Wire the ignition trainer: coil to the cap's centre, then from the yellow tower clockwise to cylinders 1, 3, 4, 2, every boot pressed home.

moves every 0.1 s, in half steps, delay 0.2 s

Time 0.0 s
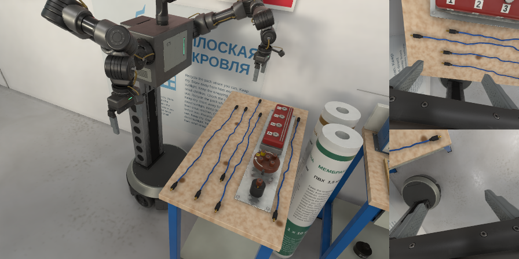C539 R442643429500600500448500415110e393559467 L589654555500600500448500415110e580580615

hold
B500500498
B501500492
B502500482
B502500473
R498502498 B503500465
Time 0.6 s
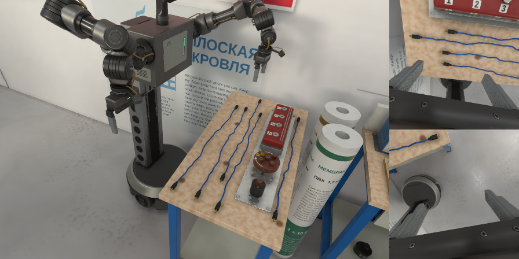C539 R440643430500600500447500415110e392559467 L589654553500600500447500415110e580580614

R496500499 L497498496 B504500458
B504500451
R498500500 B505500444
L498500500 B506500438
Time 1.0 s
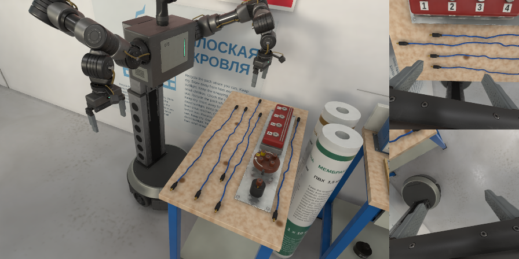C539 R422643431500600500438500422110e380559473 L585654536500600500438500422110e582580600

R498500500 B506500433
R498500500 B506500428
B507499424
B507499422
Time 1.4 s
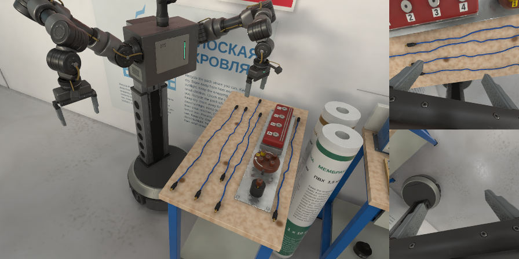C539 R389643439500600500422500438110e356560491 L571655506500600500422500438110e583580565

L500500500 B507499420
B507499418
B508499419
B507499420
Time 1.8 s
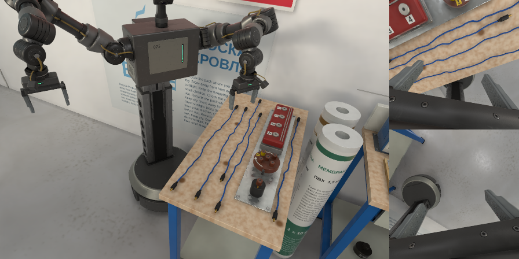C539 R360643453500600500410500456110e341560509 L552655480500600500410500456110e577580540

B507499422
B507499424
B507499427
B506499433
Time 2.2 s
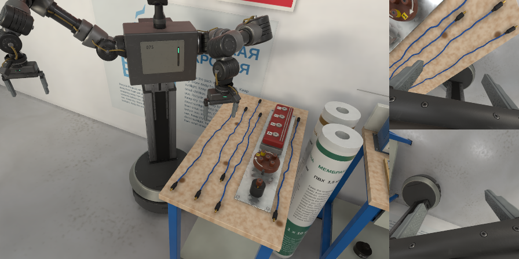C539 R332643477500600500402500479110e326560535 L524655457500600500402500479110e563580509

B505500438
B505500442
B505500449
B504500457
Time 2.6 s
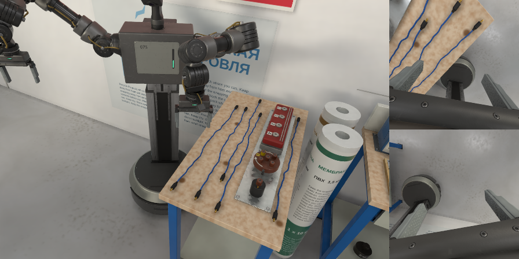C539 R313643501500600500400500499110e319560561 L497655443500600500400500499110e545580485

R502500498 L502500500 B503500465
B502500472
B501500481
R502498500 L504500501 B501500489
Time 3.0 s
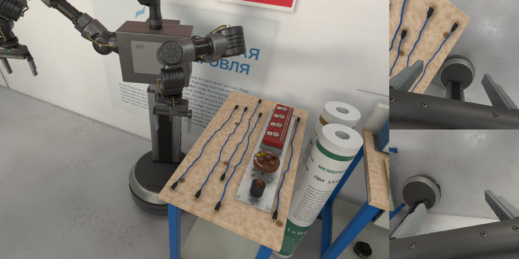C539 R304643518500600500401500511110e318560577 L480655437500600500401500511110e531580471

R504498497 B504500497
L504500499 B514500500
R501500496 B530500501
B543500501
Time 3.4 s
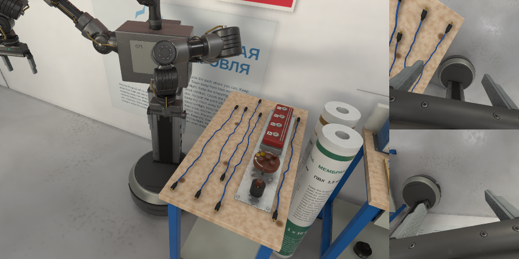C539 R302643521500600499401500514110e318560581 L476654436500600500401500514110e527580468

B551500502
B552500501
B545500501
B533500500
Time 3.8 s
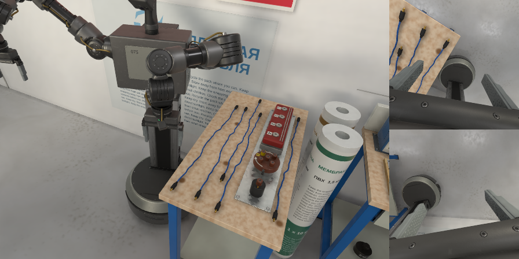C539 R300643501500600500401500514110e315560565 L473655415500600500401500514110e525580451

B517500500
B505500503
B500500509
B500500516
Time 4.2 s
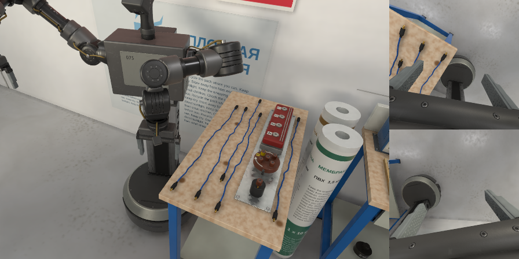C539 R298643488500600500401500514110e313559550 L472655403500600500401500514110e523580437

B502500525
R503502491 B503500533
B503500540
L504500501 B504500547
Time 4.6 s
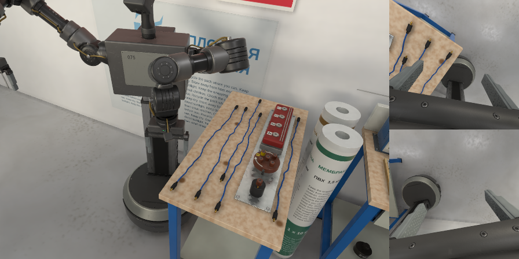C539 R302643480500600500400500508110e313559543 L480654406500600500400500508110e528580440

R503496504 B505500554
B505500560
R501500496 B505500566
B506500570
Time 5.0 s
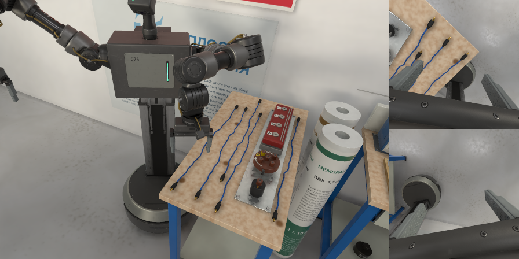C539 R314643457500600500400500493110e315559522 L501654410500600500400500493110e543580450

B506500574
R502498502 L502500502 B506500576
B507500580
B507501582
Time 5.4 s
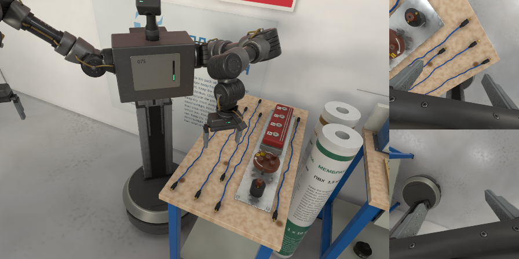C539 R340643423500600500405500469110e327559483 L534655423500600500405500469110e565580475

L502500500 B507501584
B507501583
B507501581
B507501580
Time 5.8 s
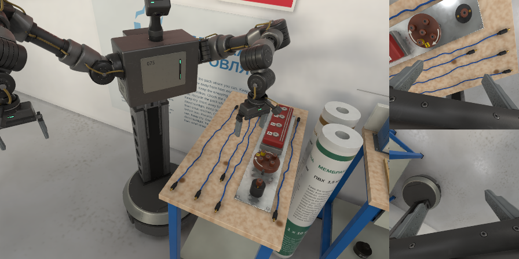C539 R370643399500600500414500449110e341559459 L559655442500600500414500449110e577580496

B506501578
B506501574
B506501570
B506500565
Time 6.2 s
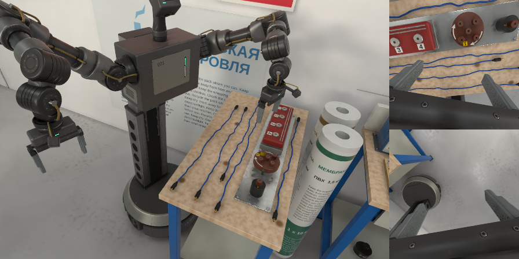C539 R408643381500600500429500430110e366559432 L581655468500600500429500430110e586580525

B505500560
B504500554
B504500548
B504500541
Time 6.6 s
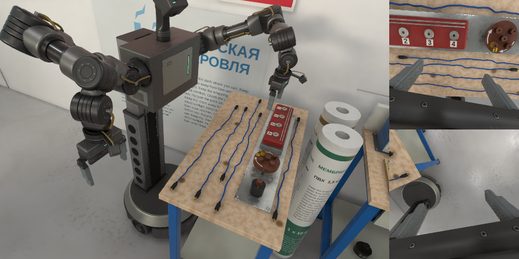C539 R441643374500600500444500417110e391559415 L594655493500600500444500417110e588580551

R498500500 L498500498 B503500533
B502500526
R496500501 B501500518
R494500499 L498498498 B501500510
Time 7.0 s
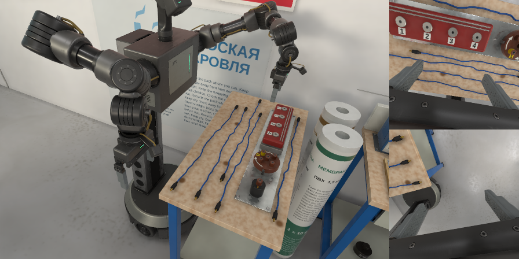C539 R462643373500600500454500411110e408559407 L599655509500600500454500411110e586580567

hold
hold
R500500500
hold
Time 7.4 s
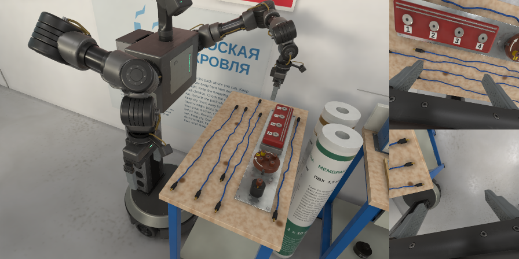C539 R466643372500600500456500410110e413559405 L600654512500600500456500410110e585580571

hold
R524514498498468486460 L512506500485528494460e504496538
R550530495494436475460 L524512496472558486460
R560536497491426469460 L525512494465572481460
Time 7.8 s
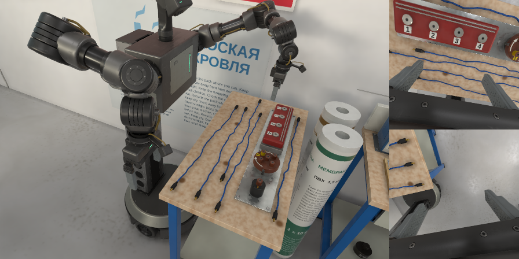C539 R466643372501600500459500409110e413559405 L600655512500600499454499411110e585580571

R563532499489428469460 L523510491464574477460
R566530498485430470460 L520510485464574473460
R566528496479434469460 L519510479463576467460
R566528496477440469460 L520514473465576459465e509546571
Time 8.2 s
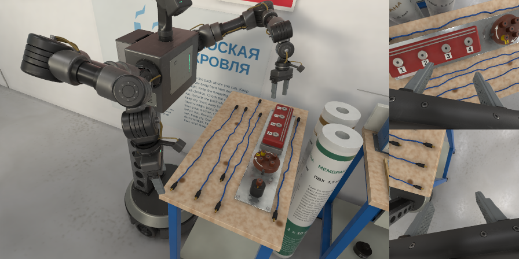C539 R479650371524597500512497401071e407569400 L605657510507596472415491449067e588584587

R566528496473446472500 L520514469466574450500e506546566
R562526495472454474500 L522516468469570442500
R558526493472460476500 L524518470474564437500
R556526494472466476500 L526518472478556435500
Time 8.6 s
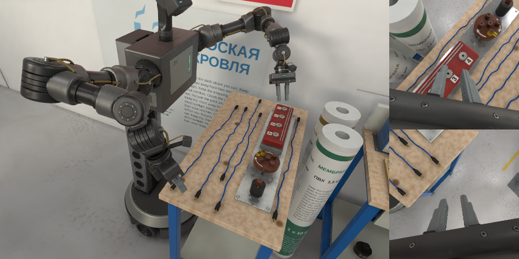C539 R493656370544590498550473418025e404581394 L609660504512582443401516502025e590593602

R556528494472468476500 L530518473480550432500
R554528496470470478500 L533518477485542429500e503548522
R554528496469472480500 L536518482491534425500e502542516
R556530498467474481500 L539516488497526424500e503544510
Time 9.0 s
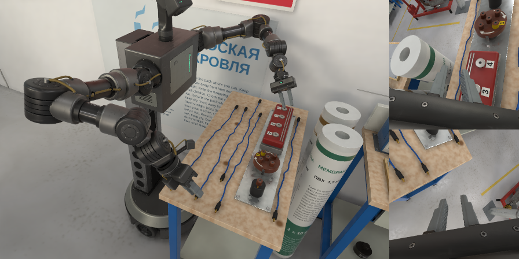C539 R506662369560580494562448441025e404593388 L615664498521563425428562532025e592605609

R561532499464474477500 L544518493501518423500e503548508
R567534500460474476500 L548514499504508420500e504546499
R575536501455474472500 L554512506510500420500e504542497
R583536502449478471500 L559506513517488427500e506536489
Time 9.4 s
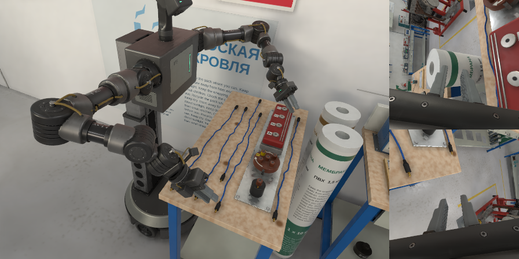C539 R518669368573567488562427470025e406606384 L624667495538545419479589540025e593614611

R585536501445484472500 L562504521519476437500e507534479
R585532497446494474500 L565504529519466451500e508528471
R582532494450504475500 L568504534517456463500e510526460
R582532492459520480500 L575508539514444472500e511528442
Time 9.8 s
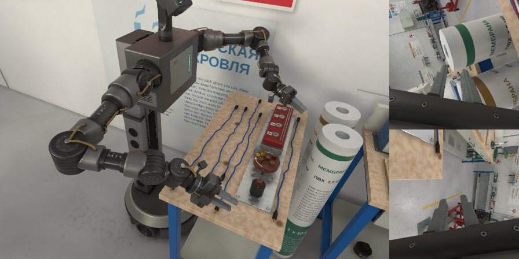C539 R536677368587544479547412510025e412632381 L637669499565528430520583552025e593622609

R582542492472532488500 L580516545511434478500e511532426
R582550496491542497500 L578520545510428484500
R583554504509548505500 L571522544510426486500
R583552514522548513500 L557522544513426492500
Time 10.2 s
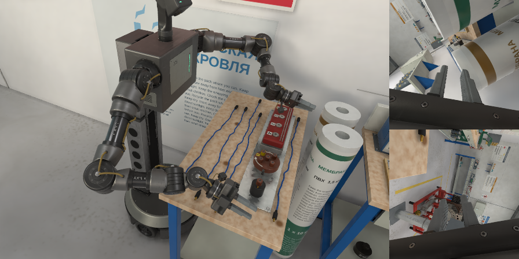C539 R554685366585527455541413526025e426666387 L653671507592518466510574567025e595628598

R582548520531548520500 L541524542514424500500
R574536519534546523500 L525526543515430516500
R562528519532540527500 L511530545511438531500
R545518514527532530500 L501534548504450542500
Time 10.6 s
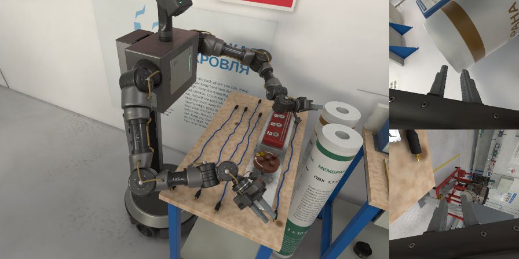C539 R571695369562545436554416495025e457686400 L665676516597516520474567570025e594643580

R534512511523526533500 L495538545500462551500
R524508511519520534500 L493538546494472554500
R516510512519514534500 L492540544488478552500
R510510513519508535500 L492542542483486551500
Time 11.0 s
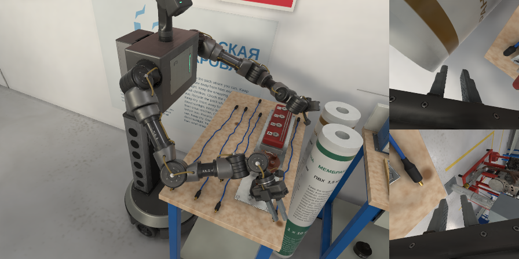C539 R581700371534568436567434466025e485684409 L665683526574544550433548556025e588656568

R507512517519504534500 L490540538479492550500
R503510522519502534500 L489540534475494548500
R500510524519500534500 L489540532473498547500
R498510529519494534500 L486544528468502541500
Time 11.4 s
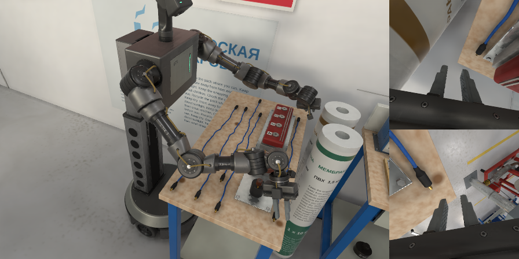C539 R583702374511583445579459454025e501677416 L664692535546575548414525544025e585661564

R497512535521492533500 L483544525465504540500
R496510541521492531500 L481546523465506538500
R496508541520492527500 L482540517467506533500
R496506525513494516500 L489524510479502519500
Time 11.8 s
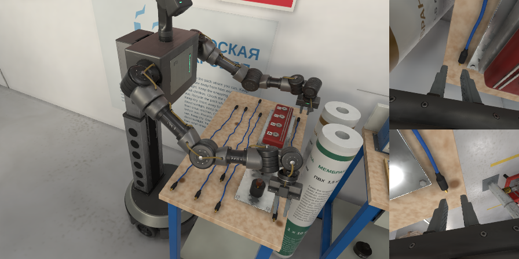C539 R583705381491591459588487454025e512670422 L660702541519594527410506543025e584664564

L496506503
R498500498
R500498498500500500500
hold
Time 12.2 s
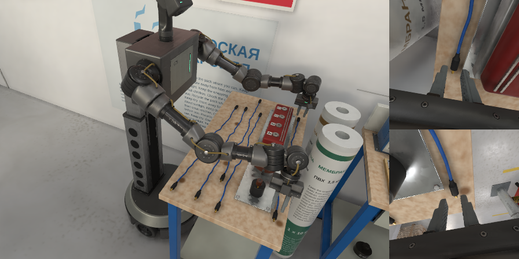C539 R582706386483592465590500456025e517666426 L659707543507599514410500544025e584664564

hold
hold
hold
R504516497 L500514498
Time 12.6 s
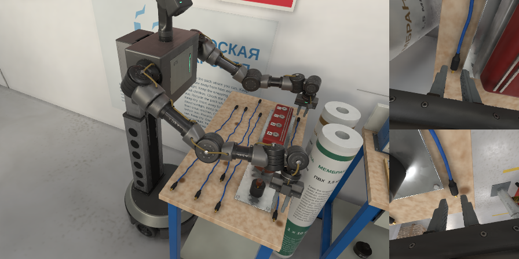C539 R582706386483592465590500456025e517665426 L659706543508599515410500544025e584664564

R509532495 L504530497500500502500
R510536497 L504538499
R506534499 L502534500
R500530500 L498528500
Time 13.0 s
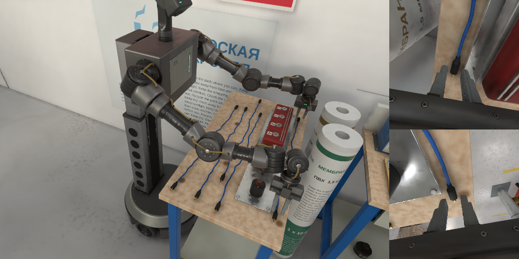C539 R583710385483592465590500456025e518664426 L659710542507599515410499544025e584664564

R498522500 L498520500
R500520498 L500512498
hold
R502502500 L500512500
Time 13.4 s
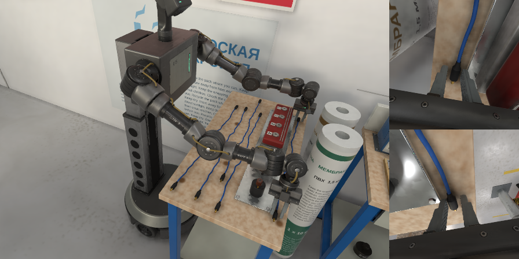C539 R583715385483592465590500456025e519664427 L659715543507599515410500544025e584664564

hold
hold
hold
R504502499
hold
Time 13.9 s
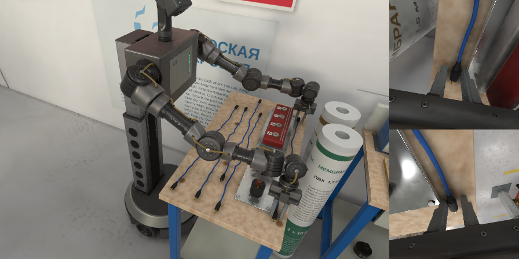C539 R583716385483592465590500456025e519664428 L659715543507599515410499544025e584663564

R504500501
hold
R504502499
hold
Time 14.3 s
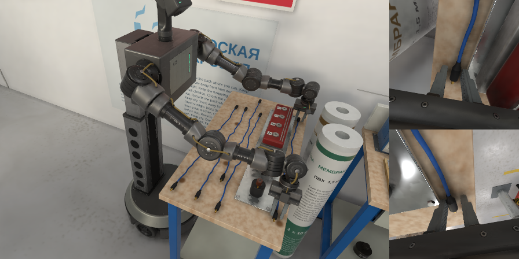C539 R584716385483592465590500456025e519664428 L659715543507599515410499544025e584663563

L502510498
L502502498
L504500497
L506502497500500498500
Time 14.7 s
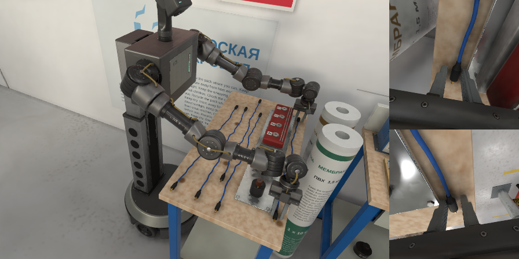C539 R584716385483592465590500456025e519663428 L659715543506599515410499544025e584663563

L504506497
L502508500
L500510500
hold
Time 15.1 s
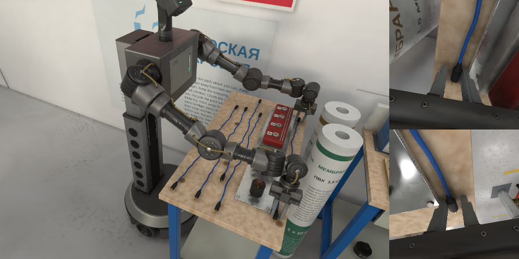C539 R584716385483592465590500456025e519663428 L660715542507599515410500544025e584663563

L500502502
hold
hold
R500502500500500500475 L500500498500500500475
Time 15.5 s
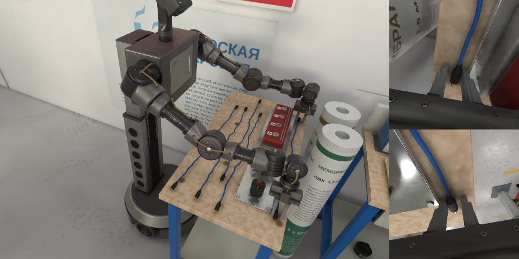C539 R584716385483592465590500456025e519663428 L660716542507599515410500544025e584663563

hold
hold
hold
hold
hold
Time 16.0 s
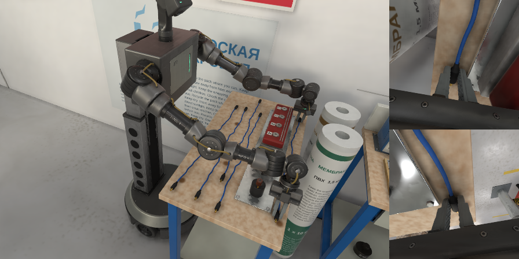C539 R584716385483592465590500456015e519663428 L660716542507599515410500544014e584663563

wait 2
R500498500 L500498500
R500490500e500488502 L500488500e500486498
R500478500e500476502 L500476500e500474498
R498464500e500464500 L500464500e500462498
R498454500e500458500 L498456500e500458500
R500446500e500454498 L498446500e500454500
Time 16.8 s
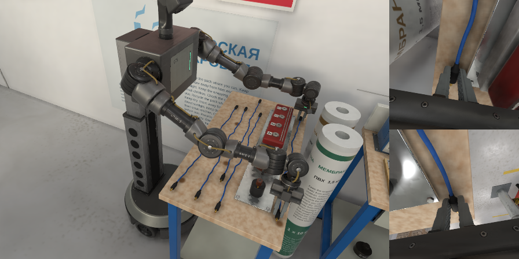C539 R584713385483592465590500456015e519661428 L660713542507599515410500544014e584660563

R500446500e500456498 L498446500e500456500
R498452500e500458498 L500454500e500456500
R498454500e500456500 L500454500e500456500
R500456500e500456500 L500456500e500456500
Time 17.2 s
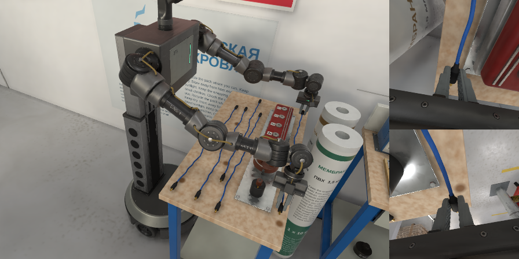C539 R584701385483592465590500456015e519651428 L660702542507599515410500544014e584651563

R500458500e500456500 L500458500e500456500
R500458500e500458500 L500456500e500456500
R500458500e500458500 L500458500e500458500
R498460500e500460500 L500460502e500460500
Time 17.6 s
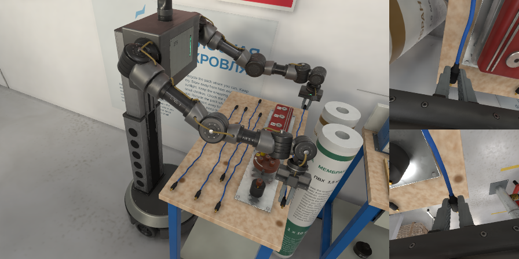C539 R584692385483592465590500456015e519642428 L660692542507599515410500544014e584642563

R498458500e500458500 L500458502e500458500
R500456500e500456500 L498456500e500456500
R500456500e500456500 L498458500e500456500
R500456500e500456500 L500456500e500456500
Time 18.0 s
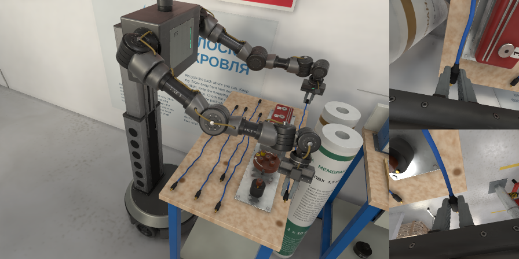C539 R584683385483592465590500456015e519633428 L660683542507599515410500544014e584632563

R498458500e500458500 L500456500e500458500
R498462500e500458502 L500462500e500458500
R500472500e500460502 L498474500e500460500
R500486500e502476502 L498486500e500476500
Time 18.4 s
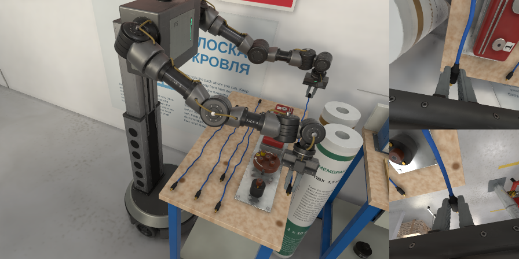C539 R584674385483592465590500456015e519623428 L660674542507599515410500544014e584623563

Le500494500
hold
hold
hold
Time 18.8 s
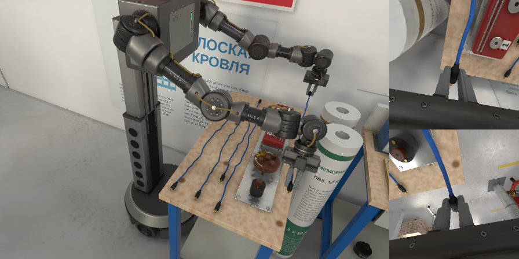C539 R584671385483592465590500456015e519618428 L659672542507599515410500544014e584618563

L500496500
hold
hold
hold
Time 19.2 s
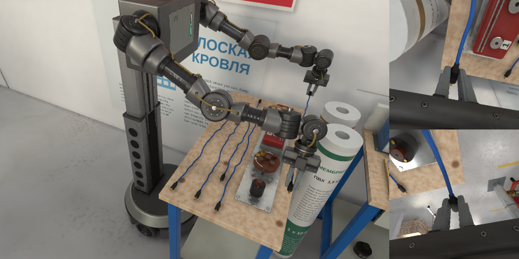C539 R584671385483592465590500456015e519618428 L660671542507599515410500544014e584618563

R503500504495504493500 L486498472497492494500
R503498508489510483500 L469498440492484485500
R500500512484518476500 L451498416489474477500
R496502515481524468500 L440498408486466472500
R495504521480528461500 L433500401483460466500
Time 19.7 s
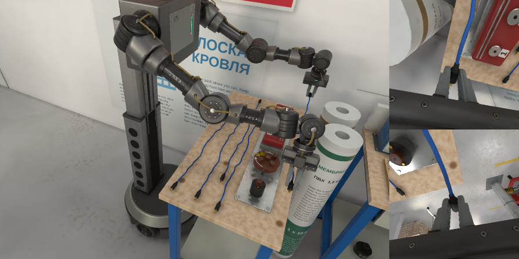C539 R585671386487592462588493453015e517622428 L657671536511599513408506538014e580624561

R493504523481532454500 L428502400478456461500
R490506526484532450500 L426504398472458460500
R488508526486532447500 L426506398468462462500
R488508526490532447500 L427506402464468465500
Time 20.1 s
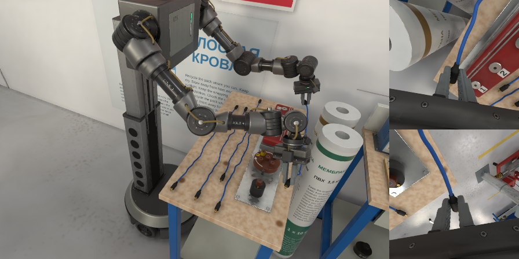C539 R584671390503587450570462440015e506635426 L643671516533594507406532509014e567640560

R487506524494532446500 L427506408463472467500
R485506524498530446500 L430506409461476469500
R485506524500528445500 L435506415459482472500
R484508527504526445500 L433508415456488474500e504494489
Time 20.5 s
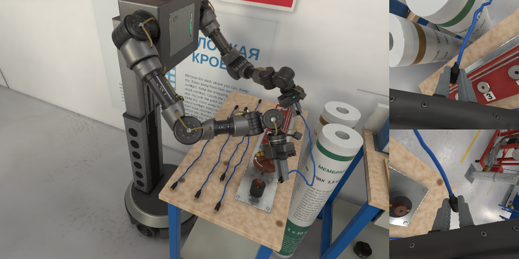C539 R581673396523576440533436431015e494641420 L627672494557582495420554474014e561647563

R484510527509526442500 L428510414450492477500
R480510527515526437500 L426510408444496480500
R478512530518526433500e488496486 L421512405439500483500
R476514530522526432500e486512502 L424516408433508488500
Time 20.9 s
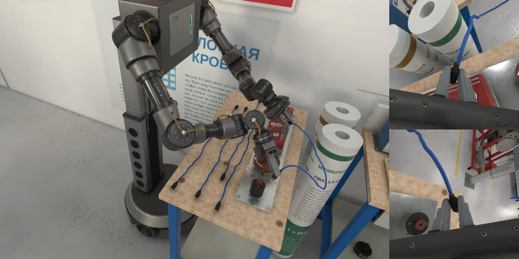C539 R578675401540565435490433427015e486641413 L612674476573565478435555447014e562645562

R476518528525524436500e476530518 L427518416434514492500
R478520528527520437500e461540522 L436522427435518498500
R480524525528516441500 L444528436437520501500
R482528517523512452500 L461532453448520502500
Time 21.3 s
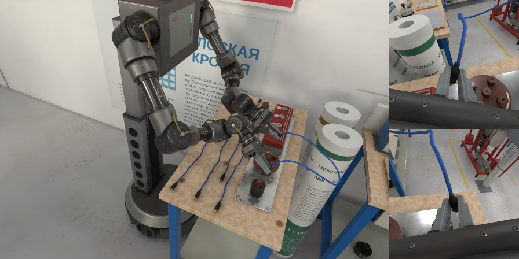C539 R573678407557551435448461424015e482644413 L595677456576541450436530429014e552652556

R487530510519508463500 L477532471462516500500
R495520505511504478500 L492522487480508499500
hold
R500500502 L502502502
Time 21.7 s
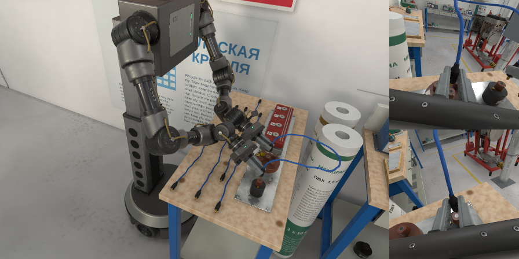C539 R569684411567539437433497426015e473652418 L586683445568517429427502431014e542657556

hold
hold
hold
hold
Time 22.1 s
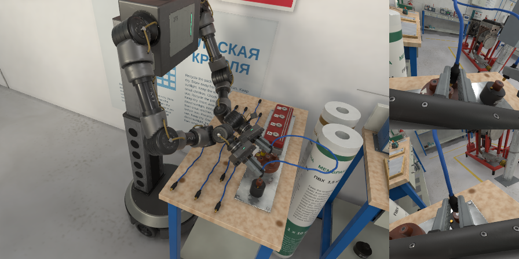C539 R569685412568538437432501426015e472652418 L586685445567515427427500432014e541658556

R498498500
hold
R498500500
hold
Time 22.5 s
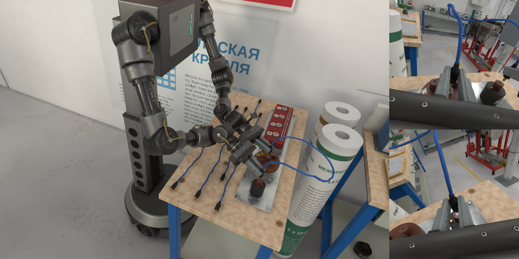C539 R569685412568538437432500426015e472652418 L586685445567516428427500432014e541658556

hold
hold
hold
hold
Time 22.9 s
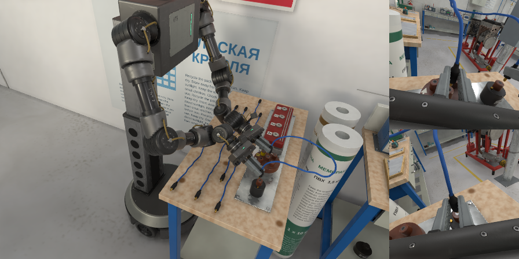C539 R569685412568538437432500426015e471652418 L586685445567516428427500432014e541658556

hold
hold
hold
hold
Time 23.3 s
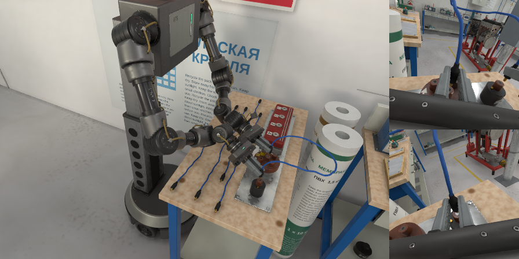C539 R569685412568538437432500426015e471652418 L586685445567516428427500432014e541658556

hold
hold
hold
R504504497 L500504502
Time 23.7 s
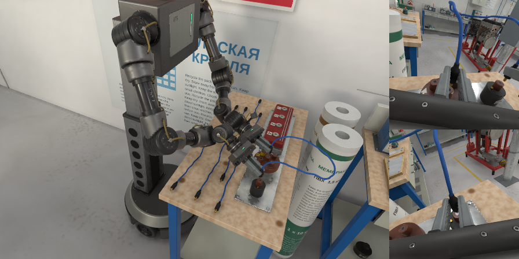C539 R569685412568538437432500426015e471652418 L586685445567516428427500432014e541658556

R508510497 L502510502
R506512497 L502514502
R502512500 L500514500
R502512500 L500512498
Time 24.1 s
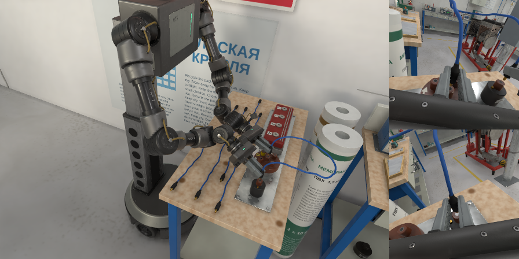C539 R570686411568538437432500426015e472652418 L586686445567516428427500432014e541658556

R502510502 L500508498
R503508504 L498508500
R501508506 L496508501
R498510502 L498510502
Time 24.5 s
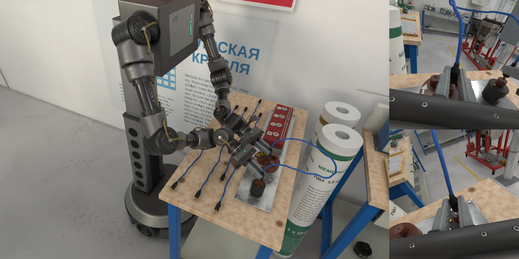C539 R570688411568537437432500426015e472653419 L586688445567515428427500432014e539658555

R494510501 L499512506
R496516499e499498496 L501518504500502502500
R498520500 L500522502
R500526500 L500528502
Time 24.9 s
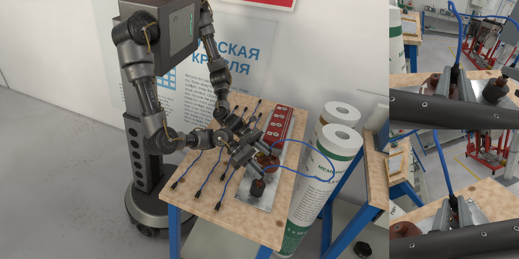C539 R570690411569537437432501426015e471654420 L586689445567514427427500432014e538658554

R500534500 L500534502
R500528500 L500532502
hold
hold
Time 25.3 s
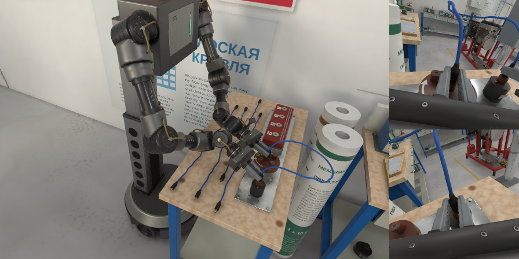C539 R570691411569535437432501426015e472654421 L586691445567512427426500433014e537658552

hold
hold
hold
R500518500 L500518502e509500507
R500508500 L500508502
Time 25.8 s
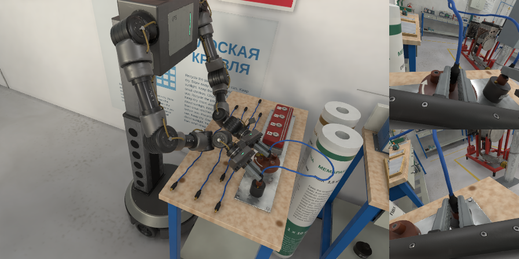C539 R570691411569534437432501427015e472654421 L586691445567512427426500432014e537658552

R500502500 L500502502
R498496500 L500496502
hold
hold
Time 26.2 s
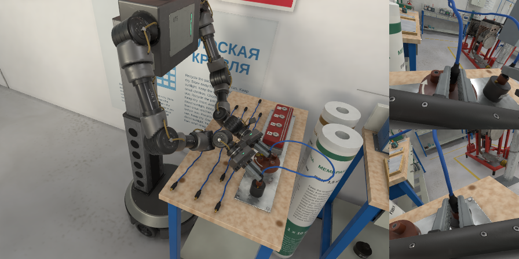C539 R570691411569536437432501426015e472654420 L586691445567515427426500433014e539658554

hold
hold
hold
hold
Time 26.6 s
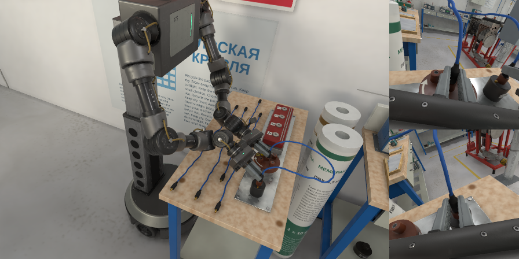C539 R570691411569538438433500426015e471654420 L586691445566516427426500433014e539658554

R498498502 L498498502500500500500
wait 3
R498498502500500500515 L498498502500500500514
R498498502500500500510 L498498502500500500510
hold
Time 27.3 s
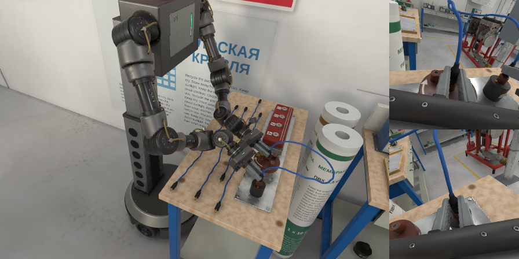C539 R570691411568538438432500426015e471653420 L586691445566516427426500433014e539658554

hold
R498500502
R487498508500498502500 L490498516
R474496516499494506500 L481496535504502499500
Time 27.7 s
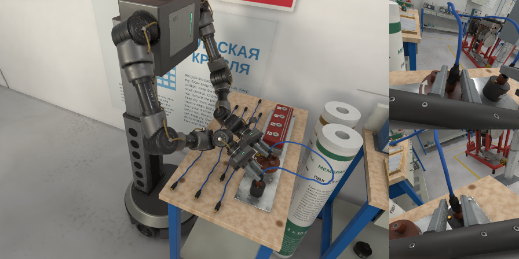C539 R570691412568538438432500426025e471653420 L586691445566516427426499433024e539658554

R463494522498484514500 L478494558508508501500
R457494521497474521500 L482496571513514504500
R455498511494466529500 L490498584521518505500
R456504501489460536500e445442415 L500500591527522504500e570472615
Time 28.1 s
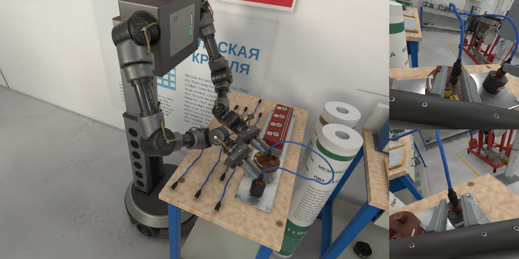C539 R565690414570541441437497422025e467653417 L583690452564519426424501435024e542660564

R461504496487460536500 L507502584529522504500e570460603
R467504493485462535500 L510504577529520502500e562456588
R473504492485466533500 L512504567528518498500e553454571
R472504488485468533500 L514504567528518498500e550450563
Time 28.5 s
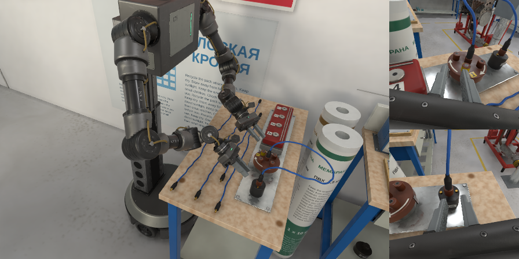C539 R556690416572555457463478410025e456642401 L582690471553535422416510447024e555655587

R474506488482468531500 L514506565528518498500e547448558
R476508485480466531500 L516508566530520498500
R476508485481466533500 L518508568534520495500
R473508484479466536500 L521508570536520495500
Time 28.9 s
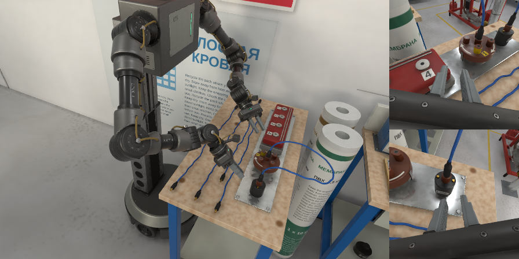C539 R550691414567566466492461408025e451632392 L585691485544549425410521462024e566645601

R473508482475466538500 L521510574538522494500
R474508478473466538500 L522510578540522494500
R474510476474466540500 L524512581544522493500
R474514476474468544500e563484503 L526512581545520493500e539438502
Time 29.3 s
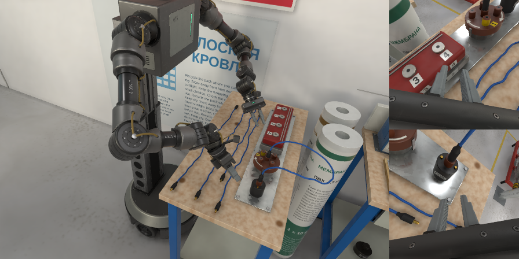C539 R545693411557577470526449418025e452626388 L589693500535566434407532482024e574633611

R472516474473470551500e585486512 L527514587552520494500e541438488
R472516472472470553500e602478517 L530518593558522495500e537442476
R476514473475476548500e598470518 L529516583552518498500
R483512478480484541500e593462516 L524514567544512499500
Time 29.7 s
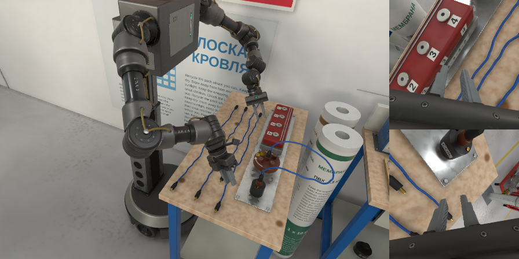C539 R539695406538586466561449439025e464623388 L594695518531583453408539509024e581620613

R483512482485490537500e592452519 L519512556539508502500
R481512483488494538500e592444521 L519512556539506504500
R478518477489496546500e601448537 L520520566550506509500
R476524473488500554500e605460555 L521530576559506513500e523476408
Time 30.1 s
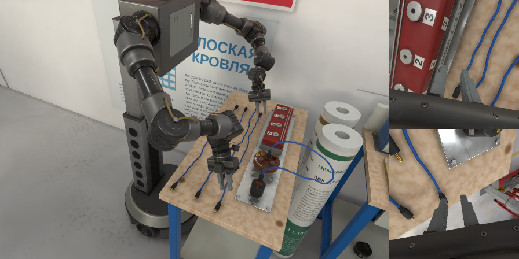C539 R534698401516589457582464456025e483615391 L599699534528594479411533531024e587613607

R478526475493504548500e588478558 L520530568557502518500e521470398
R483526480497508537500e562494549 L516526550547500519500e513474399
R490518489499506520500e535502533 L506516527530498514500e505486428
Le501494467
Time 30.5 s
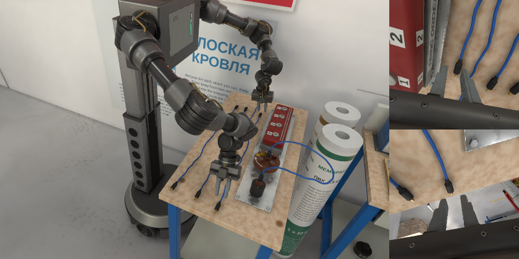C539 R529703396486586451591492459025e503607400 L603704548519597515411511544024e591609591

hold
R496498503500500500500
hold
R500514500 L500512500e501498494
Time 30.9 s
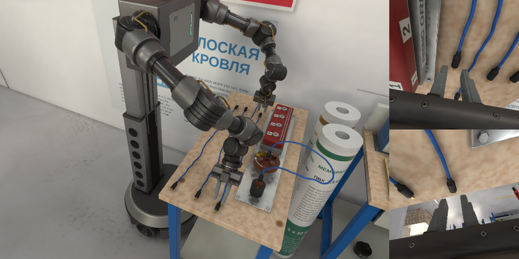C539 R528705394477584452590500456025e507607405 L604706552513595528410500544024e591607582

R500528500502500500500e510506513 L496524501e500502486
R498536500e513508516 L496532501502500500500e496510484
R500534500500500500500 L498534500
R500530502 L498530502
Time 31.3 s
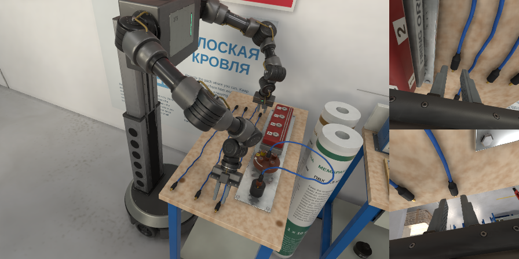C539 R527708395477585452590500456025e508608406 L604709552513595528410500544024e591607580

R500522500 L500524502
R500514500 L500514500
hold
L500500498
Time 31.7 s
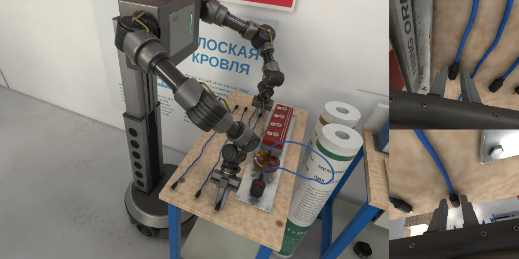C539 R528715395476585452590500456025e509611409 L603715552513595528410500544024e590611578

hold
hold
hold
hold
hold
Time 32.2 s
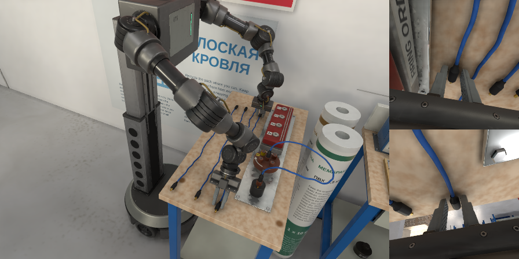C539 R527715395477585452590500456025e509612409 L603716552513595528410500544024e590611578

L498498500
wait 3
R500500500500500500475 L500500500500500500475
hold
hold
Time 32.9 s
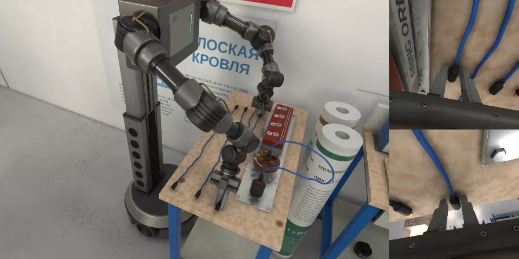C539 R527715395477585452590500456025e509612409 L603716552514595528410500544024e590611578

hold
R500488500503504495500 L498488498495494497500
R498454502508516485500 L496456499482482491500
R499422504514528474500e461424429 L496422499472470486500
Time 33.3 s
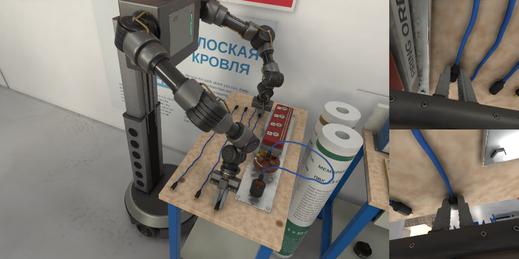C539 R527715395477585452590500456015e509612409 L603716552514595528410500544014e590611578

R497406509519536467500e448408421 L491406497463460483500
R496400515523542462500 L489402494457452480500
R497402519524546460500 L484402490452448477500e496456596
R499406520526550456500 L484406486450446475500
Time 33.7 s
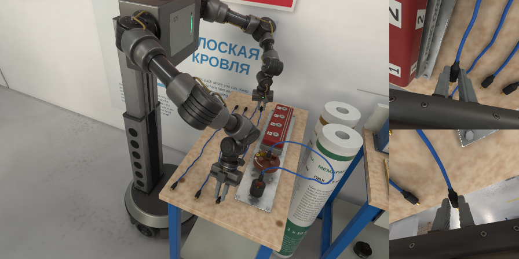C539 R527702396484592463580490441016e501598396 L602702551519597513404515523016e592603594

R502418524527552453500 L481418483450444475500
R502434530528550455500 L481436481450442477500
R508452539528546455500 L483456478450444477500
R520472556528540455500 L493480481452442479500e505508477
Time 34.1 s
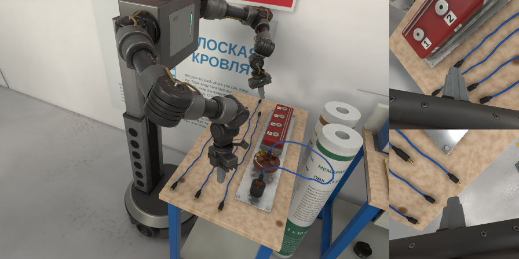C539 R527682400506598482548482415000e479586381 L599682548536593488409533475000e591596611

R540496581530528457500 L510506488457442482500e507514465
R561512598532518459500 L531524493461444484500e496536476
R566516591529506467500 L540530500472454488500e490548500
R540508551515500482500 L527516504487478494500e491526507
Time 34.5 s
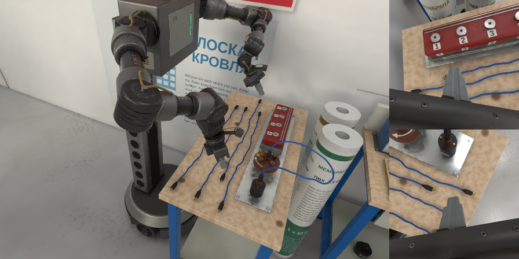C539 R532675412535594496517490402000e464589377 L597676545557579478435528430000e591598609

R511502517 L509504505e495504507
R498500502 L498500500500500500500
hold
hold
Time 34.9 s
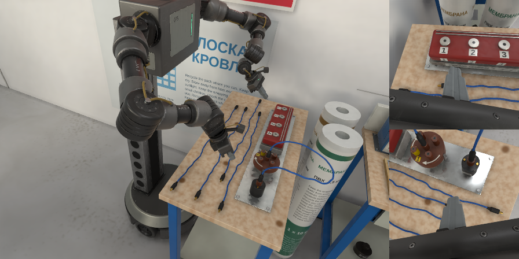C539 R541677424549587506513500401000e464595378 L603680545565573481452521415000e590603609

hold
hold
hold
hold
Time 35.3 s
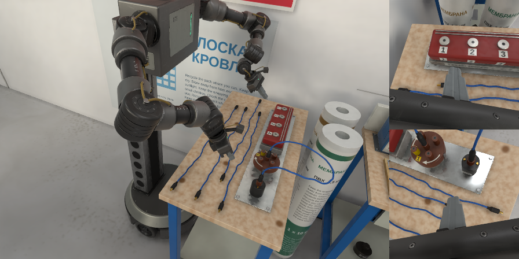C539 R540677424549587507513500401000e464595378 L603680545565573481452521415000e590604609

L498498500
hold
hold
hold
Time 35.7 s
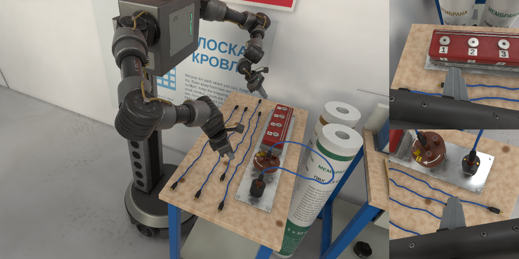C539 R540677424549587507513500401000e464595378 L603680545565573481452521415000e590604609

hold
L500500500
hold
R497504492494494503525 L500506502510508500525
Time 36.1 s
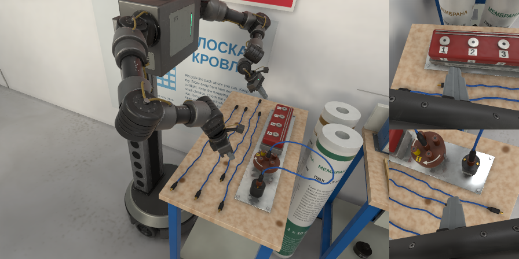C539 R540677424549587507513500401000e464595378 L603680545565573481452521415000e590603609

R495510479481480509500 L501518506529522502500
R490520463466466517500 L503528510547538505500
R486530449456456529500 L504536516560552511500
R485536442453450537500 L503540518569560518500
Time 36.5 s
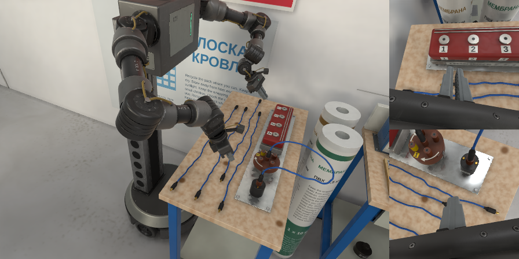C539 R540678422546589504520494402000e465595378 L603682545564575483446528421013e590603607

R483538438454448543500 L503540520571560526500e516478445
R481542438455450549500 L501540518565558531500e516468433
R481548438457452553500 L498540516562556537500e513472423
R479556442460456557500 L498542516561552541500e506492418
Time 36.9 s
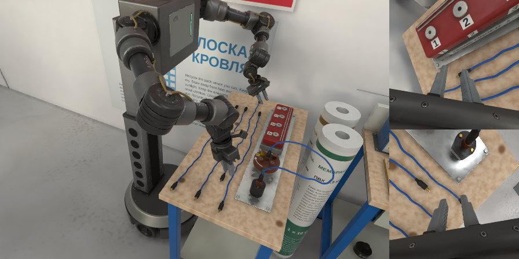C539 R536686410524596487557475422025e479592382 L603690549550587499417547470025e593600598

R481562452464462558500e612528584 L498546514555544544500e499508415
R486560464467472551500e607534595 L498546510545534542500
R493548479476484540500e582540587 L497538507531522534500
R495534493484492527500 L497526505517510522500
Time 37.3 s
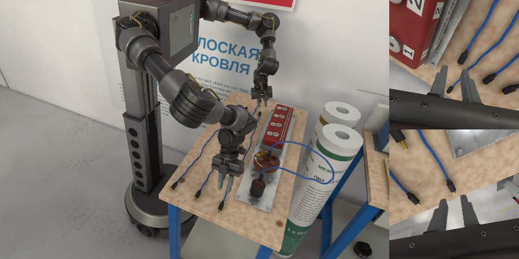C539 R532698398493592462587487452025e501596395 L603700552527593525405521522025e594598581

R496516499 L496512503508504511500
hold
hold
R500500500
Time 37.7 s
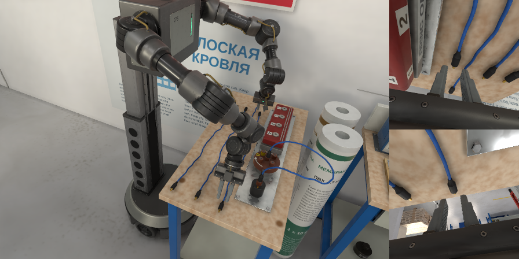C539 R531705395478584450592500460025e513603408 L603706554513592538406500534025e592602571

R502508500 L500506500
R502522498 L498520500500498498500
R501532496500498500500 L498530500
R500536498 L498534500
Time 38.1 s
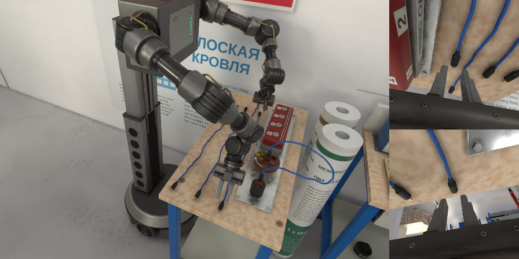C539 R531706395478584450591500460025e513603409 L603706553513592538406500534025e592602571

R500534500 L500532500
R500528502 L500528502
R500516500 L500518502
R498508500 L500508500
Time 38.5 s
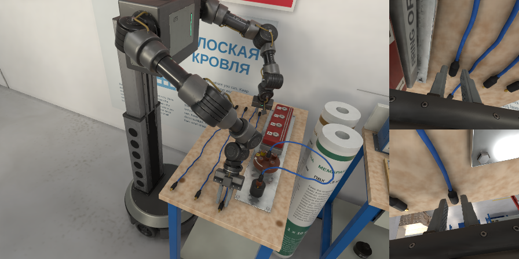C539 R531713395478584450592500460025e513609411 L603713553514592538406500534025e590607569

hold
hold
R500500500500500500475 L500500500500500500475
L500500500
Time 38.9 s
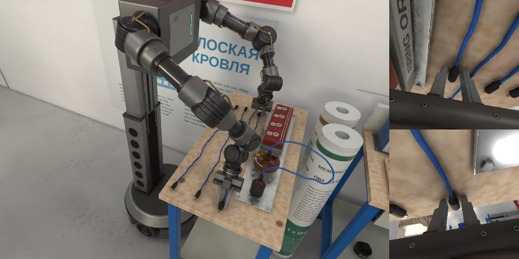C539 R531716395478584450592500460025e513611412 L603716554514592538406500534025e589609569

hold
hold
hold
hold
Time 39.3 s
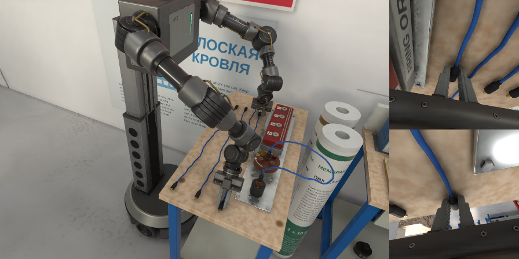C539 R531716395478584450592500460015e513611412 L603716554514592538406500534015e589609569

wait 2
R498468502506514489500 L498466498487490494500
R497432505513526478500 L496430499474476488500
R495410509518534471500e447418415 L493410497468468487500
R492404513521540466500e430418413 L489406496463464485500
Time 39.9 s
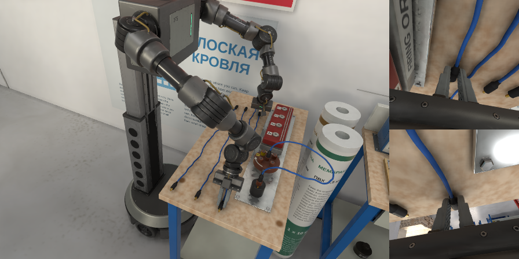C539 R531713395479585452590498457015e511608409 L603713553515593535405503531014e590607572

R492400517524546460500e412424414 L489402492457458480500
R495400519528550455500e395434419 L488402488450452479500
R496408525529554453500e386446428 L485408482446448478500
R495420533529554453500 L481422481446448478500
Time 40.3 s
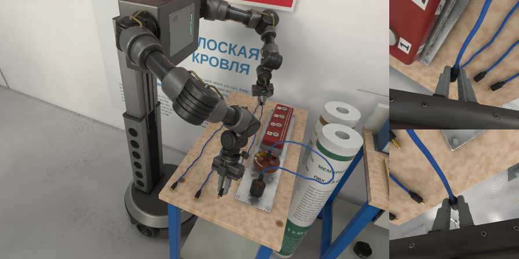C539 R530694398491595469572485432015e497592391 L601694552520597513402520502014e594594593

R499442545529552453500 L481442479448446475500
R510462555531546451500 L487464478450446477500e490508526
R532488576533534453500 L501492480454444479500
R551506596534522456500 L518512485459444480500
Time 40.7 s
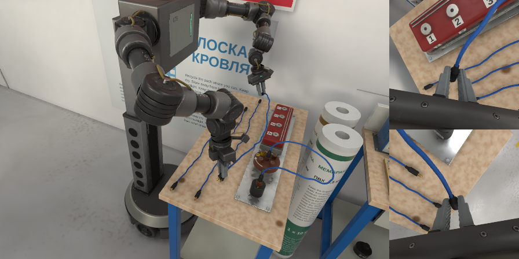C539 R529677405517598488534483408015e474584379 L597677548537592487415528456014e592589610

R565518599533508463500 L535524493467450481500
R577520598529498467500e508558513 L551526500473458482500
R585518592524496470500e527558520 L559524503475458480500
R588516590520496469500e532566527 L565520504476456477500e485552506
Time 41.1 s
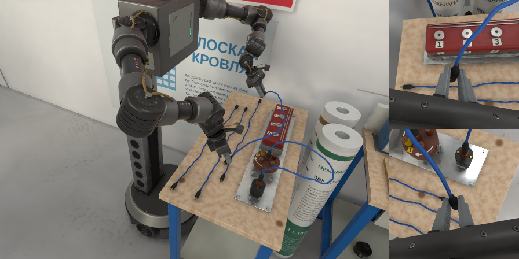C539 R539677423545589505514498401015e466593378 L600678545557579479444519419014e591597610

R591516583513500466500e536576535 L567518500478452473500e474578500
R594516577509504464500e539582545 L569514500481448466500e470586488
R593514567501508464500e540584553 L568510498484446464500e478576463
R591512555495510464500e541580559 L566506494488448463500e488558435
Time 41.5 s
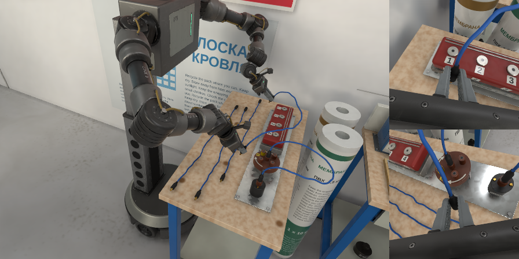C539 R558681442563575518517509402015e473607384 L614683545575566488477509403014e587609612

R584512536491510469500 L561504487495456466500e497538424
R574512519492508475500 L552502482498466472500e499524425
R544508508 L530500487500482484500e501512453
R513502504497502494500 L511498494e501502482
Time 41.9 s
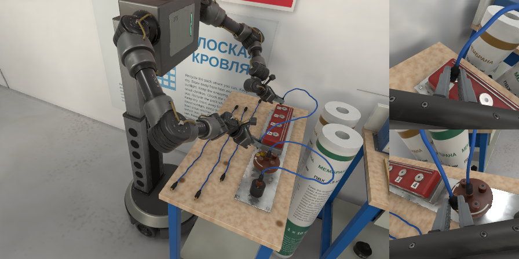C539 R577684454580558512513503401015e483623395 L628685544588545515516501401014e584622600

hold
hold
R500500500
hold
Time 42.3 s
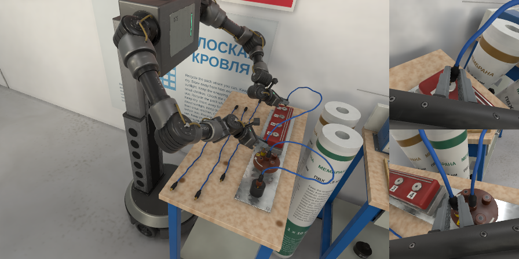C539 R582685455584553509511500401015e485626399 L632685543590538522524500403014e584624594

R504502497 L502502498
L502502498
hold
hold
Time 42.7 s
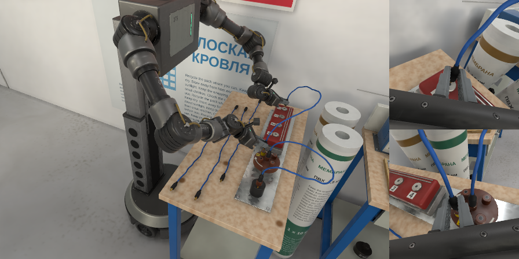C539 R583685454584553509511500401015e485626399 L633685543590538522524500403014e584624594

R500500500
hold
hold
hold
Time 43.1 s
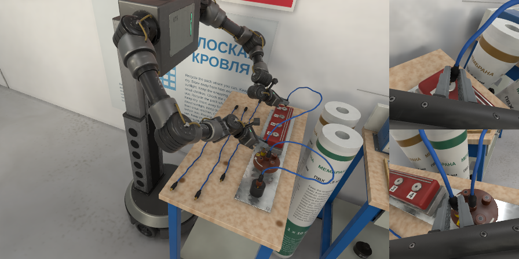C539 R583685454584553509511500401015e485626399 L633685542590538522524500403014e584624594

hold
R500502500 L501502506
R502506500 L501506508
R502508500 L501510506
R500510500 L500512502
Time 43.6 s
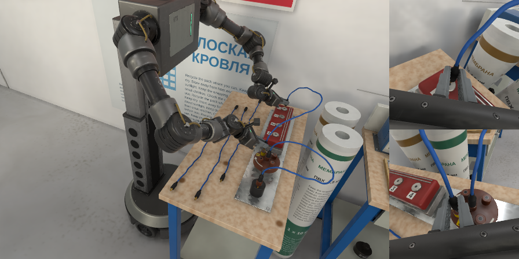C539 R583686454584553509511500401015e485626399 L633685543590538522524500403014e584623594

R500512502 L500512500
R502510502 L502510498
R500508502 L499508496
R496506503 L497510496
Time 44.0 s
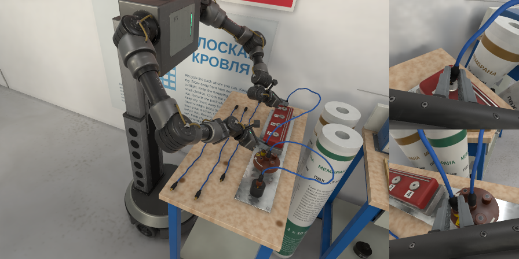C539 R583688454584553509511500401015e486628400 L633688544590538522524500403014e584623593

R496508499 L496510499
R495512497 L496510503
R497516496 L498516502
R498522498 L500520502
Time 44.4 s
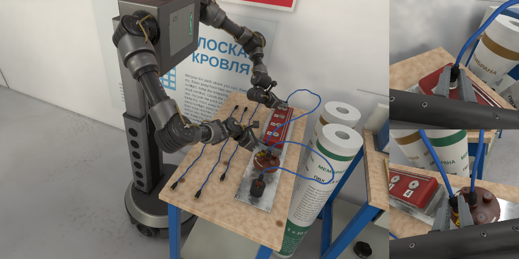C539 R583689455585553509511500401015e485629401 L633689543590538522524500403014e584624592

R498528498 L500526502
R500534498 L500532502
R500530498 L500528502
hold
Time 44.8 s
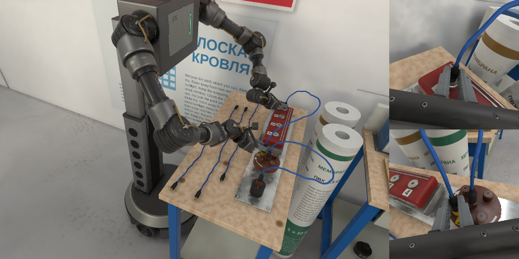C539 R583691454585551509511500401015e485630402 L633691543591536522524499403014e584623590

hold
hold
hold
hold
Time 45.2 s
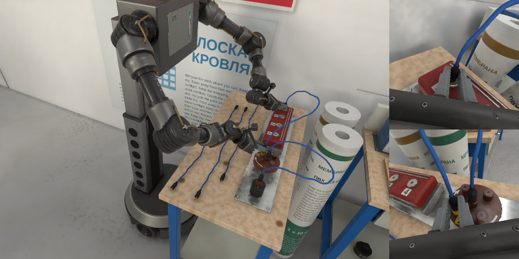C539 R583691454586551509511500401015e485631403 L633691543591535522524499403014e584623589

R498516500 L500516502
R498508500 L500506502
R498502500 L500500502
R498496500 L498496502
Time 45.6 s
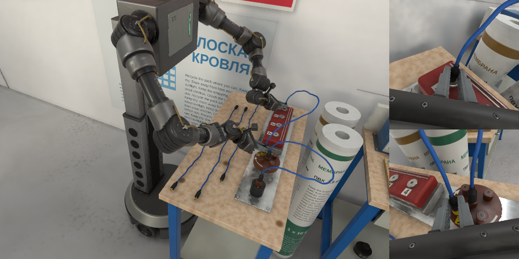C539 R583691455586551509511500401015e485631402 L633691543591536522524499403014e584624589

hold
hold
hold
hold
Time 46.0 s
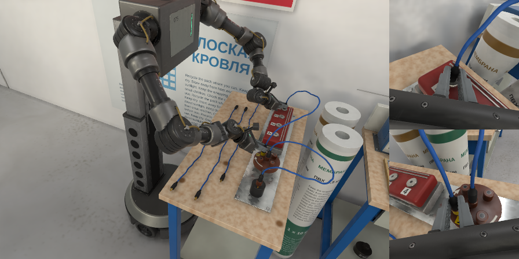C539 R583691455584553509511500401015e485630402 L633691543590538522523500403014e584624591

hold
hold
hold
hold
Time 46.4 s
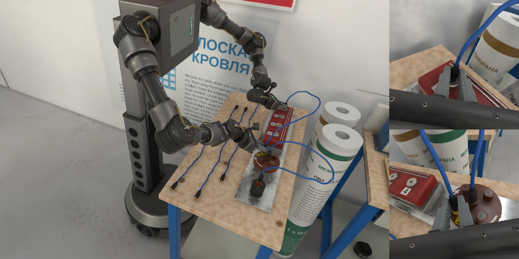C539 R583691455584554509511500401015e485630402 L633691543590539521523500403014e584624591

hold
R498498500 L498498500500500500500
hold
hold
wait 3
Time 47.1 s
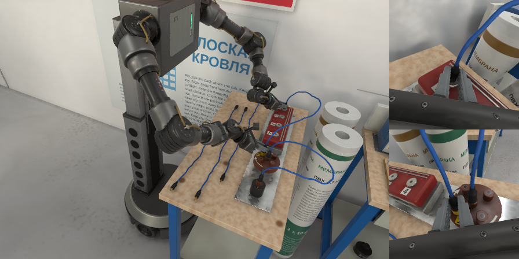C539 R583691455584554509511500401015e485630402 L633691543590539521523500403014e584624591

hold
hold
R498500500500500500515 L498498500500500500514
R498500500500500500510 L498498500500500500510
hold
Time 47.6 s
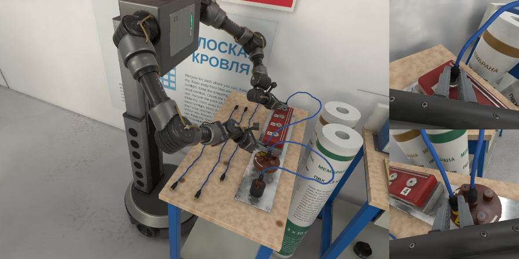C539 R583691455584553509511500401015e485630402 L633691543590539521523500403014e584624591

R498500500
R498500500
R479494497496498503500 L482498499505504503500
R456488490493496507500 L462492500509512507500
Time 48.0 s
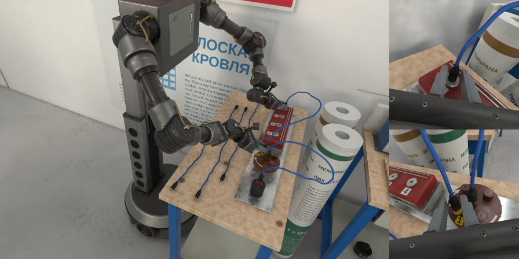C539 R583691455584553509511500401025e485630402 L633691543590539521523500403024e584624591

R439488485485490518500 L447488508522528515500
R431492482474486528500 L446490520536542525500
R436496479466482531500e516440471 L458496531545548528500
R449500481466482531500 L471500535548548525500
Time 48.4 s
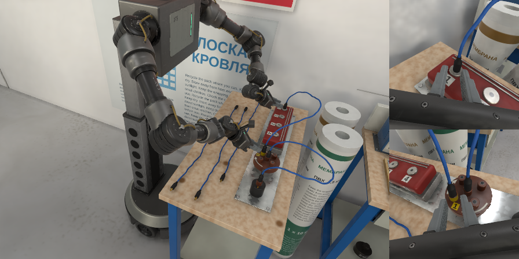C539 R573689452578562508516493402025e481626397 L624689544589544513508513401024e583624597

R461504482466482531500 L481504535550546523500
R465508481467480533500 L485506537550544523500
R464510477465480536500 L486506539556544522500e513466516
R460510478463478538500 L484508545562548523500e513462508
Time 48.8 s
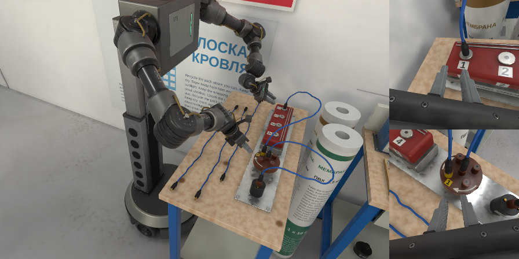C539 R562690449562579501533475409025e486615393 L618689551582557501470545416024e585616607

R460512476460474540500 L486512553568550524500e514464500
R458516476456472545500e596454560 L489514560575552527500e513470492
R460518474457474549500e607440577 L491518564579550531500e515474476
R459516472459474551500e604436589 L491520564580546534500e523466448
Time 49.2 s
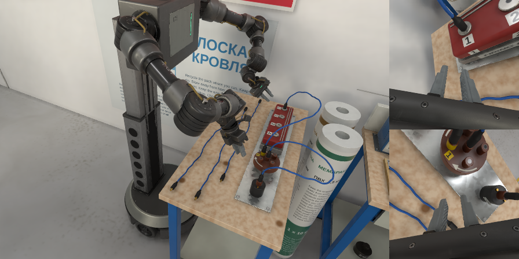C539 R554692444539591486557464426025e500607399 L614691562572569503437567461024e588608609

R461518471461478550500e591446597 L491522564576538537500e527460425
R461522471465480550500e576468600 L493522562573530540500e522466418
R461526471469484551500e559494598 L493526562570522548500e512480421
R459530472472490555500e545516598 L491532562565514553500e504506431
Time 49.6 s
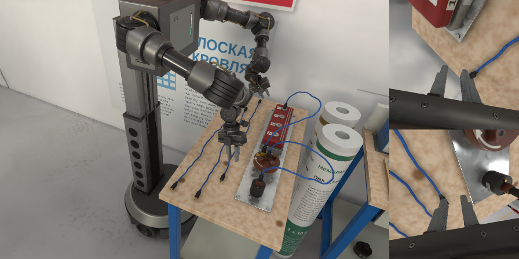C539 R545696438510593464581471448025e520596415 L613696575557578525418553522024e592600601

R468532476479496548500e529534585 L494536552548506547500e499520450
R477532483486500539500 L495538537530498538500
R486522490491500524500 L497526519515496522500
L497508505
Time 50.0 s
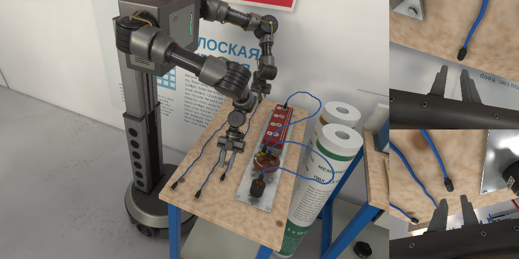C539 R537703432480584449590495457025e530598435 L611703588533578553410507544024e593600587

hold
L498498500
hold
hold
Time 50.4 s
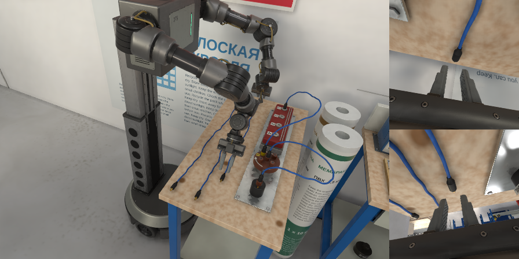C539 R536705432475581447591500457025e531602440 L611705589527577557410500543024e593603584

R500500502
R498500502 L498500500
hold
hold
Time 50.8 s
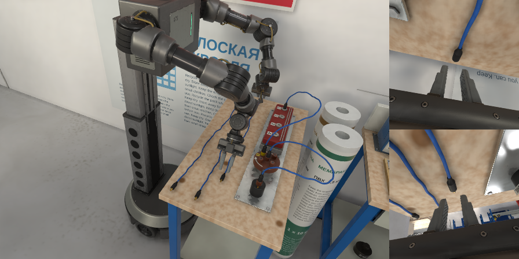C539 R536705432475581447591500457025e531602440 L611705589527578557410500543024e593603584

hold
hold
R502514500500502500500 L500514502
R502530498 L500530502
R500538498 L500536500
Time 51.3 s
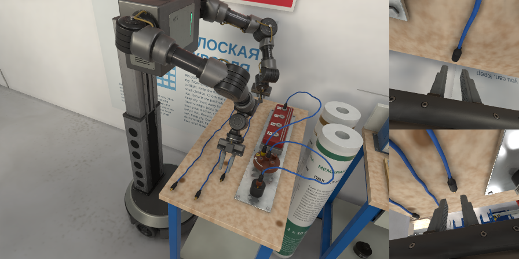C539 R536705432475581447591500457025e531602440 L611705589527578557410500543024e593603585

R500536498 L500534498500502500500
R500528500 L500528498
R500522502 L500522500
L500512500
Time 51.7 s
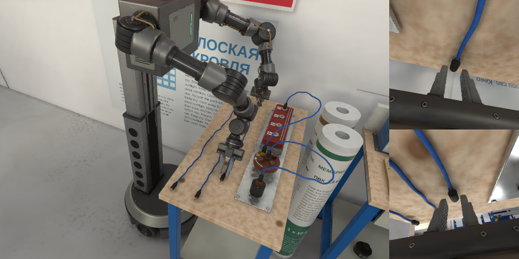C539 R536712432474581447590500457025e530609442 L611712589527578557410500543024e591608583

R498504500
hold
hold
hold
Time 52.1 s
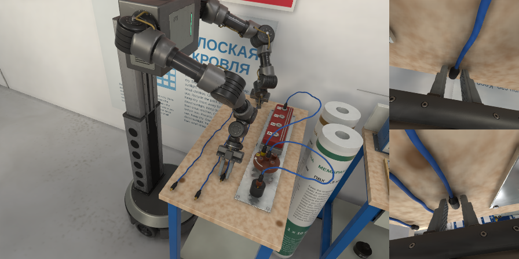C539 R536715432474581447590500457025e529611444 L611715589527578557410500543024e590611582

hold
hold
R498498498 L498498500
hold
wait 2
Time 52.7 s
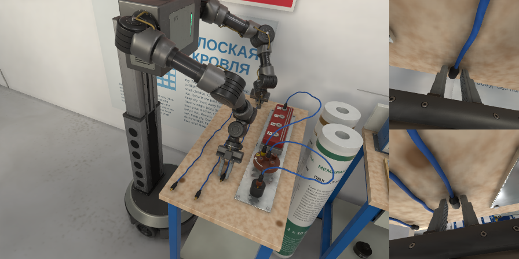C539 R536715432474581447590500457025e529611443 L611715589527578557410500543024e590611582

R500500500500500500475 L500500500500500500475
hold
hold
hold
R500500500
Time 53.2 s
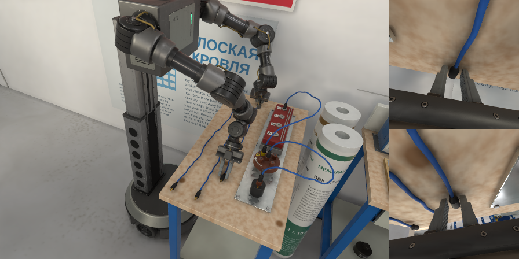C539 R536715432474581447590500457015e529611443 L611715589527578557410500543015e590611582

hold
R500484500503506493500 L498482498495492495500
R500454502508518485500 L497452496484478486500
R503426504512528474500 L499426496472466478500
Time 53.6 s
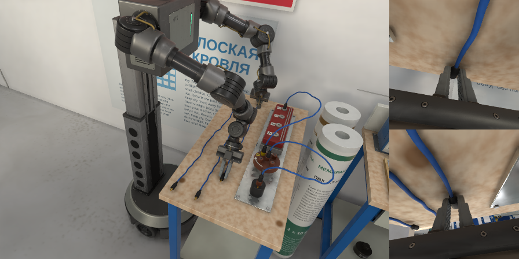C539 R536715432474581447590500456015e529611443 L611715589527578557410500543014e590611582

R501412506515534467500e484410405 L497412494468458473500e517424574
R501408508519540465500 L495408493463452467500e512418565
R506404511520544461500 L494406489458446464500e506416566
R508412515522546458500 L492412485456444464500e501418559
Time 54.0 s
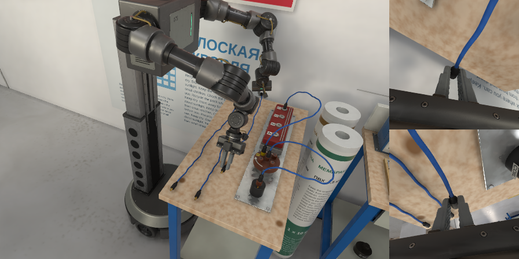C539 R537699433483590460577487438015e527597428 L610699588528584547404524515014e593599594

R509420519522548456500 L491420481454442462500e497426547
R509432523522550456500 L489434477454442462500e496448539
R514448526522548456500 L488448473454444464500e490476530
R526470537517550455500 L485464456455456472500e495496521
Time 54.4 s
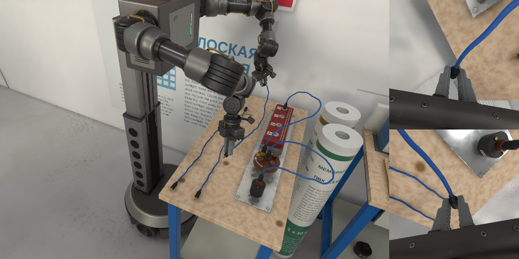C539 R538681436502597477545479413015e518581409 L608681584536588531418546465014e594581606

R540496553512554456500 L479484430457474486500
R558522562508552458500 L478502410464496503500
R581538567504542461500 L482512393473520520500
R594546563503532465500e536594567 L489518384476538530500
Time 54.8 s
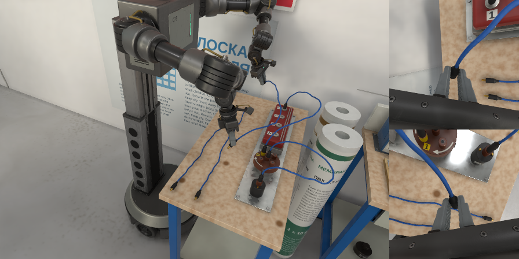C539 R545676445527595482502481402015e514580405 L604674573543589513439539431014e593579611

R599548556503528467500e519606560 L494518382476546532500
R602544545503530467500e508608564 L500516379472548528500
R605536537501536467500e505604574 L506514376465548523500
R597526528498544470500e501604585 L511514385460544516500
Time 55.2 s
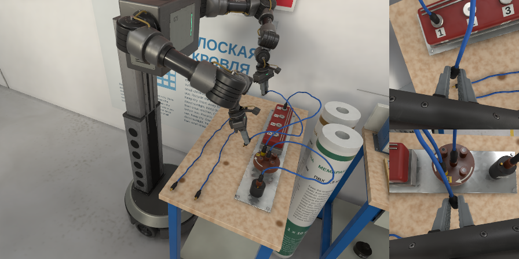C539 R566686458544586475473487405015e523597419 L602678548523596488417513446014e593582611

R584516520494550475500e498598597 L517514398456540507500
R566506506492554477500e499576601 L521512414455532497500
R554498496489556479500e504552605 L521512424454528491500
R540490482485556482500e504532594 L522510430455526486500
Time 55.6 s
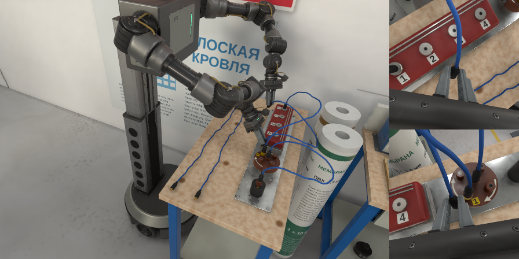C539 R585691463549576458441494420015e524619437 L604681525506590457404493472014e593589609

R527486468483554484500e503516574 L527510437459522484500
R515482451483548484500e500508540 L530512445463518485500
R504476431483542484500e496508503 L533512453468514487500
R498480436488530490500e494508487 L527510466478510491500
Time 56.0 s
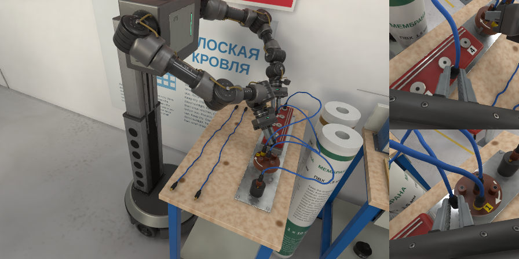C539 R594688459535565433413497451015e525626457 L609683510503572431400496491014e590599610

R497490464493514495500 L514506486489506496500
hold
L500500502500500498500
hold
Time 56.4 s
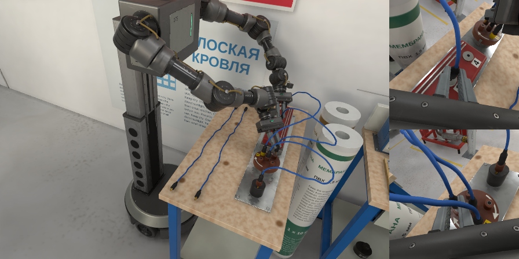C539 R594685448526558423405500468015e524627457 L614685504501563422400499498014e589606607

hold
hold
hold
hold
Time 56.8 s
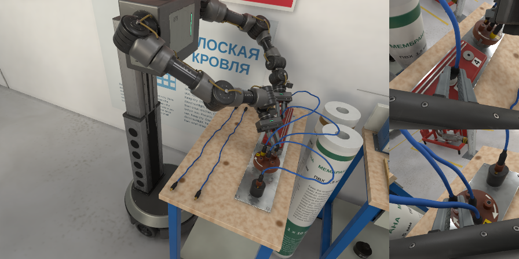C539 R594685449526558423405500468015e524627457 L614685505502563422400500498014e589606607

hold
hold
hold
hold
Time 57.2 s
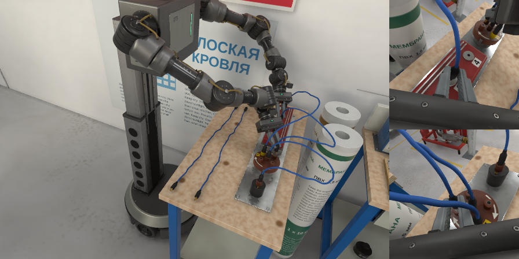C539 R594685449526558423405500468015e524627457 L614685505502563422400500498014e589606607

hold
hold
hold
hold
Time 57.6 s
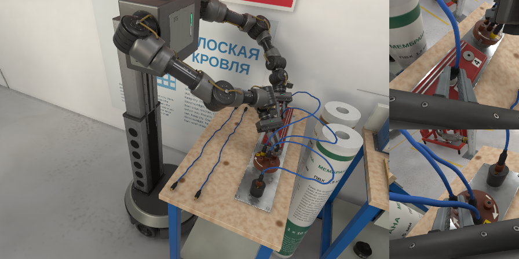C539 R594685449526558423405500468015e524627457 L614685504502563422400500498014e589606607

hold
hold
hold
hold
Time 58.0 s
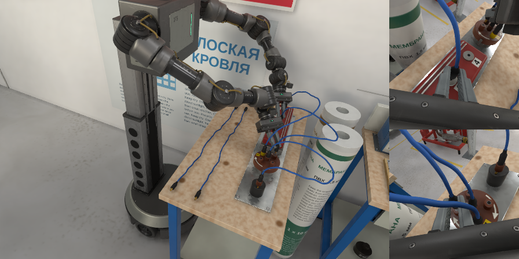C539 R594685449526558423405500468015e524627457 L614685505502563422400500498014e589606607

hold
hold
hold
R500504498 L500504500
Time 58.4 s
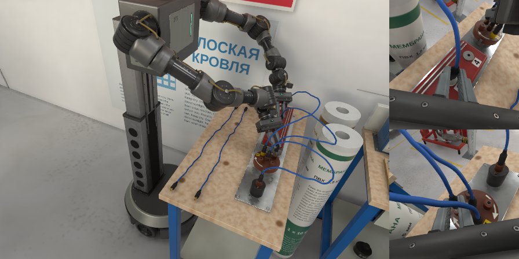C539 R594685449526558423405500468015e524627457 L614685505502563422400500498014e589606607

R502510498 L502508500
R502512498e495504497 L502512500
R500510500e493508493 L500512498
R500512498e495506495 L500510498
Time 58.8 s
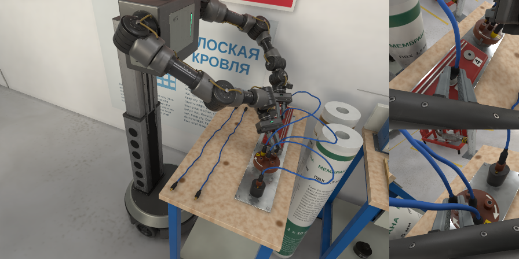C539 R594686448526557422405500468015e524627457 L614686504502563422400500498014e589607606

R502510498e498502498 L497508496
R502508502e498504500 L496508501
R503510506 L496508503
R499512504 L501510504
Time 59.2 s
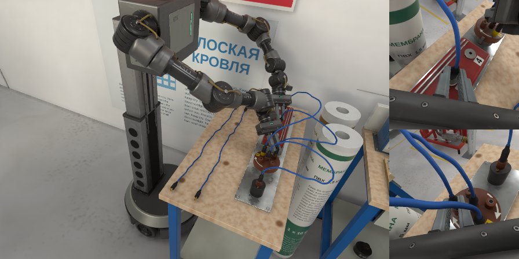C539 R594688448526557422405500468015e523628456 L614688504502563422400500498014e589608605

R496510503 L503512504
R496516501e491512493 L502516502
R498520500e493510497 L500522500
R498528500e497508505 L500526500
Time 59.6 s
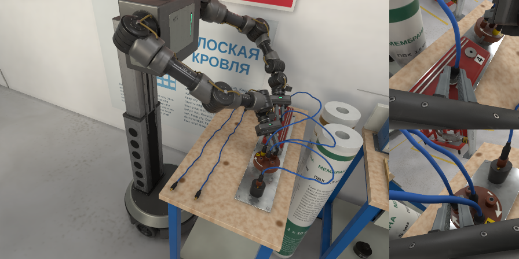C539 R594690449527557422405500468015e523629457 L614690504501562422400500498014e589609605

R500532500e497506507 L500534500
R500528500
L500526500
hold
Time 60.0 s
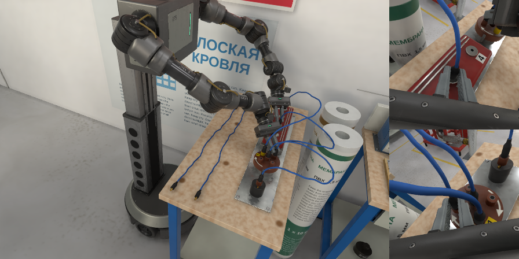C539 R594692449527555421405501468015e522630457 L614691505502561420400501498014e588612604

hold
hold
hold
hold
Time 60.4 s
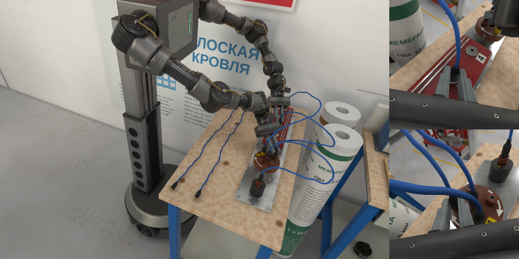C539 R594692449527555421405501468015e522630458 L614691505502560420400501498014e588612604

R500516500 L500516500
R500508500 L500508500
R500500500 L500500500
R498496500e492508485 L500496500
R498494500e492506487
hold
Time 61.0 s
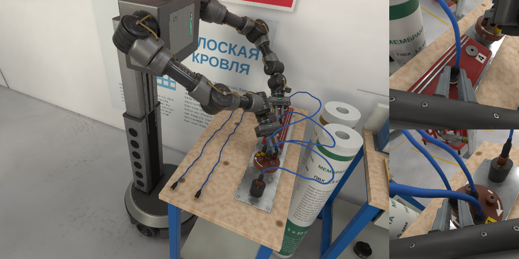C539 R594692449526557422405500468015e522631456 L614691504502562421400500498014e588611605

R498494500500500500500
L498496502
hold
hold
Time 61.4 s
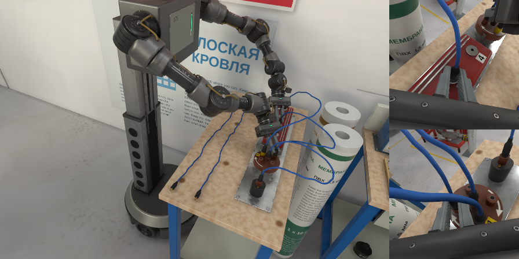C539 R594691449526558423405500468015e521632454 L614691504501563422400500498014e588610604

R498498500500500500500 L498498500
hold
hold
hold
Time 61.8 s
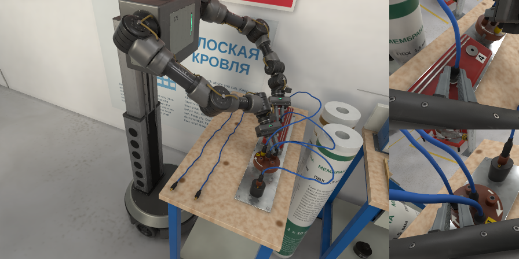C539 R594691449526559424405500468015e521631454 L614691504502563422400500498014e588610604

hold
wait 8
R498498500500500500514 L498498500500500500514
R498498500500500500506 L498498500500500500510
hold
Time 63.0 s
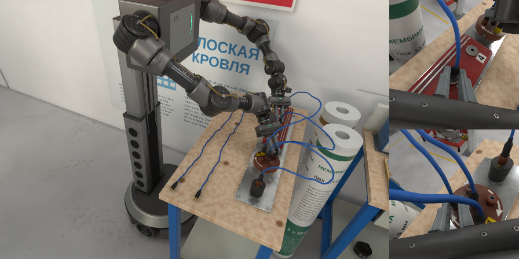C539 R594691449526559423405500468015e521631454 L614691504502563422400500498014e588610604

hold
hold
R500502500 L500502500
R498494510500498500500 L499498508
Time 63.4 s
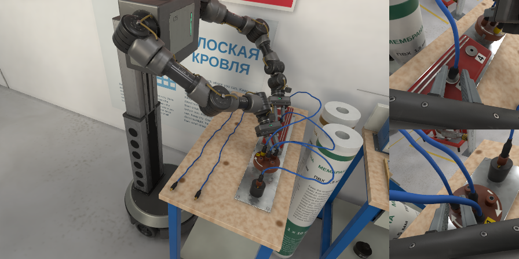C539 R594691449526559423405500468021e521631454 L613691504502563422400500498024e588610604

R489478536500494498500 L497490523502500500500
R482468553502486500500 L496486539506500499500
R475468552504476501500 L491488548512502498500
R467476539505464503500 L485492549520504499500
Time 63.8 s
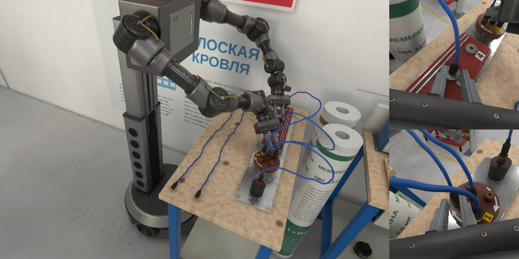C539 R593688454529559425407500464021e520633454 L613690508502564423400500498024e588609607

R457486525503450508500 L483496551528504498500
R446496506498436512500 L476498556534506497500
R435506487491426518500 L469502561542510494500
R423514475482420525500 L465506566547512493500e517448481
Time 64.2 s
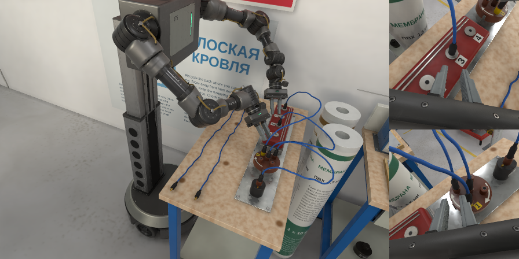C539 R585684462548563439422498437021e511640445 L611689519501575434400502500024e589602613

R419520462474420528500 L465510564549514493500e519450467
R415526448467424533500 L465512562549516491500
R409532433460428540500 L463516562549518491500
R406536427455434547500e500406421 L465516560549516489500
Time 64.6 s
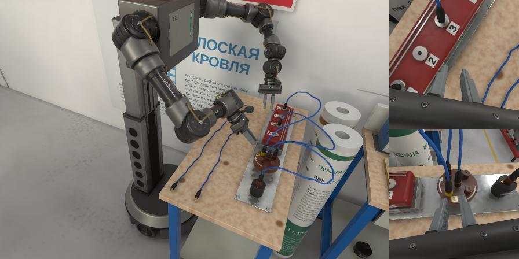C539 R569687456566565463472476407021e499638422 L603690533502593463401506511024e592592611

R403534420453440554500e490434445 L464516558549516489500
R403534418454448557500e497452466 L464518554547516489500
R405532417457454561500e527440488 L465520550543516490500
R407530417459460567500e555422506 L467520547541514490500
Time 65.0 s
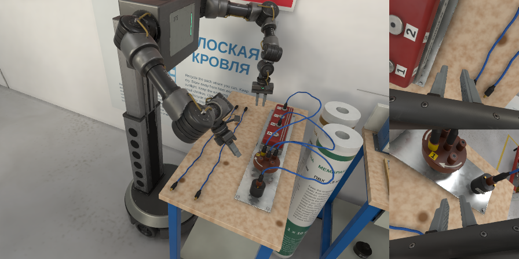C539 R548693441557576469528447420021e498619403 L596693546507600496404508525024e595587599

R406528415465468574500e563416519 L469522547539512492500
R408526415469476577500e547440519 L471526547539512490500
R409524419478484580500e536460521 L472528545537510490500
R410522425485490577500e525478518 L476528540537508490500
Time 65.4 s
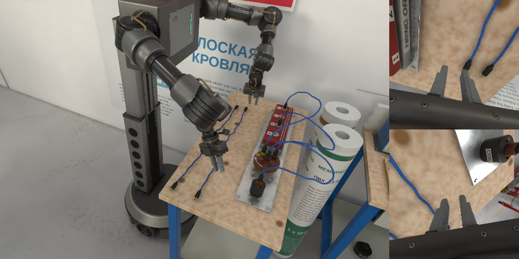C539 R528700424525588459573455449021e506604403 L589698556516596523407506537024e595590583

R422520437494496566500e509494507 L481532535535506493500
R443516456499500549500 L488530526528502496500
R470508478500502526500 L494516513514500498500
hold
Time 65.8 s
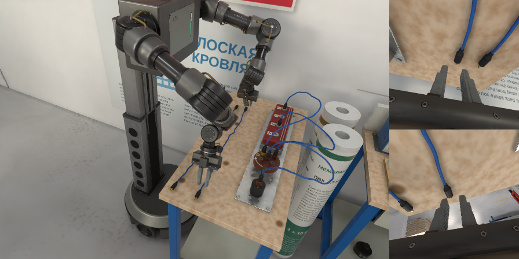C539 R510705410484587453590494457021e511600405 L584704564523586546410501543024e592599567

hold
hold
R498514498500500500504 L498516500502502500500
R498530498 L498530500
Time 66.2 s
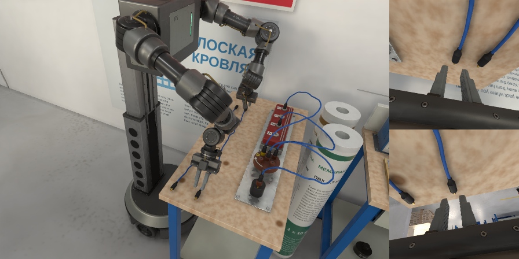C539 R508705409477585453590500457021e511601405 L584705566524584549410500543024e590602564

R500538498 L498536500
R502536500 L500534502
R500528502 L500530502
R500520502 L498522502
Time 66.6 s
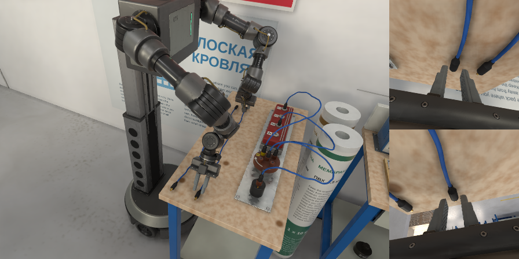C539 R508712408477585453590500457025e510604407 L584712565524583549410500544024e588607563

R498512500 L498512500
hold
hold
hold
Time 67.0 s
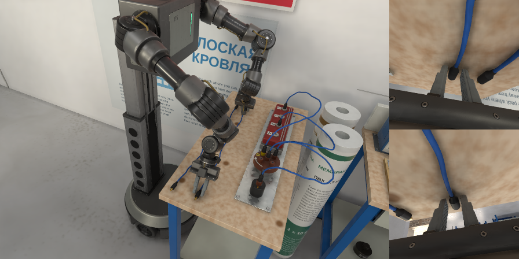C539 R508715408477585453590500457025e510608408 L584716566524584549410500544024e587610562

R500498502500500500475 L500500500500500500475
hold
R500500500
hold
R500494500501502496500 L500492500498498500500
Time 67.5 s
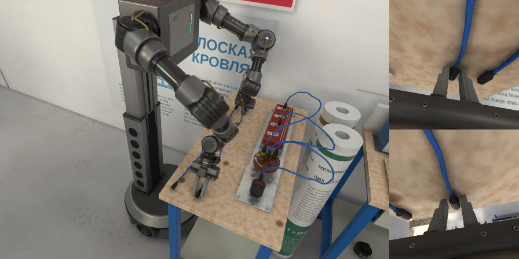C539 R508715408477585453590500457017e510608408 L584716566524584549410500544015e587610562

R504458499508516485500 L502456498485484496500e525452535
R508418501514530474500 L503418493469468493500e541416571
R511394504521540463500 L504394487458458490500e543396601
R513390508524546458500 L504390485452452489500e529402613
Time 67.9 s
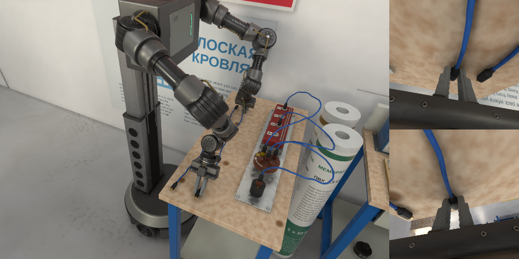C539 R509712408479587456588497453015e508605404 L584712565523585547408503540014e589607565

R518392511527552453500 L507392479448446488500e517410625
R524402515531556451500 L506402471443444486500e504424623
R529418518531556449500 L507418463441444487500
R536436525531552449500 L503436453439444487500
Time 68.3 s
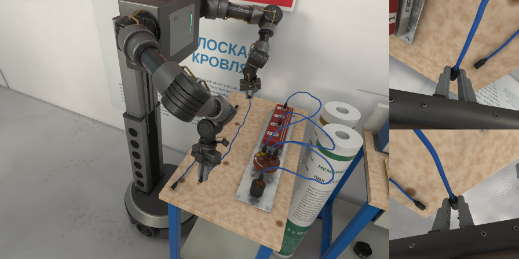C539 R512689410496597475564483425015e490585386 L585689562519596522402519502014e596586588

R551462545535544448500e409508473 L498462430440454489500
R570486560537534450500e435532483 L494486404440468493500
R590504561534516458500e471548498 L497506385447486498500
R610516556531500467500e501552504 L507518374456502501500
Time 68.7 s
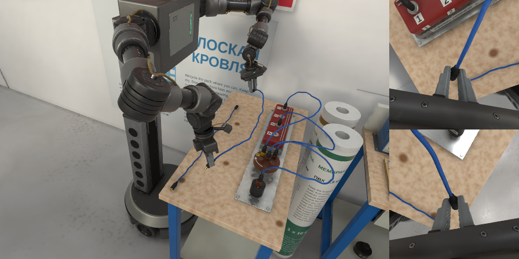C539 R520675416528596494525487404015e467580377 L585675551526596487412518456014e594580607

R623520548528492470500e522554513 L519522372460510502500
R630520541524490468500e533556517 L530522374461512498500
R631520535517492465500e542562524 L538520379462508492500
R627518527510496462500e545564530 L543516384463504485500
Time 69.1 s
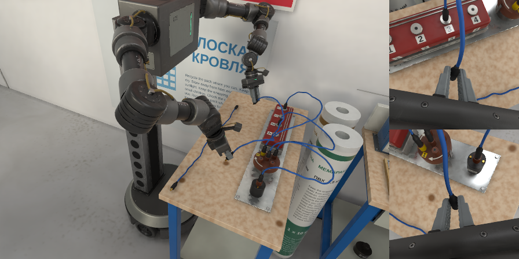C539 R542678428551585513519503402015e467590378 L586678525526587458414501449014e592592609

R625518524506498459500 L548518390464500479500
R623518522502500459500 L551520395466496475500e481580454
R610520522499502464500 L553520409472496476500e482568448
R592516521498502470500 L550516428479496479500e484554448
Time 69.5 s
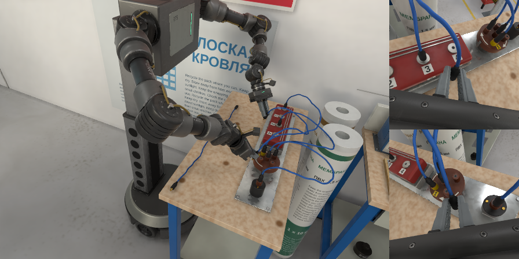C539 R569682434570567522524506403015e477603384 L595682500531570436412496452014e589608603

R553510514497502482500 L530510459488498486500
L508504487
hold
hold
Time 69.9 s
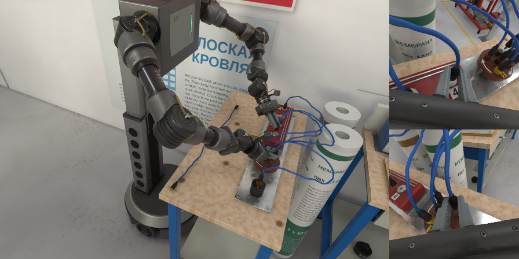C539 R588685437583552521524500403015e486615393 L605686485542555427413500450014e586618593

R500500500 L498500498500500500500
hold
R504502499 L502502500
R504502499
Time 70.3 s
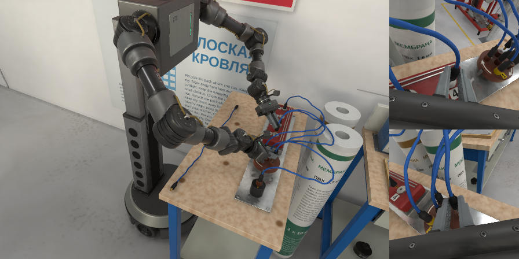C539 R588685438583552520524500403015e486615393 L604685485542554427413500450014e586619593

hold
hold
hold
hold
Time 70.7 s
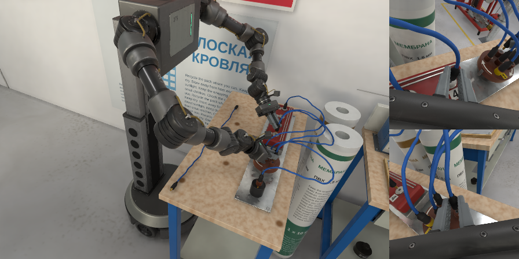C539 R589685437583552520524500403015e486615393 L604685485542554427413500450014e586619593

R500502500 L502502500
R500506500 L504506501
R500510500 L504510501
R500510502 L502512500
R503510504 L500510498
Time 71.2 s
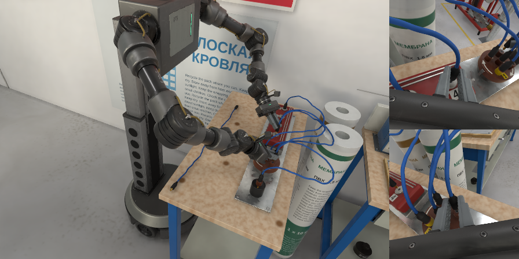C539 R589686437583552520524500403015e486616393 L605686485542554427413500450014e586619593

R503510504 L499510496
R498508502 L498508498
R494510503 L494508501
R496512499 L498510502
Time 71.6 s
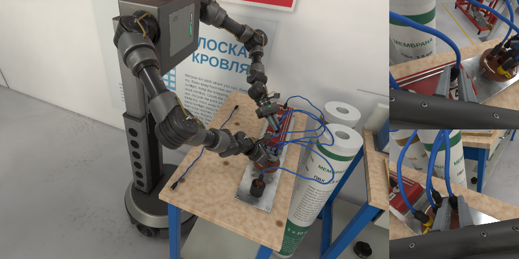C539 R589688438583552520524500403015e487618395 L605688485542554427413500450014e585621592

R497514494 L501512504
R497522496 L501518504
R500524500 L500522500
R500528500 L500528500
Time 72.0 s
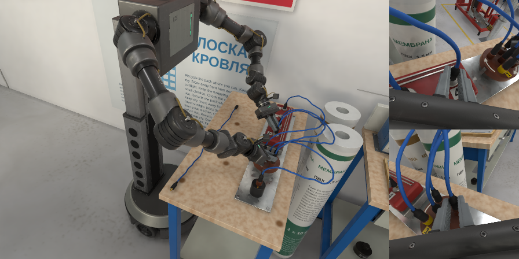C539 R589689438584551521524500403015e486619395 L605689485542553427413500450014e585622592

R500534500 L500534500
R500532500 L502530500
hold
R500526500499498506500
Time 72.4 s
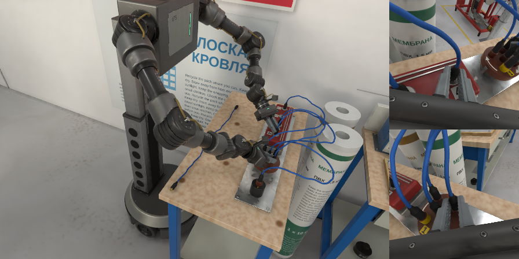C539 R589691438585549520523499403015e486621396 L605691485543552426413501450014e583624592

hold
hold
hold
R500516500e508492501 L500518500
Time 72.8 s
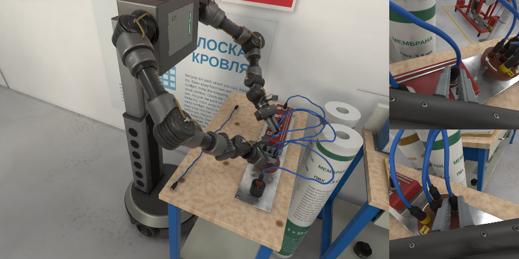C539 R589691438585549520523499403015e486621396 L605691485543551426413500450014e583624592

R500508500 L500508500
R500502500 L500502500
R500498500 L500498500
R500496500 L500496500
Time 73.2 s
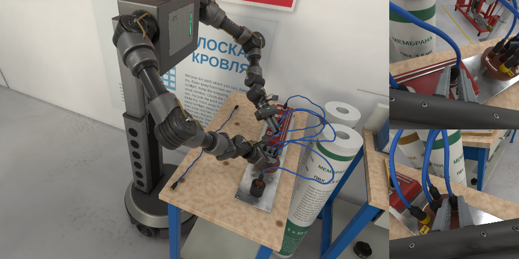C539 R589691438584550521524500403015e487620396 L605691485542553426413500450014e584623592

hold
hold
R498496500500500500515 L500496502500500500514
R498496500500500500506 L500496502500500500510
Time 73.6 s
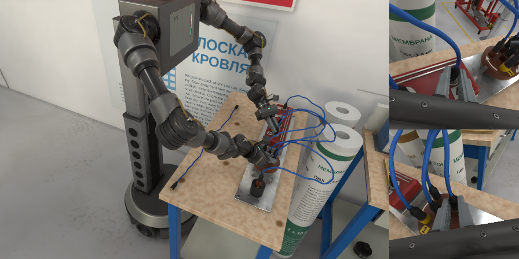C539 R589691438583552521524500403015e487619395 L605691485542554427413500450014e584623592

hold
L496502501
hold
hold
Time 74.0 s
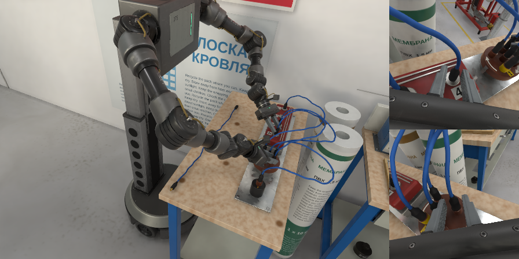C539 R589691438583552521524500403025e487619395 L605691485542554427413500450024e584622592

R487500496 L494498511502500500500e505490507
R462494492497500505500 L483492533504502501500
R431490484492498511500 L470488557512506500500
R408490481487496520500 L461492577524508500500
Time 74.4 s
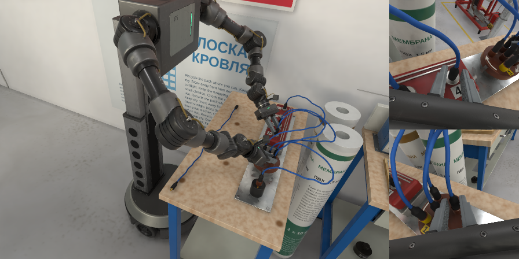C539 R588691437583552521524500403021e486619395 L604691486542555427413500450024e585622593

R390496480480494529500e459440456 L457494589535514501500e517444548
R382500479475490536500e470430462 L456500596544518499500e521432535
R377506478470484541500e481432470 L456506600550524499500e521430517
R375512476466480544500e493438479 L456510600554528498500
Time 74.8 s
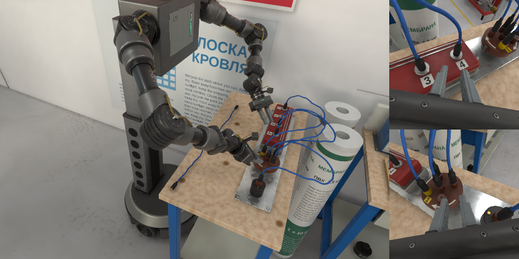C539 R569689434574565517527494404021e477610386 L597689501537566434410508457024e587614603

R375514476464478546500e513444490 L458512599558530497500
R373516479463476548500e532450499 L460514599560532495500
R373518479461472548500e550462513 L461518601560534495500
R377520476460472546500 L462520599562536495500
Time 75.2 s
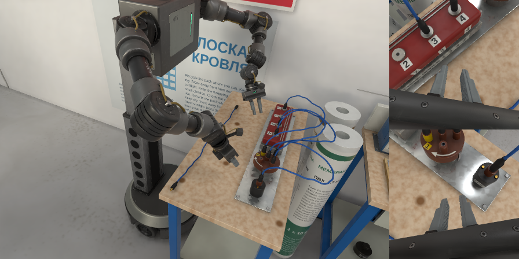C539 R543691429549587507543483411021e474597381 L587691522528586457404522481024e592600605

R377522478461472548500e565504527 L464522598564536496500
R375526478463470550500 L464524598564534496500
R377530478463472552500e594528561 L464528596566530498500
R379534476461474552500e607540581 L464532596569528500500e483532373
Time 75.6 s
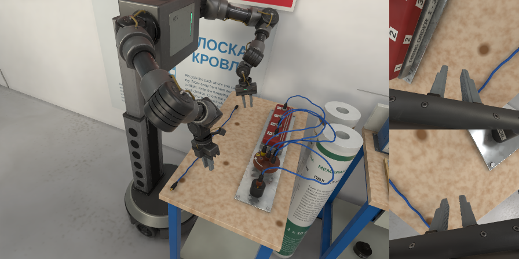C539 R515695425518598488566479428021e484592384 L579695544525596491405527518024e595593590

R395536475463478550500e594556585 L471536587563522503500e471536375
R420538480470486545500e573558582 L480540570555512506500e469542402
R447532486479492536500e548546562 L486532545541506506500e474540437
R477516493e521524531 L493514519521502503500
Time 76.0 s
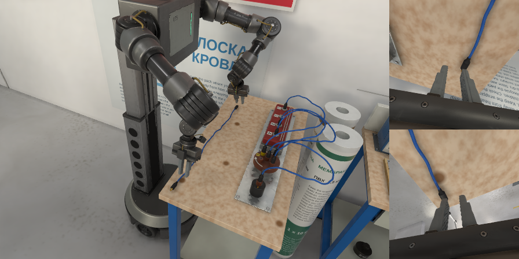C539 R490702420487592464584491447021e502601398 L572701564528591530412511547024e592599567

hold
hold
L500500500
hold
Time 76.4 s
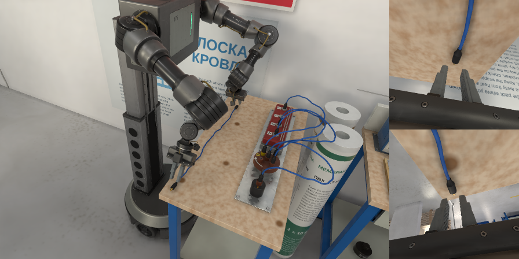C539 R484706418475586455587500451021e508607406 L570705570526585546414500550024e588604559

hold
R498500500 L502502500
hold
hold
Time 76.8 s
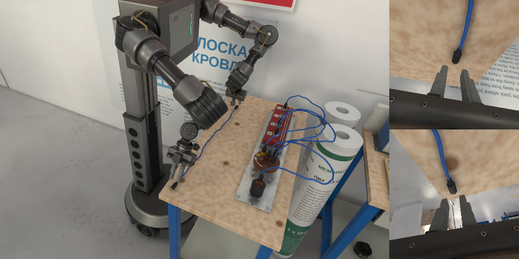C539 R484706418475586455587500451021e508607406 L570706570526585546413500550024e588604559

hold
R500514500498500502504 L498514500
R500526500 L496528503
R500534500 L496534503
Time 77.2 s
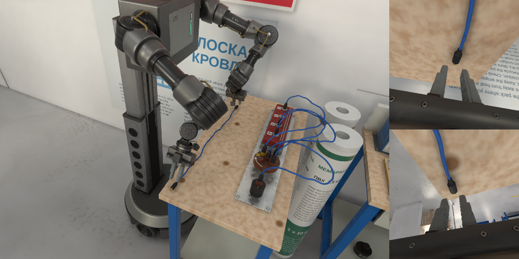C539 R483706419475586455587500451021e508607406 L570706570527585546413500550024e588604559

R500534500 L498534500
R498530500 L498530500
R500522500 L498522500
R500512500 L500512500
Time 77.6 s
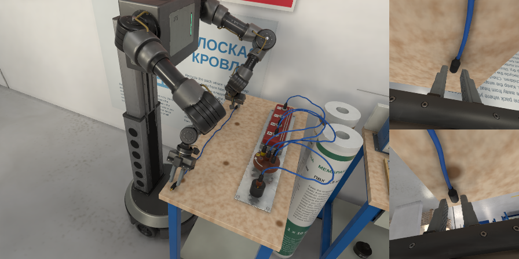C539 R483713418474585454587500451025e507612407 L570712570526585546413500550024e586609559

L500504500
hold
hold
hold
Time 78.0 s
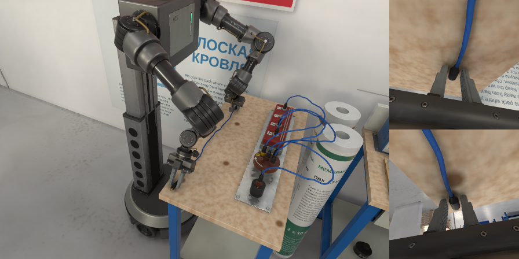C539 R483716418474585454587500451025e507614408 L570716570527585546413500550024e585612559

hold
R500498500
L498498500
hold
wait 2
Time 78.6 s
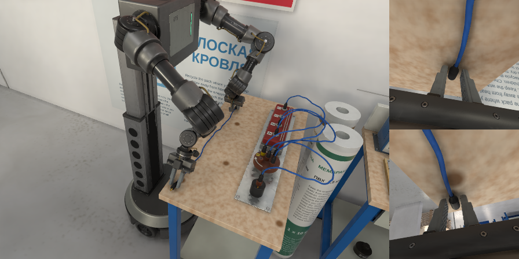C539 R483715418474585454587500451025e507614408 L570715570526585546413500550024e585612559

R498500500500500500475 L500500500500500500475
hold
hold
hold
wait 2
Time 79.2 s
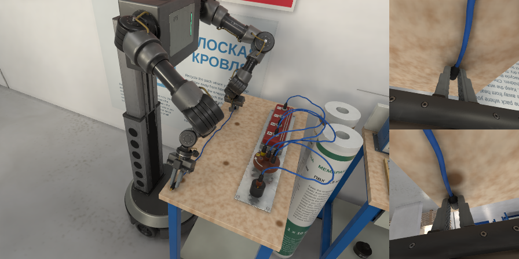C539 R483715418474585454587500451015e507614408 L570715570527585546413500550015e585612559

R506478499505508491500 L504478497492492499500
R518438495511522478500 L509440493477476497500
R529410494515532467500e458398419 L514410488465464495500e548402576
R539398492517538463500 L519398481456456492500e543390595
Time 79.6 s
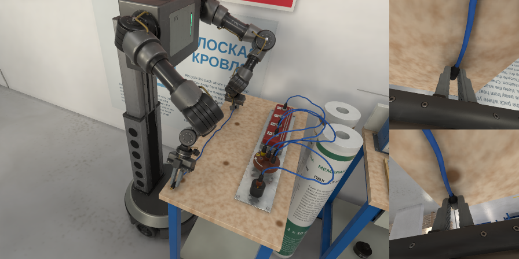C539 R484712418476587457585497447015e506612406 L570712570525587543411503546014e586610560

R551398490520544459500 L524398474452450493500e529394613
R565398488521548452500 L531398467448444492500e517400627
R577408490523550448500e368436431 L534408458444442492500e499436640
R584424491525550448500 L535422452442442491500e486464638
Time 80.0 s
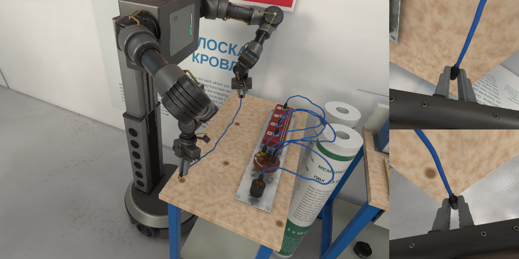C539 R494690416493596474562484423015e493589389 L575690565519596520402517510014e595588580

R591444500525548448500 L537444450444440488500e482488608
R600466521526540447500 L539470450447438484500
R604490543529526451500 L543498451451442481500
R606508561532510457500 L549518450454448477500
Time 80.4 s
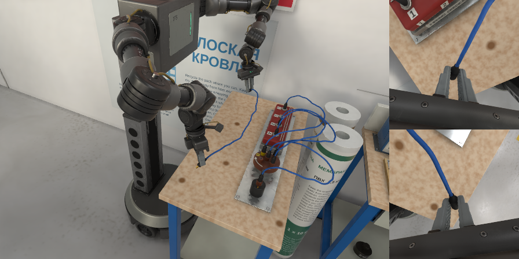C539 R512675416525596488523482404015e469579378 L582675554525596489411518459014e594578606

R608518573533496463500 L557530451457452472500
R608522573529488465500 L565534450461454469500e487580506
R611522566525488462500e517572518 L575532450465452469500
R614524560518492459500e526578524 L583526447469446466500
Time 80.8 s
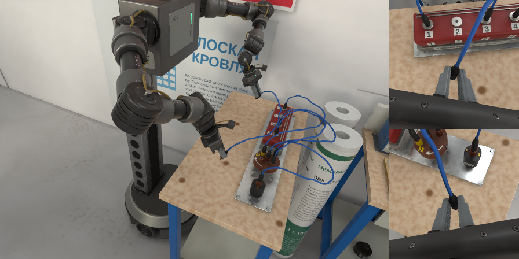C539 R538677431554584510516501401015e465592378 L595680542552581472440511421014e591593612

R612524546512498458500e531584532 L580518443473444468500e481602442
R602524533504502461500 L570512443481446470500e469626444
R593522525499504466500 L564510452488452473500e466604436
R590522519496504470500 L558504457493460479500e479564426
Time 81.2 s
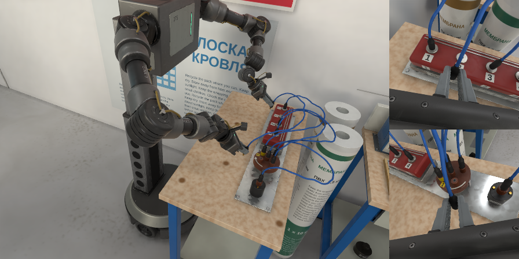C539 R560681440573566518519506402015e470604382 L611684532575564482474503404014e589607604

R571520514497504478500 L546502467496472484500e489534437
R536512509498502488500 L523502480
hold
L496500501500500500500
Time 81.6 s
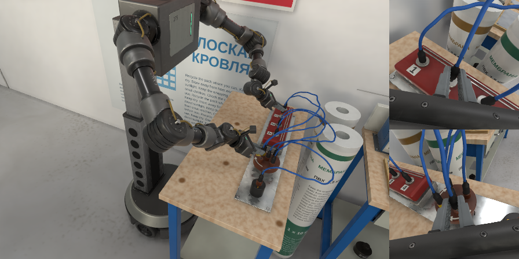C539 R577685443584552515517500402015e479617390 L623685524585552500500499400014e584623591

hold
hold
hold
R502502500
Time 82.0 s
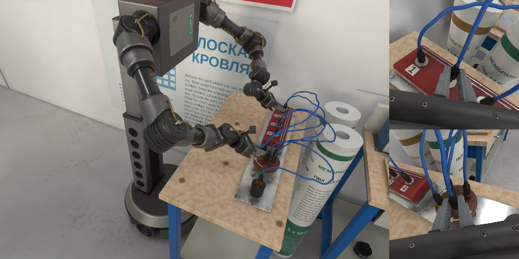C539 R577685443585551515517500402015e479619391 L622685524585552500500499400014e584623590

R502502500 L502502498
R500502500
hold
hold
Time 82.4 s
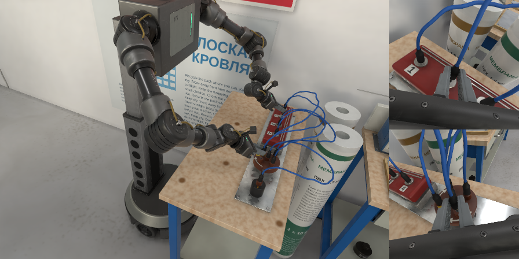C539 R577685443584551515517500402015e479619391 L623685523585552500500500400014e584623590

hold
hold
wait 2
R502502500 L498502502
R504504499 L501506506
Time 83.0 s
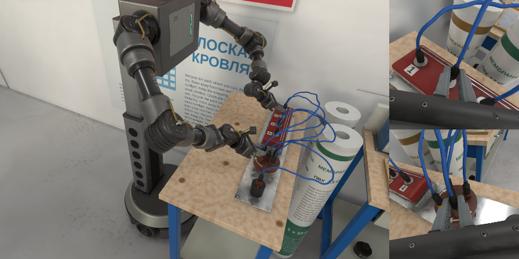C539 R577686443584551515517500402015e479619392 L623685523585552500500500400014e584623590

R502508500 L501510504
R500510500 L500510502
R500512502 L502510500
R503510504 L504510497
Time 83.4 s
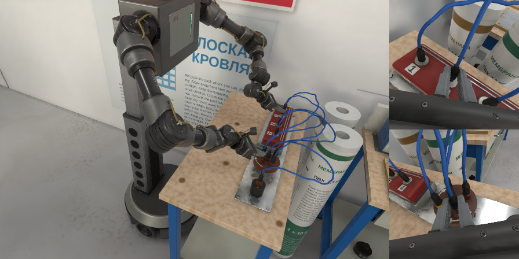C539 R578687443584551515517500402015e479620392 L623687524585552500500500400014e585622590

R499508504 L499508496
R494508503 L495508497
R496510499 L496510501
R497512496 L497510505
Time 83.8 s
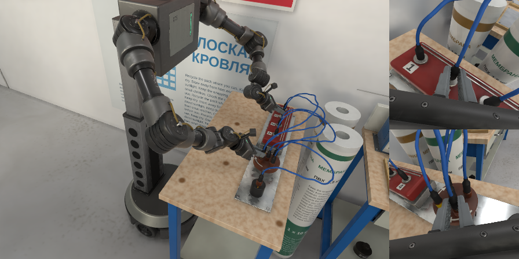C539 R577689443585551514517499401015e480621393 L623689524586552500500500400014e585622588

R498516498 L496516503
R500520500 L498520500
R500526500 L498526500
R500532500 L500532500
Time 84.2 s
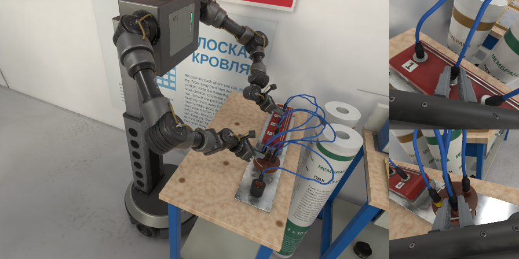C539 R577690443585550515518500402015e479622393 L623690524586551500500499400014e585621587

R500530500 L500530500
R500526500
hold
hold
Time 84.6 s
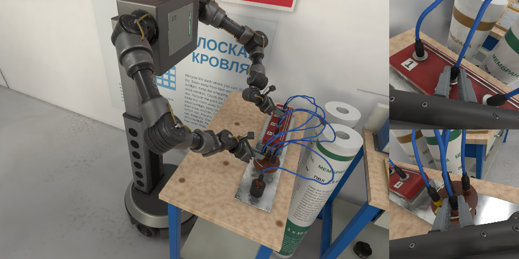C539 R577692443586549515517500401015e479624395 L623691524587549500501499400014e585621584

hold
hold
hold
R500516500 L500516502
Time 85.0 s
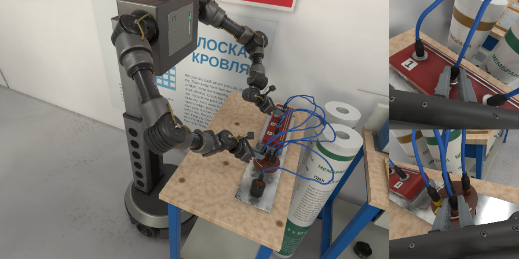C539 R577692443586549515517500401015e479624395 L623691524587549500501499400014e585621584

R500508500 L498508500
R500502500 L498500500
R500496500 L498496500
hold
R498496500
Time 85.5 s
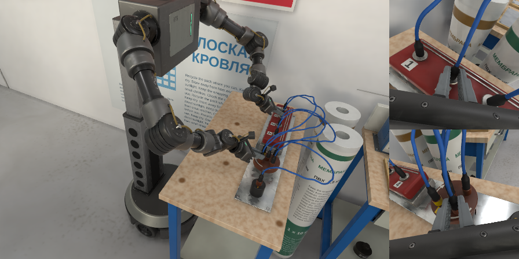C539 R577692443585550515517500402015e479624394 L623691524586551500500499400014e585622586

hold
hold
hold
hold
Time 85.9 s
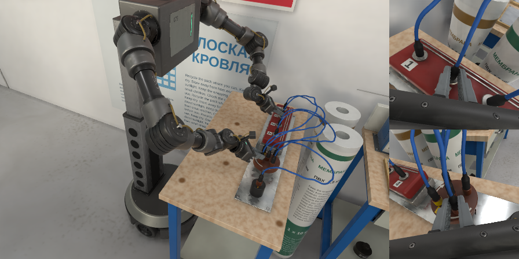C539 R577692443584552515518500402015e479623394 L623691524585552500500500400014e585622587

hold
hold
hold
R498498500 L498498500
hold
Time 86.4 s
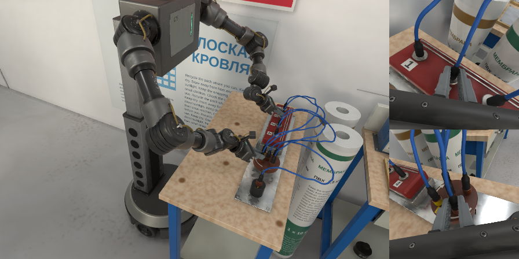C539 R577692443584552515518500402015e479623394 L623691524585552500500500400014e585622587

hold
hold
hold
hold
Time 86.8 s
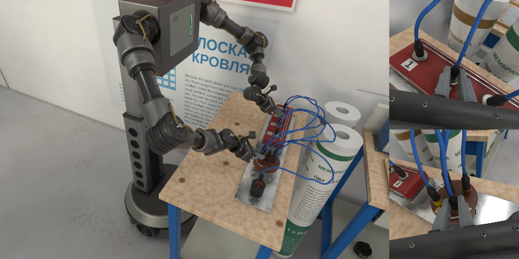C539 R577692443584552515517500402015e479623394 L623691524585552500500500400014e585622587

hold
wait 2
R498498500500500500540 L498498500500500500540
R498498500500500500540 L498498500500500500540
R498498500500500500540 L498498500500500500540
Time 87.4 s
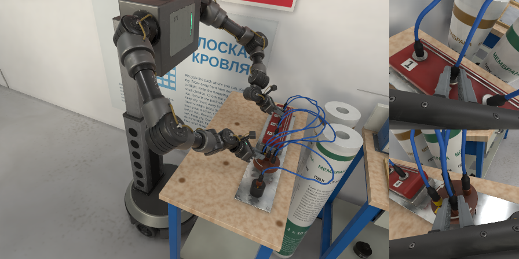C539 R577692443584552515517500402015e479623394 L623691524585552500500500400014e585622587

R498502500500500500540 L498498500500500500540
R498502500500500500529 L498498500500500500540
L498498500500500500540
L498500500500500500540
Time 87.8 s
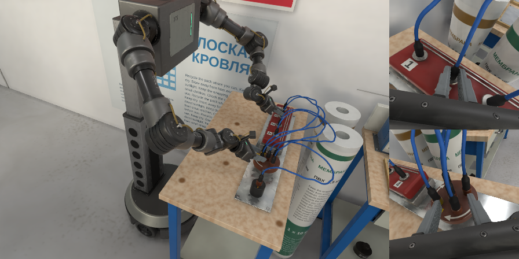C539 R578691443584552515517500402056e479623394 L623691524585553500500500400014e585622587

L498502502500500500539
hold
hold
hold
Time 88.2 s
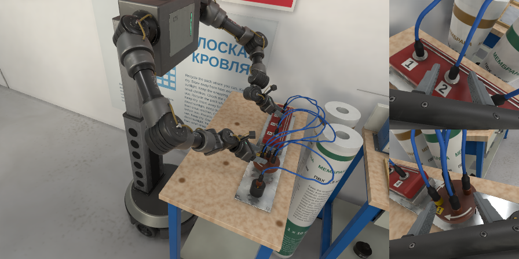C539 R577691443584552515517500402070e479623394 L623691524585552500500500400058e585622587

hold
R494496499 L494496499
R481492497500500498500 L480492501500500498500
R465488493 L462488502
R444486490 L444484502
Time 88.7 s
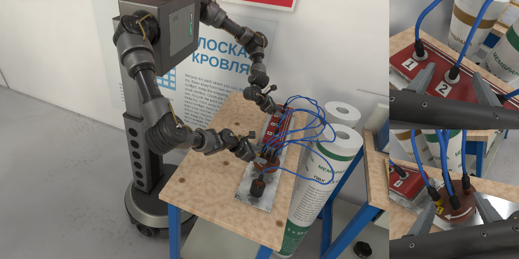C539 R577691443584552515518500402070e479623394 L623691524585553500500500400070e585622587

R429482486 L430482504
R417480486e435482469 L421480510
R413478485e431480472 L420478518
R419478486e432480476 L429478527
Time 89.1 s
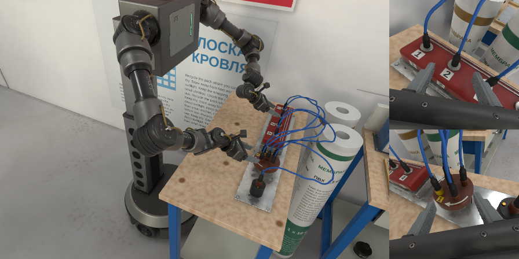C539 R566688441585551515517500402070e469621389 L612688524585552500500500400070e581629591

R431482488 L444482531
R446488490 L460488530
R465494493 L476492526
R486498498 L490496512
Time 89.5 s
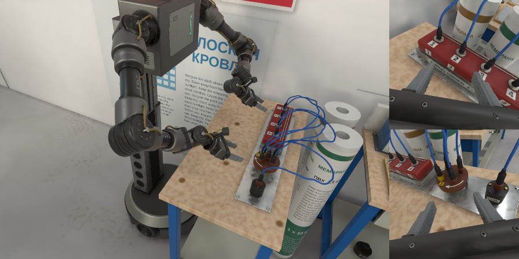C539 R548684438585551515517500402070e455617384 L596683530585552500500499400070e576635598

hold
hold
hold
R500498500
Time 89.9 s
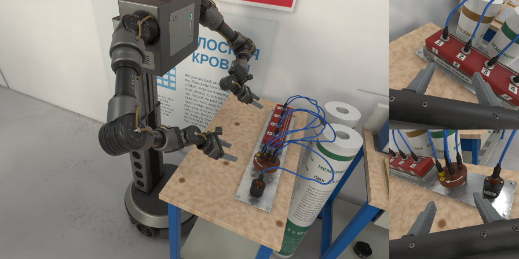C539 R544683437585551515517500402070e450616383 L593682533586552500500499400070e575635600

hold
L498498502
hold
hold
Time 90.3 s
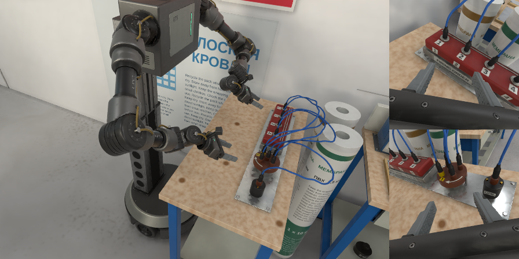C539 R544683437585551515517500402070e450616383 L593682533586552500500500400070e575635600

hold
hold
hold
hold
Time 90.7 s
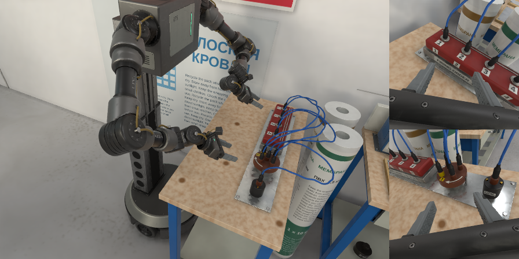C539 R544683437585551515517500402070e450616383 L593682533586552500500500400070e575635601

hold
hold
hold
hold
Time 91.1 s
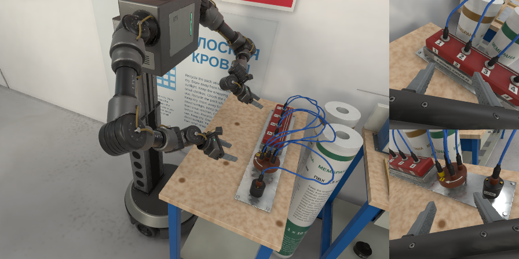C539 R544683437585551515517500402070e450616383 L593682533586552500500500400070e575635601

done
